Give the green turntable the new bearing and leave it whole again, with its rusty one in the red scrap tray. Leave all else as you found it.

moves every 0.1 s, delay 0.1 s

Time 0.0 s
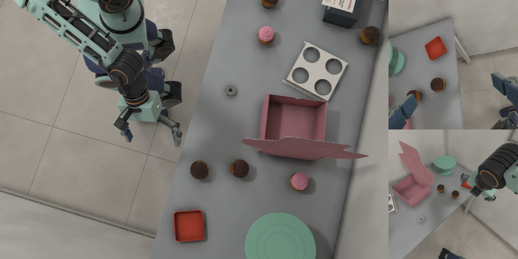C579 R469757291514587452403522512138e393665376

hold
B499499500
B497496500
B495491500
B492486500
B489482500
B487479500
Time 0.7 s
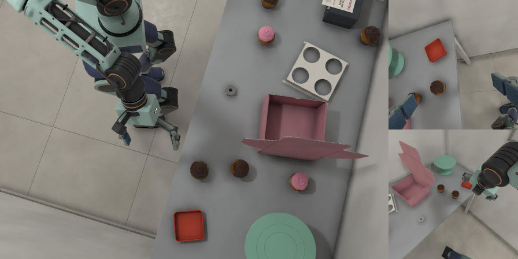C579 R467757287514587452403522512138e391665370

B485475501
B483472501
B481469500
B479467500
B478465501
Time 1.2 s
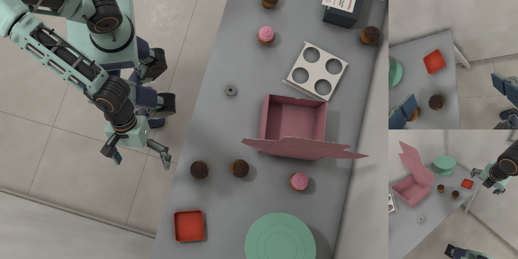C579 R459757271514587452403522512138e383665353

B478463501
B477462500
B477463500
B477463501
B477463501
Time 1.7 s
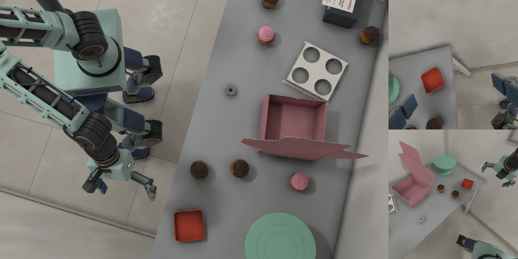C579 R450757250514587452403522511138e373665332

B478463500
B479466500
B480468501
B482470501
B484473500
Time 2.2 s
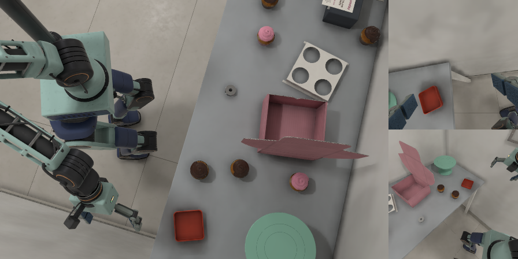C579 R441757230515587452403523511138e364665312

B486477500
B488481500
B490484500
B493488500
B496493500
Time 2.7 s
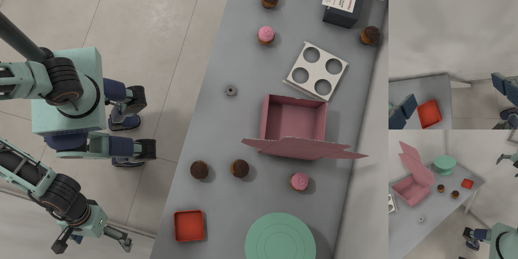C579 R435757218515587452403523511138e359665301

hold
hold
hold
R500502500
R500507500e500507500
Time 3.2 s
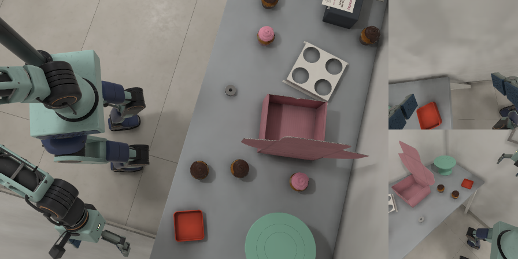C579 R435757217515587452403522511138e359665301

R500514500e499516500
R500521500e500521500
R500526500e502521499
R500526500e502521499
R500523500e501521500
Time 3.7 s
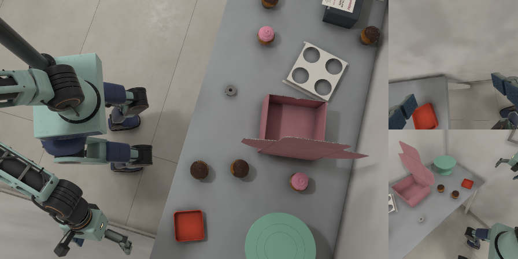C579 R435767217515587452403522511138e360675300

R500520500e500521500
R500519500e499521500
R500519499e499520500
R500521500e500520500
R500520500e500520500
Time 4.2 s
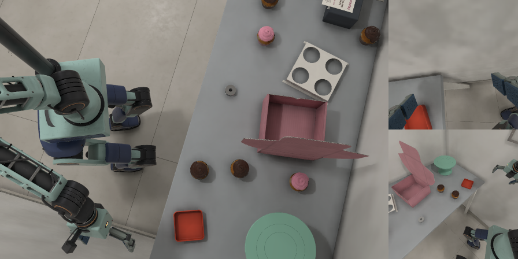C579 R435779217515587452403522511138e359686300

R500518500e499520501
R500513500e497521502
hold
R500501500
hold
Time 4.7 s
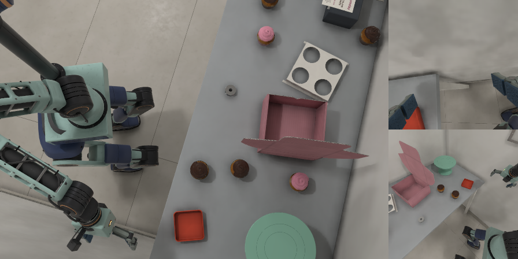C579 R435785217515586452403523511138e359694301

hold
hold
R505496503501499497460
R512491506502498494460
R520486510502497490460
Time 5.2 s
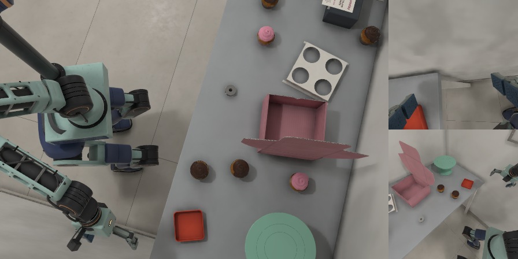C579 R437783218519586454404527510129e356695300

R528482513503496486460
R532478515504495483460
R534476516504495482460
R535475516504495482460
R534476516504495483469
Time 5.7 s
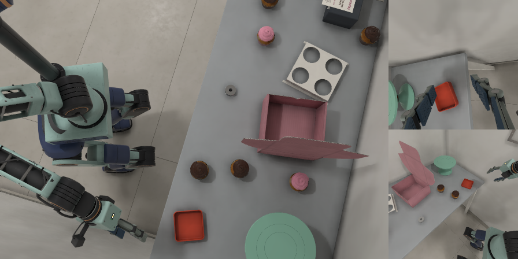C579 R452773225544581461414550506066e347702298

R535476516504494482500
R535478516503494482500
R537478516503495482500
R539480515504495482500
R543484514504495482500
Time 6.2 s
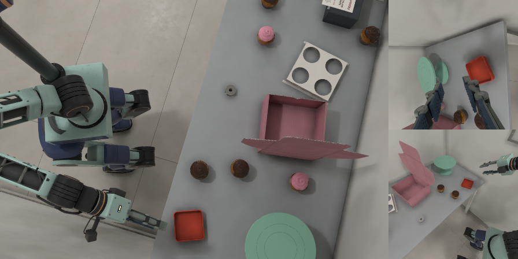C579 R474759235573562472436577503042e342713289

R545489512504495482500
R546495510503496484500
R543502506502497487500
R535507503501498491500
R525509500500499494500
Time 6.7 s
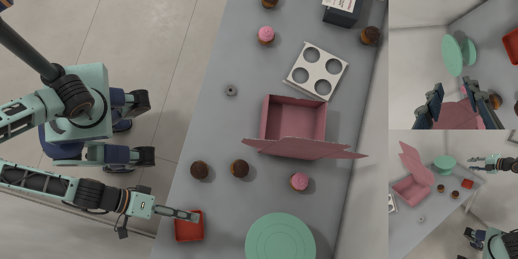C579 R497758239588542481458590504042e352711279

R523513497500500495500
R528519495500500494500
R534526491500501492500
R535532488499502489500
R531535483497504486500
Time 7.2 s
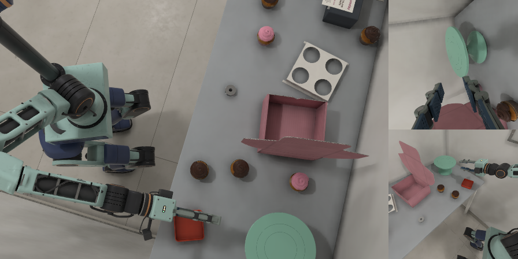C579 R513769236594529480471596505042e375703272

R525538478496505485500e545530456
R519539477497506485500
R515539479497506486500
R511530485497505490500
R507521490498503493500
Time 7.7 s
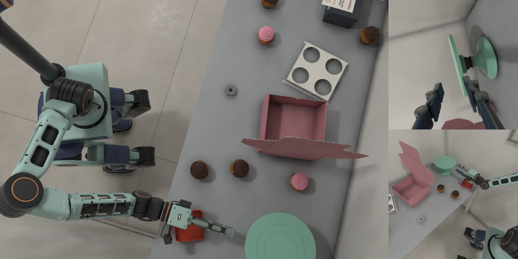C579 R524789226596503471497600500042e392726249

R503511495
R501504499500501499500
hold
R500500500
hold
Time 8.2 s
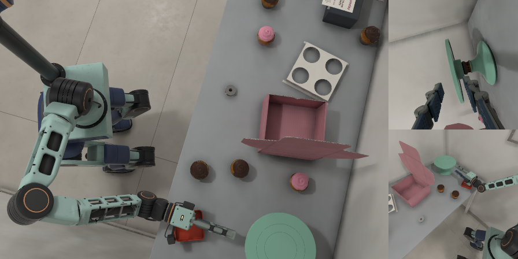C579 R525791225595500470500600500042e393731246

hold
R507500499
R515501498501500501500
R522502497
R525501496501500501500
R525501495501500501500
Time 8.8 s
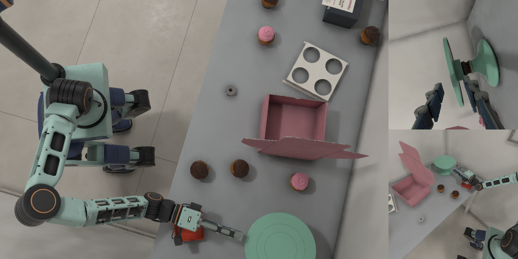C579 R534792224595501470499600501042e399733245

R523500494
R519500494
R514500495
R507500498
hold
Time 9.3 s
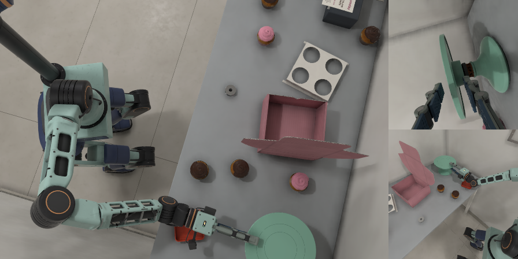C579 R543792221595502470499600501042e406735244

hold
R500500500500500500460
R500500500500500500460
R500500500500500500460
hold
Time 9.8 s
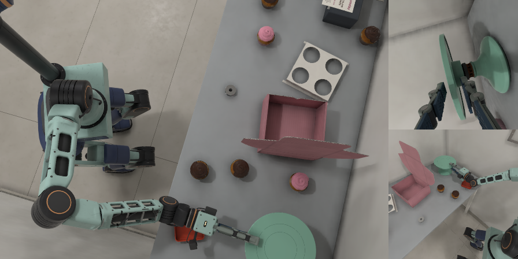C579 R543792221595502470499600501019e406735244

hold
hold
hold
hold
R500492500
R500483500500500499500
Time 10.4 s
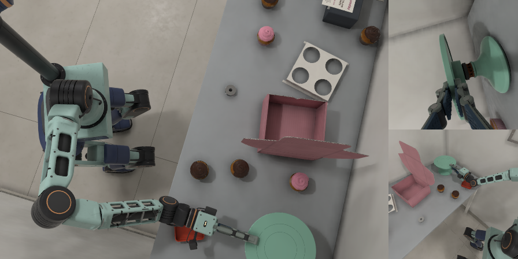C579 R543792221595502470499600501008e406735244

R499474501499500498500
R497472502
R488480507499497498500
R479490514499494498500
R466497521499491499500
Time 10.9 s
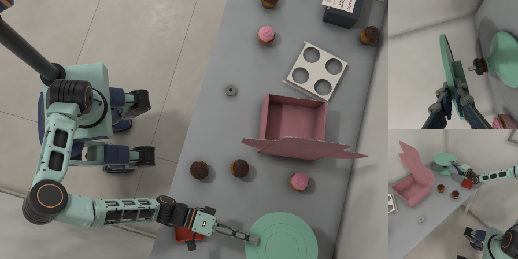C579 R539781223596502473498600501007e399727248

R459499527499489500500e456497506
R453500530499488501500e452496510
R454500531499488501500e453498512
R453501532500488501500e456497515
R455500533500487500500e463493518
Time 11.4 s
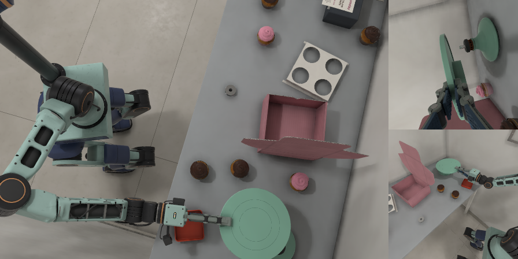C579 R516782238600506494494600500008e374723255

R455501536499487500500e470488521
R457501536499488501500e478483523
R460501536500489501500e484482523
R465500533500489501500
R473500527501491500500
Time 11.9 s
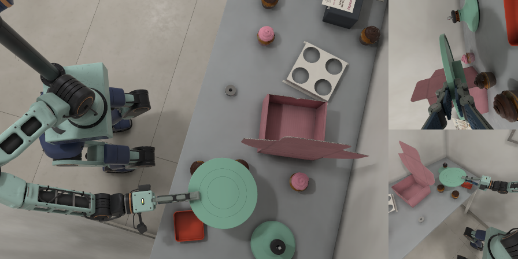C579 R493782256598510517490599497008e364713268

R479500523501493499500
R480501527500492500500
R479503533500489501500
R486508540500487501500e504497501
R496513545501485501500e511504489
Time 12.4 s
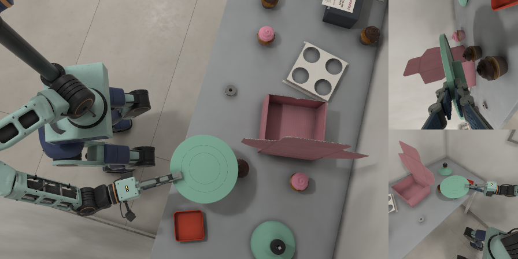C579 R481784272593514533487599495008e363708273

R515516543501484501500
R529519537500485501500
R537520531500487501500
R536518527501490501500
R528513519501493501500
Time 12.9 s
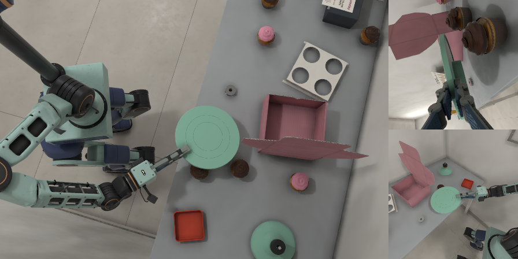C579 R493794292580517557485598491008e379717257

R518508512500495500500
R509504506
R503501501
hold
hold
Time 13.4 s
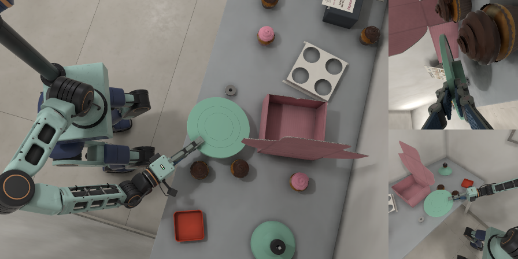C579 R500797297576519562484598489007e385720254

R498506501500500501500
R497513502498500502500
R497516502498500502500
R498516500499500502520
R497514498499500502500
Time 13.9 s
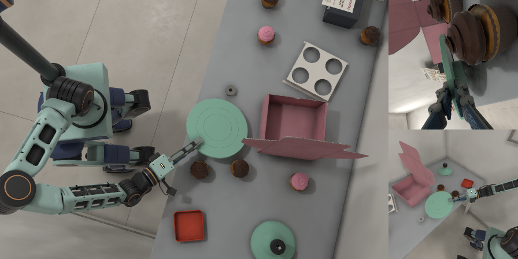C579 R499803298575524561480597486008e386721253

R496513496498500502500
R495512496498500502500
R494512495498500502500e504499500
R494511495498500502500
R496509496499500502500
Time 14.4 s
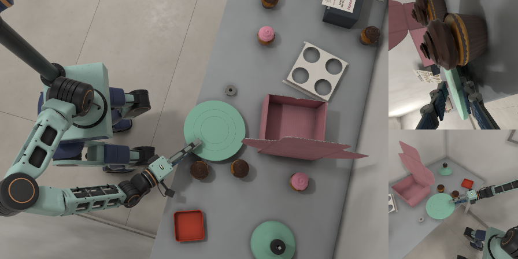C579 R496810296574529560477596483028e387722252

R497505498499500502500
R499502499
hold
hold
R493499495
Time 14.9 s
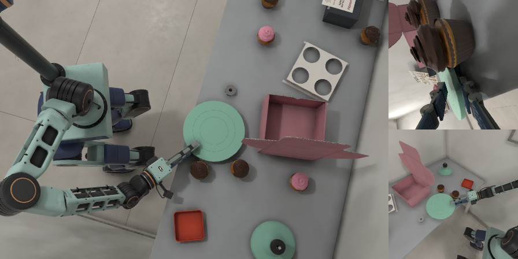C579 R495812295574531560475595482028e388721252

R486496489
R481490483497501501500
R479482480494503503500
R478470479490505504500
R479462477487507506500
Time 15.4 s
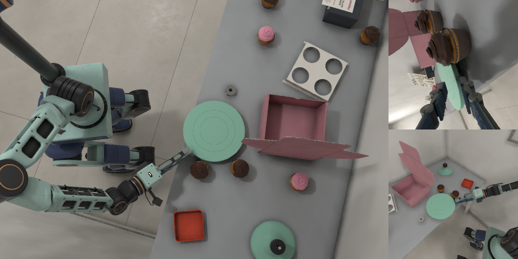C579 R485804285575539553470592475028e382706266

R479459477485508507500e508439582
R480459476485508506500e518448588
R482462479487508505500e529462582
R485465480488507505500e541473576
R489468481489506505500e558484570
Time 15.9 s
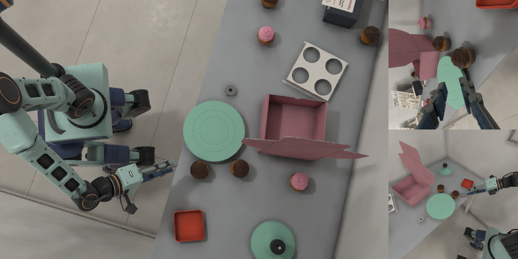C579 R475782273576559528454578458028e395680312

R493473482489505505500
R497475483489504504538
R504472481488504505500
R512470478486505506500
R526474480485504506500
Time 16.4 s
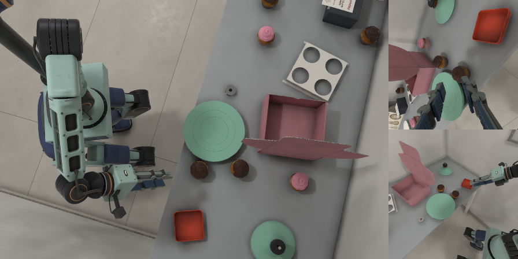C579 R475767262570572505442561446048e429684340

R537480482485502506500
R538489487489501505500
R533494491492500503500
R531498493494500502500
R533501493494499502500
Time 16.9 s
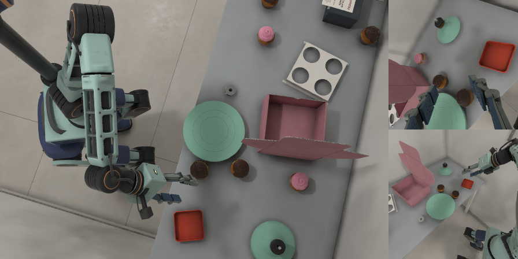C579 R493762256563577490436544437066e440690348

R540504490493498502500
R547506486491496502500
R550509481490495502500
R548512479489494502500
R546515476489493501500e531518483
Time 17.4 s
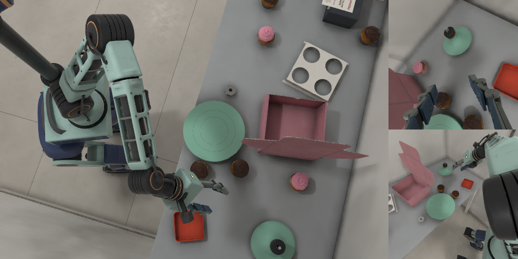C579 R517766248560578482439530427066e451695342

R545518473489492500500e533521480
R542520470489491499500
R539522469489490499500
R538523467489490498500
R537523467489489498500
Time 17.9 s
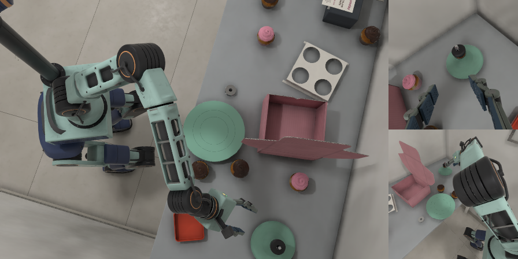C579 R540777232563575478453514413066e468708328

R534522468490489498500
R532521469490490498500
R526517475492492498500
R518511483494495498500e510519484
R510504491496497499500
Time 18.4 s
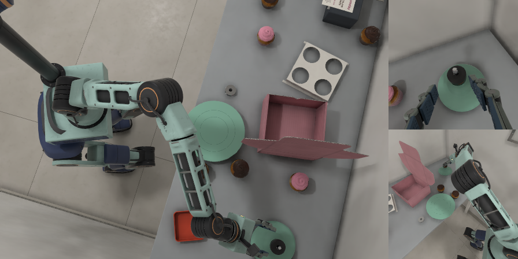C579 R555787218567571478468502405066e476721313

R504501497
hold
hold
R504502497
R509505495
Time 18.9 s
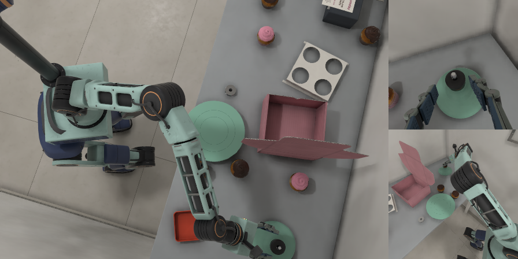C579 R557788217568570478469500405066e477723311

R513509493
R515509492
R513509494
R509507496
R504504498
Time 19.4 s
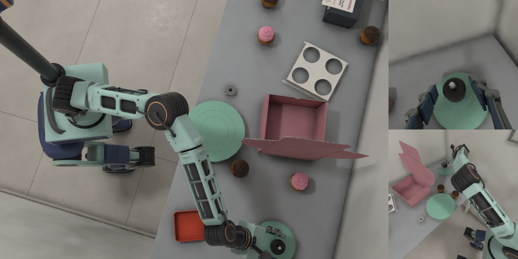C579 R563792214567571478469500405066e479729307

hold
R500500500
R500500501500500499472
hold
hold
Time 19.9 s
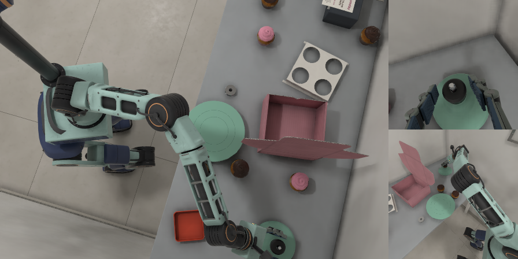C579 R564793213568570478469500405060e479729307

hold
hold
hold
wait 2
R500490499
R500480499
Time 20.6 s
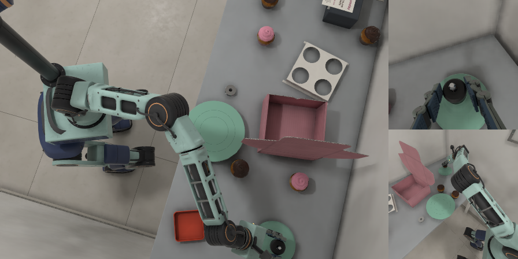C579 R564792214568570478469500405047e479729307

R500470500
R499467501
R496474505500498501500
R494485510500497500500
R488494521500494500500
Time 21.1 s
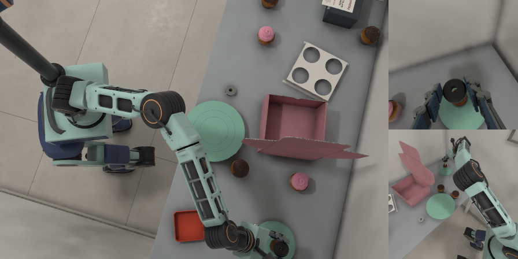C579 R562779215568570479471500404047e476723308

R481498531500492500500
R475501540500489500500e488477525
R472503546501488501500
R471504546501488501500
R473504543501488501500
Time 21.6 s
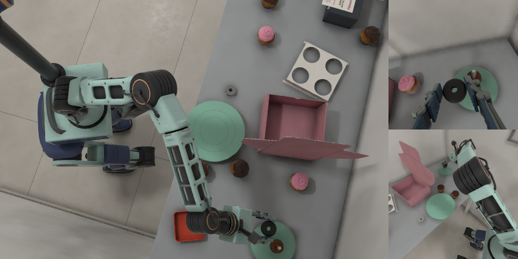C579 R552778231571569489485499401047e471713319

R478504535501490501500
R482504529501491501500
R481504531500491501500e489488512
R478505536500490501500e486486514
R475507543501489501500e481484514
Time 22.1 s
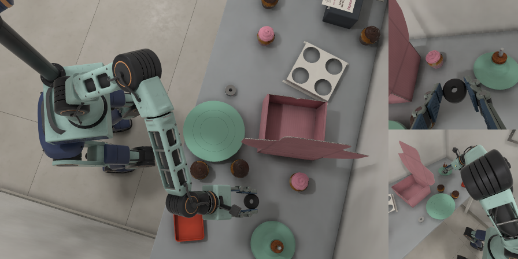C579 R539781253572570503504499400047e461701329

R473509547501487501500e479484514
R475510549500486500500e480485513
R478512550500486500500e481487511
R481516550501486501500e485491509
R484519550501486501500e490495508
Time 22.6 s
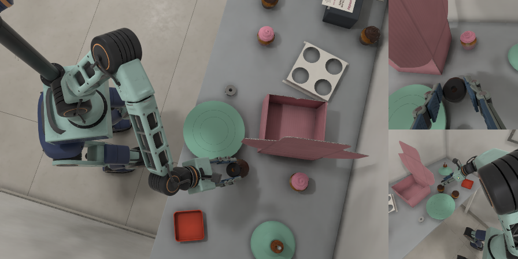C579 R525786279569569519528499404047e450693336

R489522549501486501500e496499508
R493524548500486501500e502502508
R496524538500489501500e507506506
R497522525500493500500e510507504
R498518512501496500500e512508501
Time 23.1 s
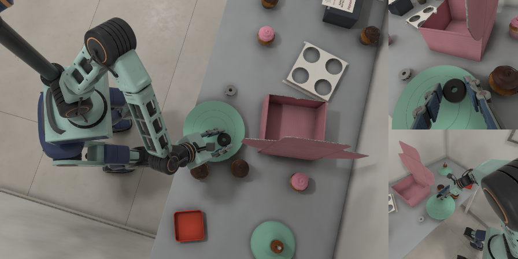C579 R521799302562570535549500413047e451694340

R499515503501499500519
R500508500500500500500
hold
hold
R500500499
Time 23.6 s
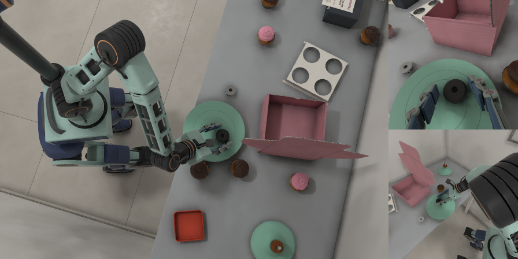C579 R520804304562570536550500414066e454696339

hold
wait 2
R495492497
R490484492500500500492
R490479482500502500500
R495478471500504501500
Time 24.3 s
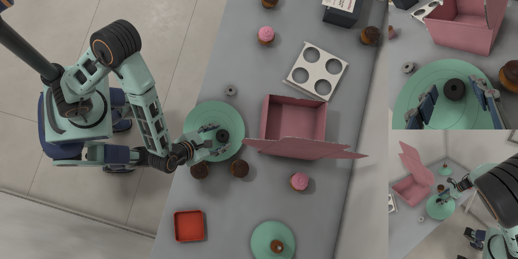C579 R517799301562570536550500413059e449693338

R504479460500507501500e503501490
R511484454500509501500e513507490
R517489451500511501500e518511488
R519491453500512501500e518512488
R517494462500511500500
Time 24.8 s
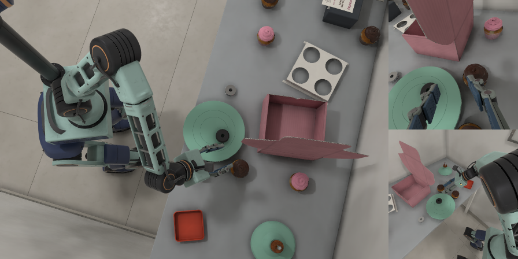C579 R522790278565571526536501407058e455697331

R514495471499508500500
R513496471499508500500
R515496468500510500500
R519496460500512501500
R523495453499514501500e519518488
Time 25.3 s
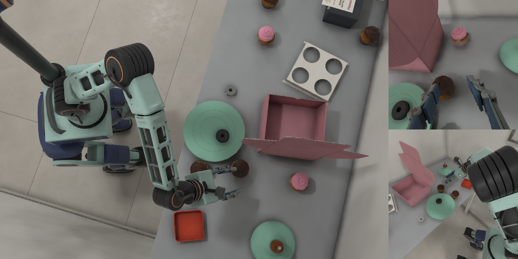C579 R530787261568572514519502402058e462702326

R525498451499515501500e521521487
R526499450499516501500e520522486
R526501451499517501500e518523485
R527503452499518501500e518524486
R527504454499518501500e518526485
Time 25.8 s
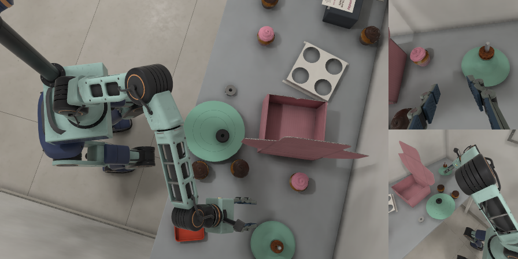C579 R544787234567575495491501400058e472715317

R525504457499516500500e516526485
R519503468499513500500e511521488
R513502478499509500500
R506500489
R501500496499502499500
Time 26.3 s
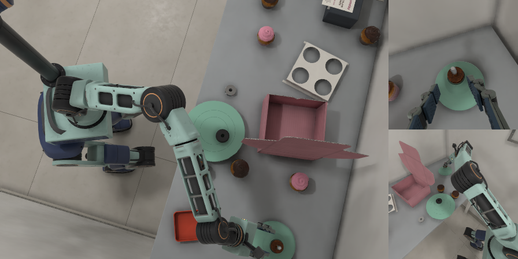C579 R555788217562576480469501405058e478724310

hold
hold
R505504498
R511508496
R517514495
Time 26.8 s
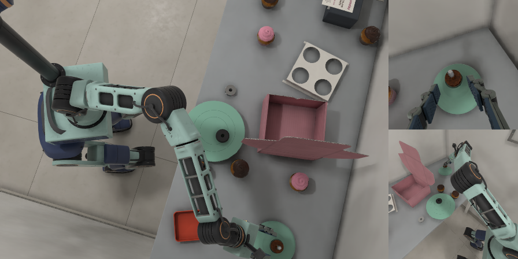C579 R556789216563575479468500405058e478726309

R520515494
R517514495
R511510496
R505505498
hold
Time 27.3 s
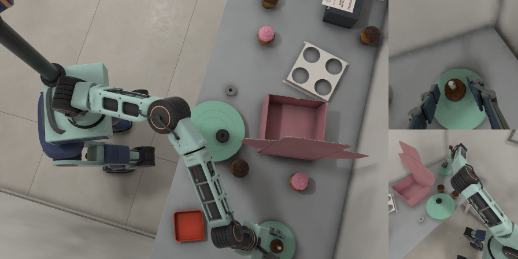C579 R564796213562575479468500405058e481733305

hold
R500499501500500500472
hold
R500500500
hold
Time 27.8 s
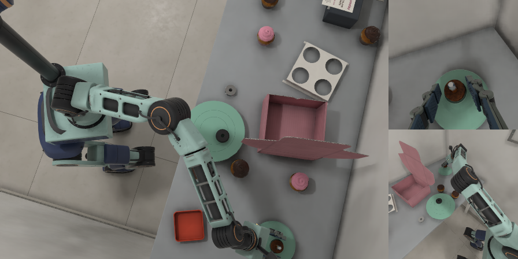C579 R564796213563575479468500405042e481733305

hold
hold
hold
hold
R500492500
R500482500
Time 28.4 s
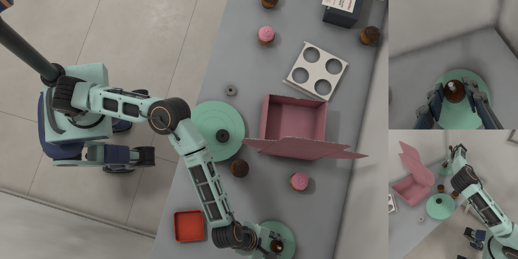C579 R564795213562575479468500405039e480733305

R500471500
R500467500
R498468500
R495474501500499500500
R489483502500498500500
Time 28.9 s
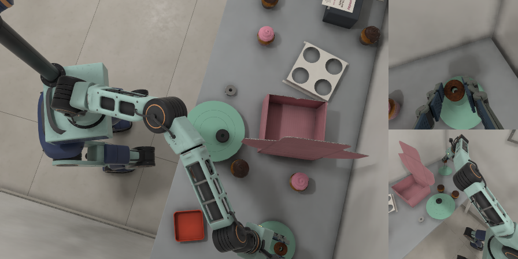C579 R563780214562575479468500405039e478727304

R482494503500498500500
R472500505500497499500
R464503506500496500500e492483512
R467503506500496501500
R474504505500497501500
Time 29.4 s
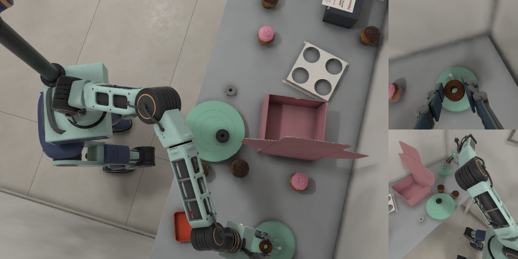C579 R548779216564575482474500404039e474718310

R476504504500497501500
R471505505501496501500
R463507507501495500500
R456511510500495500500
R453514512500495500500e489486503
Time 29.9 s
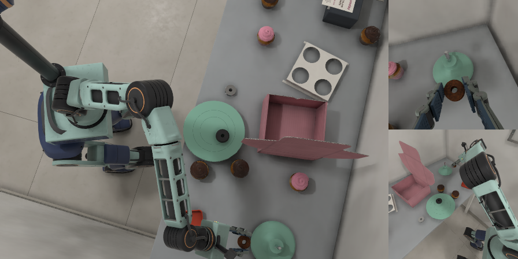C579 R530783219566574487481500402039e468711312

R452516512501494501500e490489500
R452517512501493501500e490490495
R453518512500494501500
R456518512500494501500
R461517512501494501500
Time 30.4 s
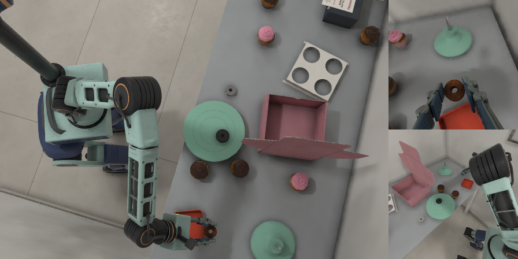C579 R508791226566574493490499400039e463706311

R469513508501496501500
R480508505501497501500
R490504503
hold
hold
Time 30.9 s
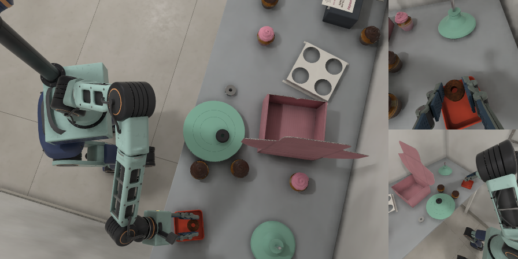C579 R496796229566575498496500400039e460704307

hold
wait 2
R500508499500503500500
R499518498500506500500e508508500
R499527497499508500500e512512500
R499530497499509500500
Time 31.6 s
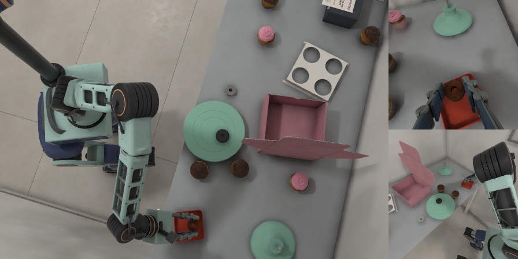C579 R496803228566575493489500401039e463707307

R498525498500507500500
R498517499500504500513
R499509499
hold
hold
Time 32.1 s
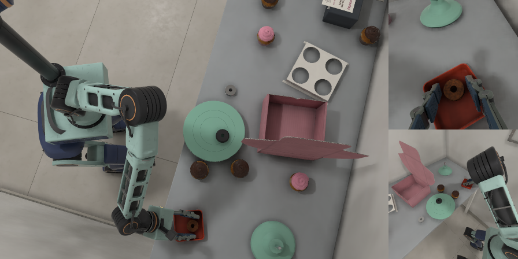C579 R495812227565575488482500402052e466710306

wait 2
R500490500
R501480501500499500506
R503472505
R507469511500497500500e489484519
R514468521500494500500e489484525
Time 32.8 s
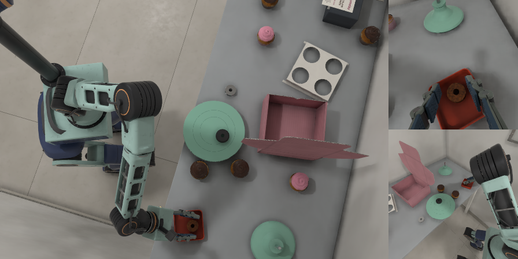C579 R496802229565575489483500401052e462704312

R521472532500491501500
R525477541500489501500
R524483546500488500500
R521490544500489500500e489490524
R518494541500489500500e492493521
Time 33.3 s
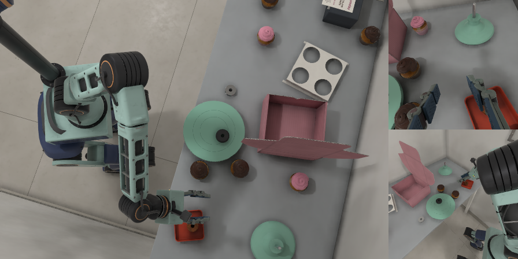C579 R506791246565576499499499400058e455697324

R513498533501491500500
R509500525501493500500
R510501528500493500500
R513502537500491500500
R513503545500488501500e493497517
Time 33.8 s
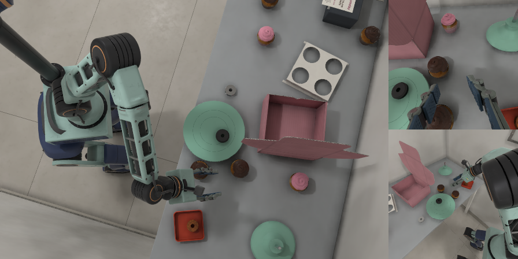C579 R514789267564576510517499401058e450693334

R513504550500487501500e493498518
R513506553500486501500e492498517
R511507554500486500500e493498515
R510508554501486500500e494499515
R509508554501485500500e495500514
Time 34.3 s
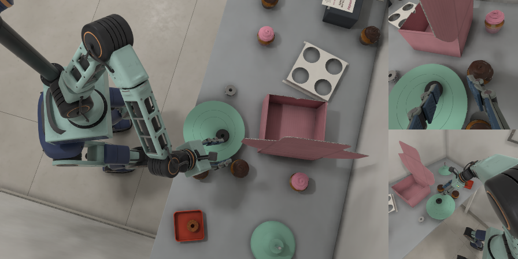C579 R521792294559577525540499408058e446692344

R508509552500486501500e496501513
R507510554500486501500e497502514
R507510555500485501500e499504514
R507510552500486500500e501505513
R507509551501486500500e502505513
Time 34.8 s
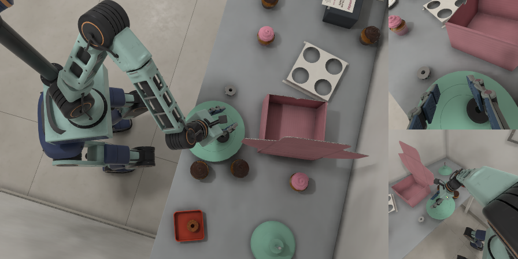C579 R525798323549578539563499423058e445694352

R506509547501487500500e503506513
R505507535500490501500
R503504524500494500500
R501502510500497500500
R500501503
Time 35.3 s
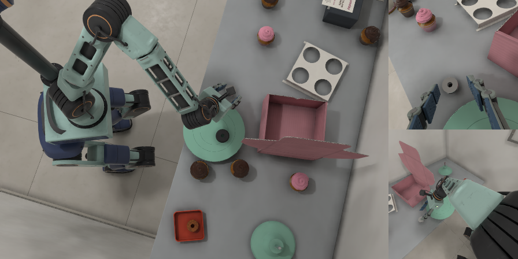C579 R527801343541578547576500435058e446696357

hold
hold
hold
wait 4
R500506502
R500513505
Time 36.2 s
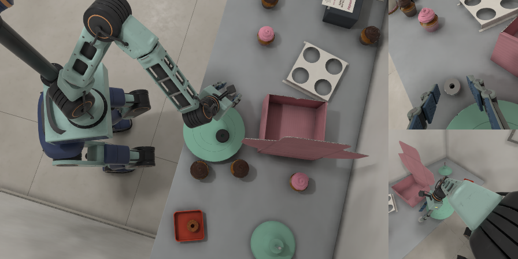C579 R527801343540578548576500435058e446696357

R501521508
R502523509
R504519509
R505512508
R503505504
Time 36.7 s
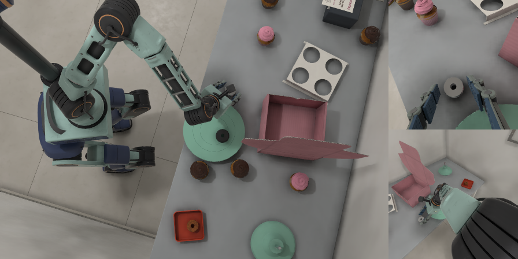C579 R528811347540578548576500435058e451700359

R501501501
R500500500
R500500500500500500472
hold
R500500500
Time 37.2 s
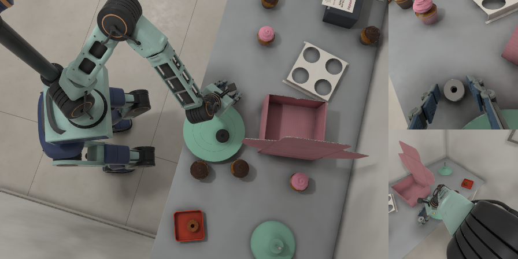C579 R529812348540578548576500435048e452701360

hold
hold
hold
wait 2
R500491500e495497501
R500481498e489492499
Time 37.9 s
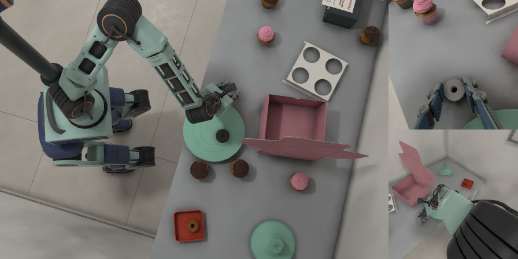C579 R529811348540578548576500435038e451701360

R498473490500501500500e485487493
R495470480500503500500e485485487
R492474468501505500500e488486485
R491480459501507500500e493490484
R490484453500508500500e496492483
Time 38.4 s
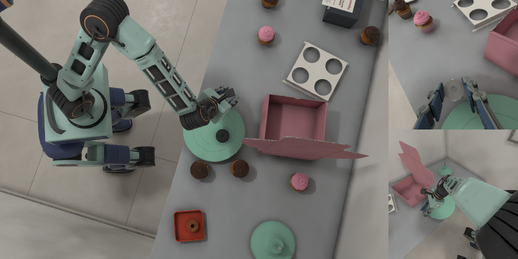C579 R526798335544578545571500430038e444694354

R490486451500509500500e498493484
R491489454500509500500
R492492461500508500500
R494493467499507500500
R495494470499506500500
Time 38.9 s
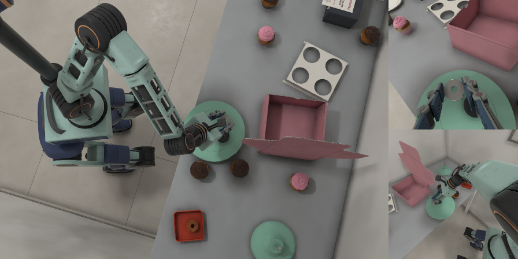C579 R522792313550578538561500420038e444691347

R496493465500508500500e506502492
R498491455500511500500
R502491449500513500500
R505492446500514500500
R510492447500515500500e519510488
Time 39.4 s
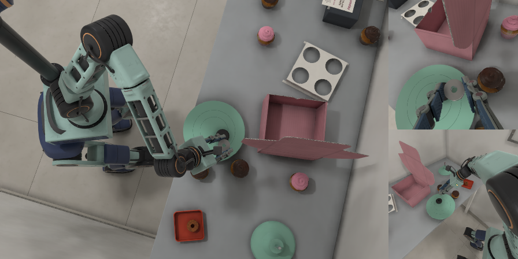C579 R522788287557578527542501409038e449693339

R514493448499516500500e520513490
R518494450499517500500e520514490
R521494450499518500500e520514489
R524495451499519500500e521516489
R526495451499519499500e522518489
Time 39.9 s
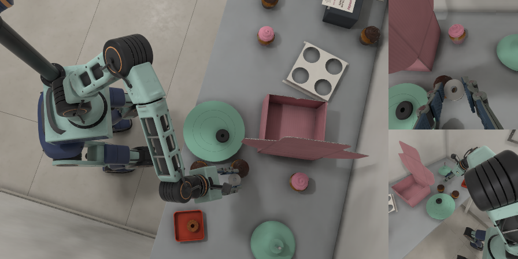C579 R532784260561579508512501401038e461701332

R528495453499519499500
R529495453499519499500
R530496454499519499500
R529496455499519499500
R528496456499518499500
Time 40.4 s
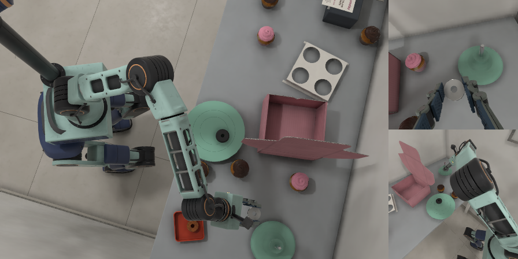C579 R547782235560579487478501403038e472713324

R526496460499516499500
R520496469499513499500
R514497479499509499500
R507498490
hold
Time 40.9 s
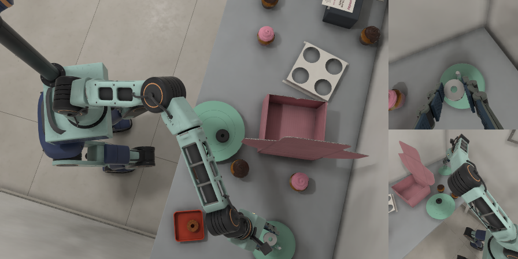C579 R556780220557578475459500409038e478722316

hold
hold
hold
R506499494
R512499488
R517501484
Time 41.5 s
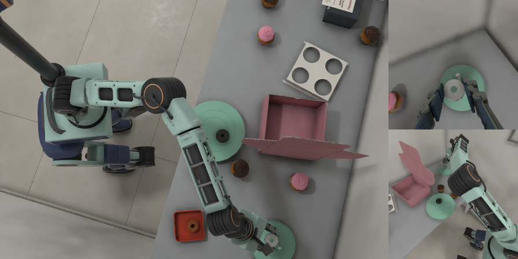C579 R558780219557578474459500409038e478724313

R518502484
R513505489
R506509495
R502510499
R499510499
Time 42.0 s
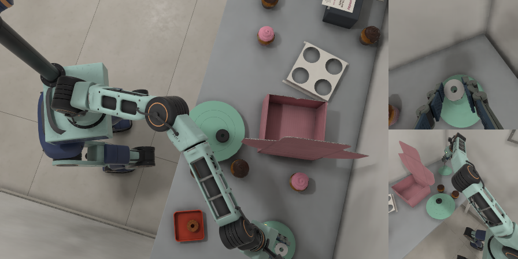C579 R565783213557578475459500409038e480730306

R499510500
R500512501e504507503
R500518500
R500521499
R500519499
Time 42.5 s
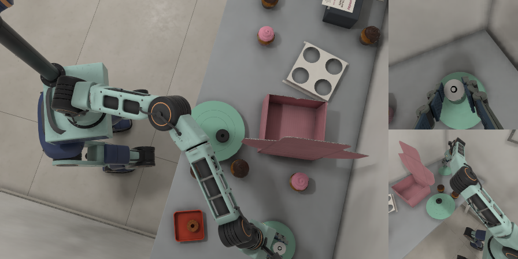C579 R565791213557578475459500409038e481733307

R499515499
R499508499
hold
hold
R500500499500501500520
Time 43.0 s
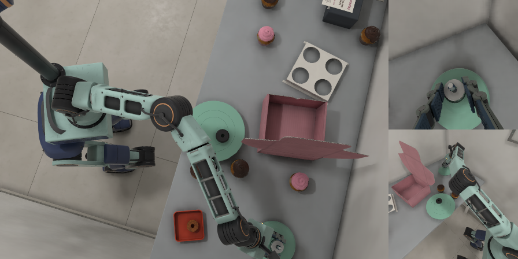C579 R564796213557578475459500409038e482735307

hold
hold
hold
hold
hold
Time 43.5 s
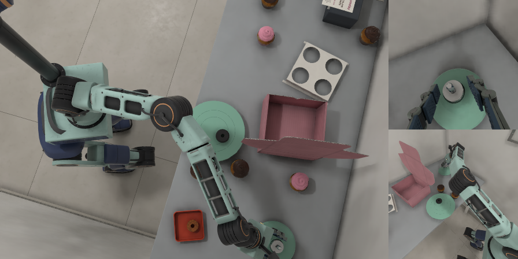C579 R564796213557578474458500409058e482735307

R499500501
R494496504
R487490507500499500508
R481484510
R477483513500499501500
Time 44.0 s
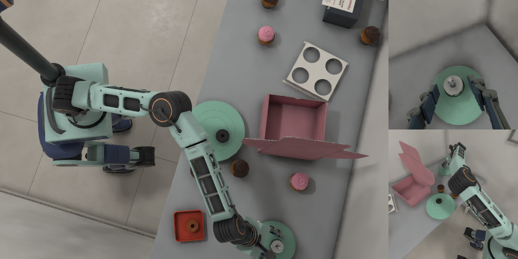C579 R559792216558578475459500409066e481729311

R481487513500498501500
R485492513500497500500
R484495519500495500500
R481495526500492501500
R478496533501490501500
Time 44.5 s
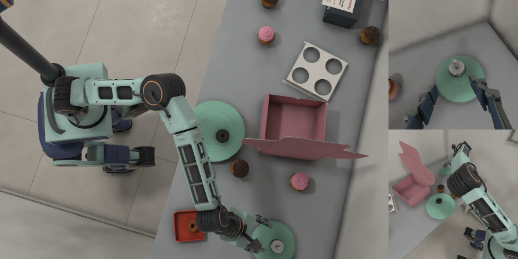C579 R549787226560577479467499406066e476719320

R476498536501489501500e486479520
R480498532500490500500
R484498526501492501500
R485499523501493501500
R484500527500491501500
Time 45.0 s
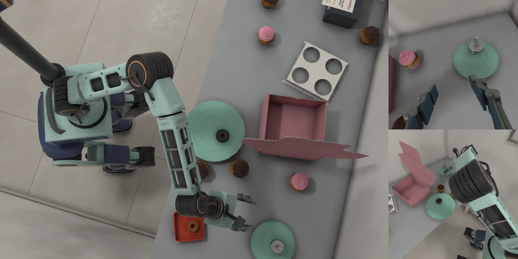C579 R538786241562578489483500402066e468709329

R481501535500488500500
R477502541501486500500e481483513
R476504545501485501500e481484514
R477506547500484501500e480484512
R479508548501482501500e481485509
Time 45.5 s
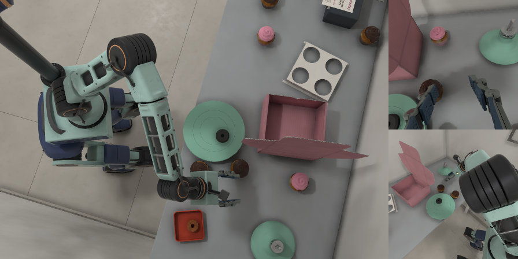C579 R527788264563578504508499400066e458699336

R479510548501482501500e482488507
R480512548501482501500e484490507
R481513548501482501500e486491506
R483512546500482500500e488493505
R485511540500484500500e490494505
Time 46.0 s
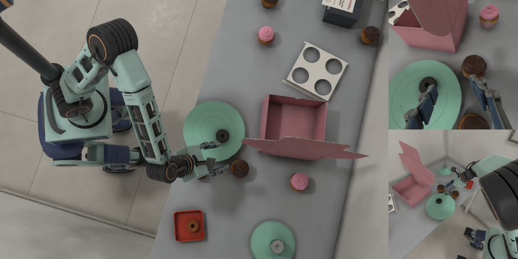C579 R516795289558578525540499408066e448693340

R488508530501488501500e494497503
R492505519501492501500
R496503510
hold
hold
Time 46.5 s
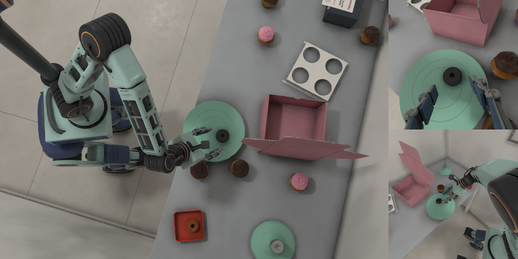C579 R512797299554578532551500414066e446692342

hold
R505503503
R511507507
R516512510
R519514511
R516514510
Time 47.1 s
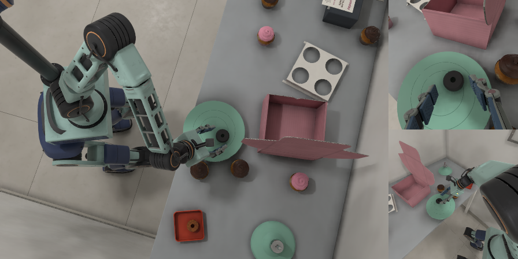C579 R517801302553578532552500414066e451695343

R510510506
R504505502
R502501500
R500500500
R500500500500500500472
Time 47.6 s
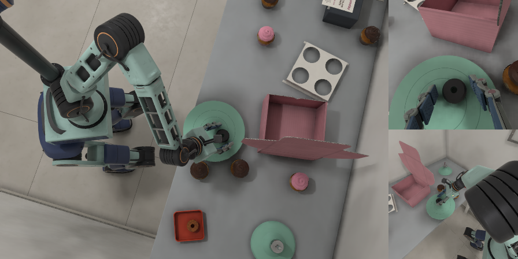C579 R521805304554578532551500414066e453697344

hold
hold
hold
hold
hold
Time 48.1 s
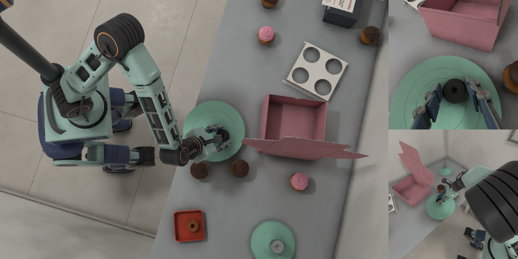C579 R521805304554578532551500414047e453697344

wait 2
R500491500
R500481497e489492502
R498473487500503500500e487491499
R498472475500505500500e490492495
R502473462500509500500e498497490
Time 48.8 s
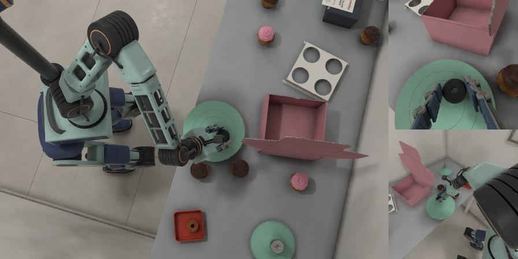C579 R521796301554578530549500413046e448693343

R507477454500511500500e506502488
R510484457500511500500e510505488
R510488463500510499500e511506490
R509492472500508499500
R509493475499508500500
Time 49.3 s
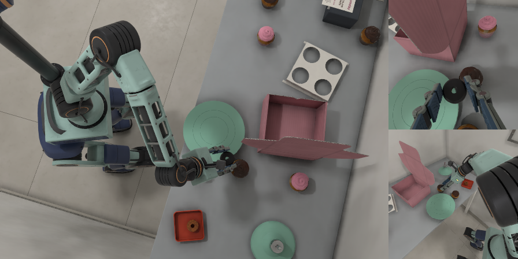C579 R525786279559578521532501405046e453696338

R513493469499510500500
R518492460500513500500
R522493453500516500500
R524494451499518499500e522518488
R526495451499518499500e523521488
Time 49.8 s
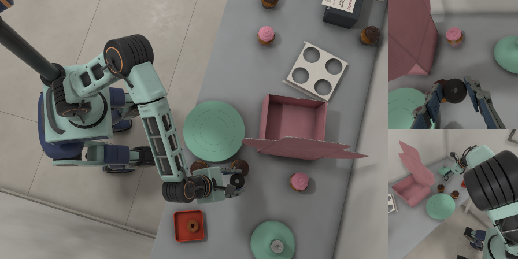C579 R532783262561579509513501401046e460700333

R527497450499519499500e523523486
R528498451499519499500e522524485
R528498452499519499500
R528499454499519499500
R525499458499517499500
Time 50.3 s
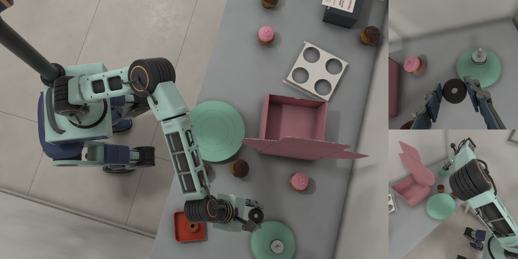C579 R547781235561579488480501402046e472713324

R519499468499513499500
R513499478499509499500
R507498489
hold
hold
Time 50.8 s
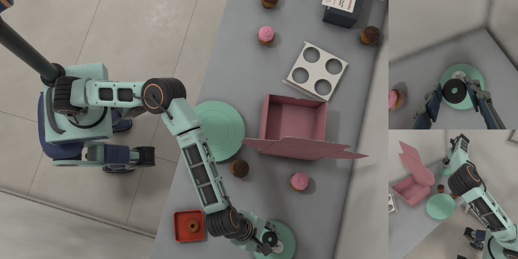C579 R556780220557578475460500408046e478723316

hold
hold
hold
R506501494
R514501488
R519502483
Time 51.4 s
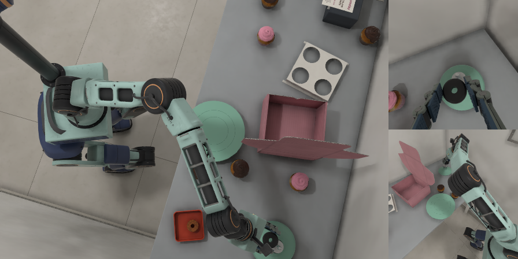C579 R557780220557578475460500408046e478723315

R518502484
R512506489
R505510495
R501511499
R500511501
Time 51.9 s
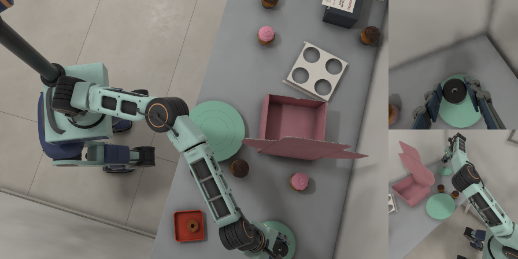C579 R564783213557578475460500408046e480731305

R500513500
R500515500
R500516499
R500515500
R499510500
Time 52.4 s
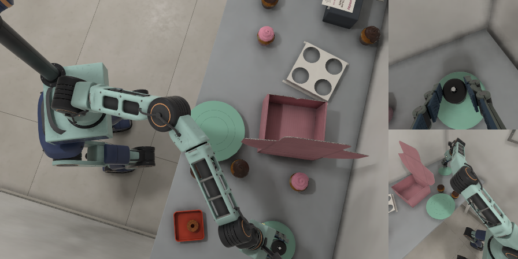C579 R565791213557578475460500408046e481733306

hold
hold
R500499499500501500519
hold
R500500500500500500500
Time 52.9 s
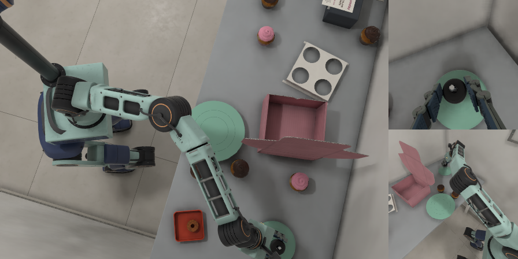C579 R564792213557578475459500409054e481733306

hold
R499499501
R493495504
R486489507500500500464
R476486512503500499500e494481515
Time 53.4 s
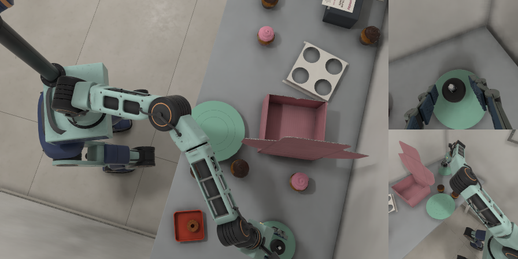C579 R562791214557578475460500409066e480730309

R466487515506500499500
R457493518511501498500
R453499521516502496500
R451503521519502495500
R451503522519501496500
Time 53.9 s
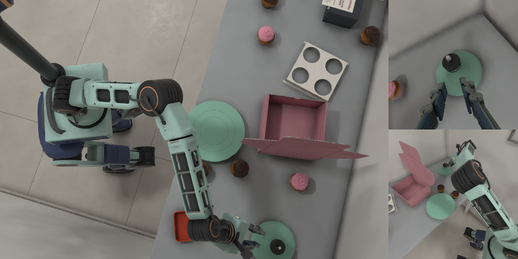C579 R541787223562578488458519411030e472715313

R451504522519501496500e483482490
R451504523519501496500
R452504524519501496500
R453505526519501496500
R455506528519501496500
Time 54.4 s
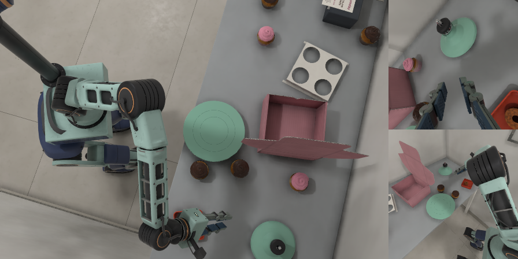C579 R515790236569572511459551424030e462706308

R459506529519501496500e489494485
R464506529517501496500e492497486
R472506526514501497500e494499488
R479506522511500498500
R484505519510500498500
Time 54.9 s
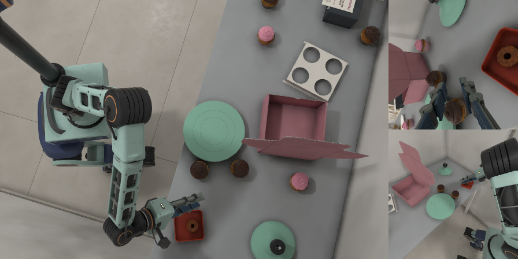C579 R496793251575560528462574444030e457703302

R484507525511500497500
R481509534514500496500
R482511540516501496500e494502486
R486512544518501496500e492502484
R493512545517500496500e492503482
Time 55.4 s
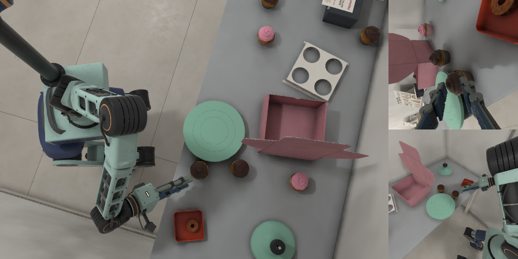C579 R487798268579546540467587465030e454703296

R498511543516500496500e495505483
R500509534512500497500e499507487
R500506522508499498500e499505490
R500503511504499499500e498502494
hold
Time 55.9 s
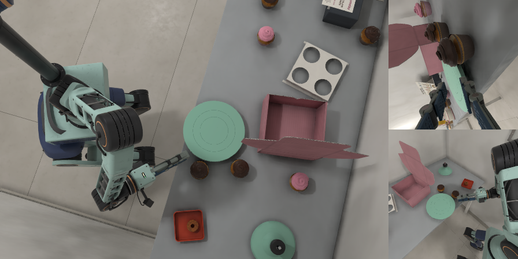C579 R486802286582531549473595485030e453706289

hold
hold
R504507501
R507513502
R509517504499500500500
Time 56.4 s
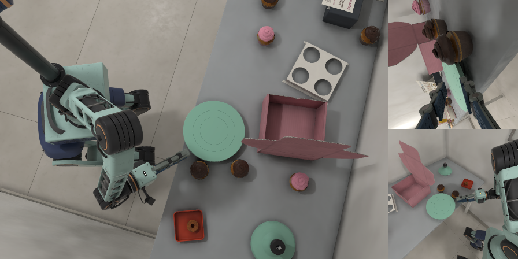C579 R488805286581531549472595486030e454708288

R510516505
R513512507
R515506508
R514502508
R513500508
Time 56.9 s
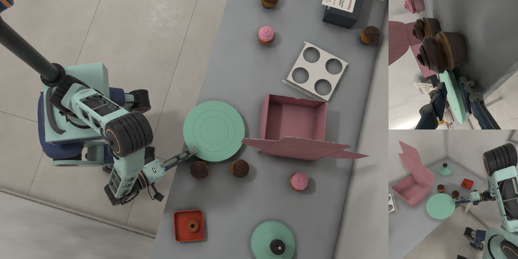C579 R494811290581531549473595485030e459711289

R511496507
R509493505
R507490504
R506488504
R505487503
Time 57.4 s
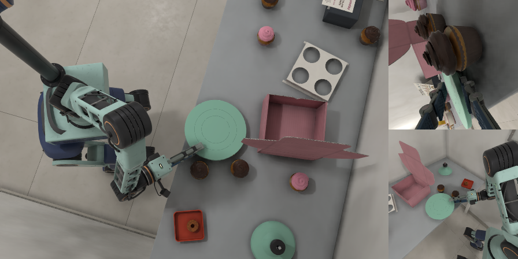C579 R499807293581531549473595485030e457706295

R504489502
R503494502
hold
R500499500
R500499500500500500470
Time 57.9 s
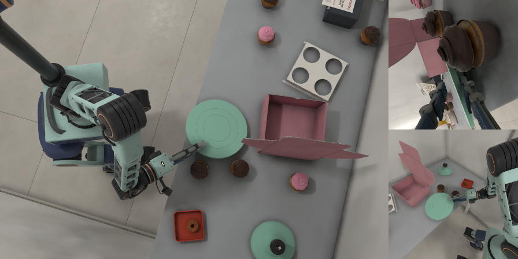C579 R500804294581531549472595485030e455703297

hold
hold
hold
hold
hold
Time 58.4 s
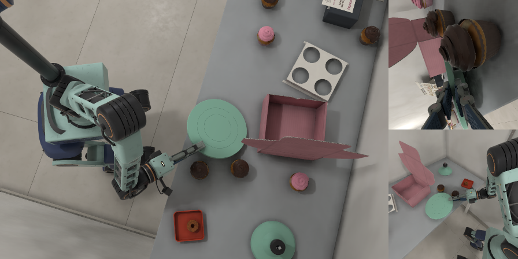C579 R500803294582531549473595485008e455704297

hold
hold
R499492499500500498500
R497482498502500496500
R488472493503501496500e486489501
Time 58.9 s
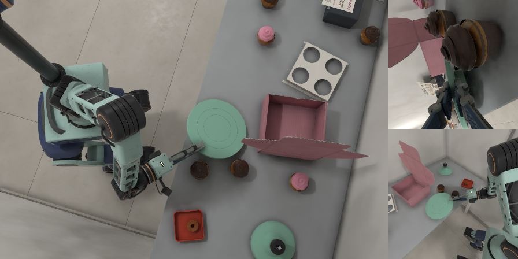C579 R500802293582529549475596485008e455703296

R479467487502502496500
R471464482502502496500
R469463477502503497500
R474464469501504497500
R483469462501506496500
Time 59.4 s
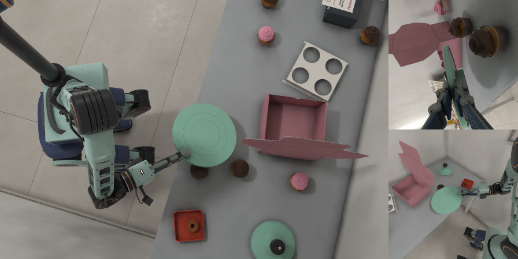C579 R486782282586526545478597488008e438692298

R497477455502508495500
R508485451501510495500e495505482
R514492456501509496500
R515496463501508496500
R516498471501506497500
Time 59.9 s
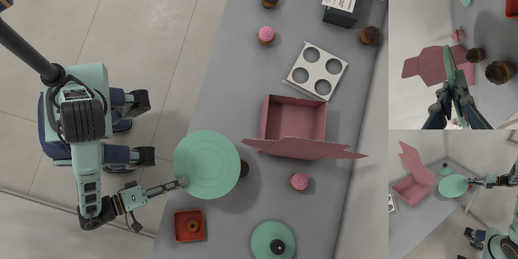C579 R489775259593520532482598492008e437694292

R516499474501506497500
R520500469501508496500
R527502462501510495500
R533502459500511495500
R536502460500513495500
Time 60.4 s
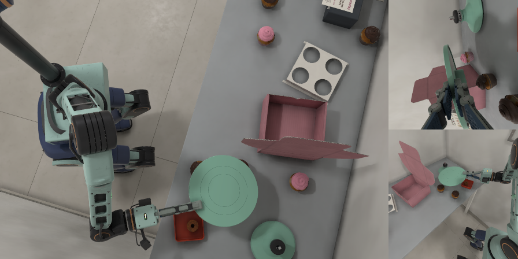C579 R502776241597515517486599494008e442700286

R539503463501515494500
R542504465501516493500
R545505470501516493500
R546505473501516494500
R546505476501516494500
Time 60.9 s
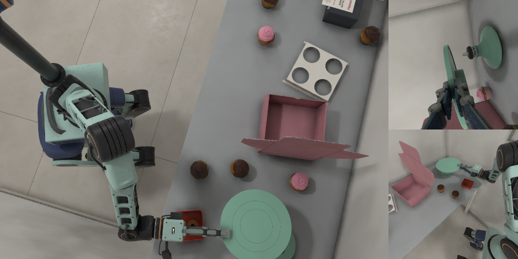C579 R525779223599505487495600499008e451707285

R541504478500515494500
R532503484500511495500
R522501490500507496500
R509499495500504497500
hold
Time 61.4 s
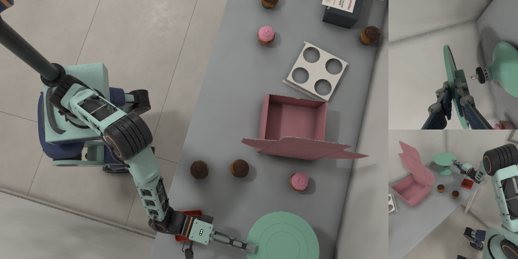C579 R540781215595499469501600499008e458712287

R500499501
hold
hold
R500498501500500497500
R500499500
R499504499500500497500
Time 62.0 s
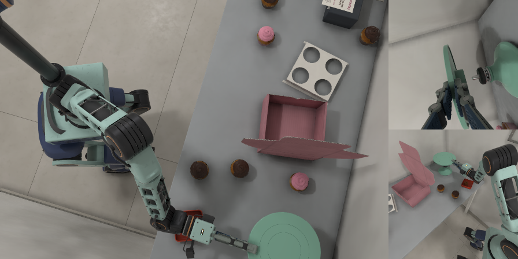C579 R540780215595498469502600499008e458712287

R499509498500500497500
R499511499
R499509500500500498500
R499508500
R500508500500500499500
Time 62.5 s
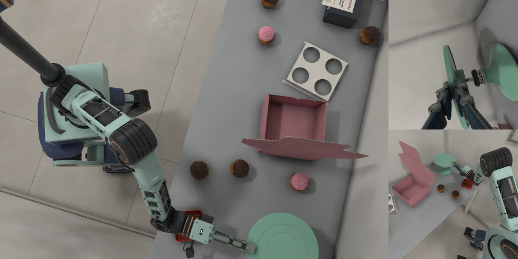C579 R540786214595497469503600500008e460717284

R500510500
R501511500501500501500
R500504500
R500501500
R500500500
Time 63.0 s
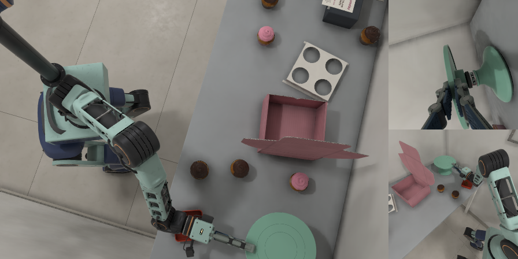C579 R540790214595498469502600500008e461719283

hold
R500500500500500500522
hold
hold
hold
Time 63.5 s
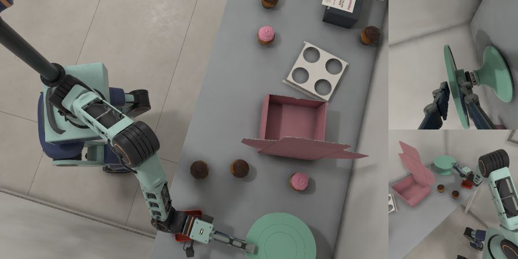C579 R540790214595498469502600500030e461719283

R499501501500500500520
R492500503
R484500505
R475499508
R470497510500500500530
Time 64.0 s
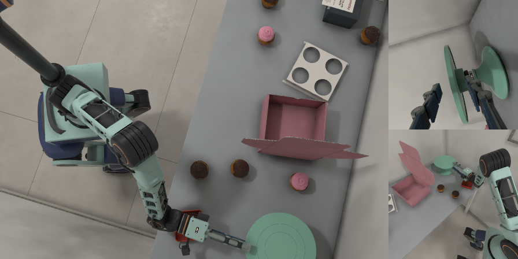C579 R533790216595498469502600500050e460717283

R470487510500499502500
R472477509501498504500
R477469509502498505500
R481467507502498505500
R486473505501498504500
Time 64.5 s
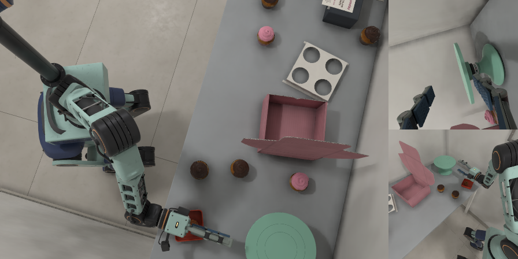C579 R519778221595505471495600503080e449702291

R490482503501498503500
R496491502
R499496500
hold
hold
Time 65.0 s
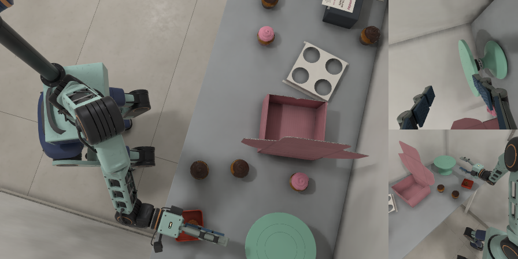C579 R517773222596508472492600503080e444697294

hold
hold
hold
hold
hold
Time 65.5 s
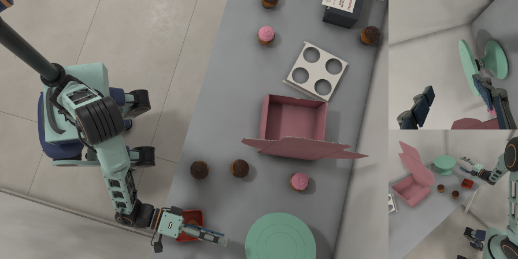C579 R517773222596508472493600503080e444697294

hold
hold
hold
hold
hold
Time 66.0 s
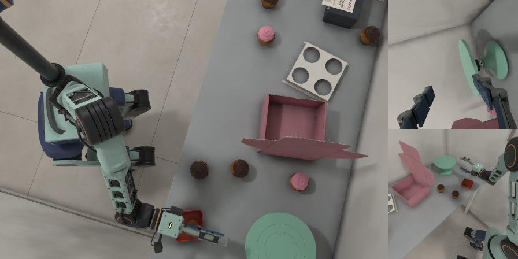C579 R517773222596508472493600503080e444697294

done
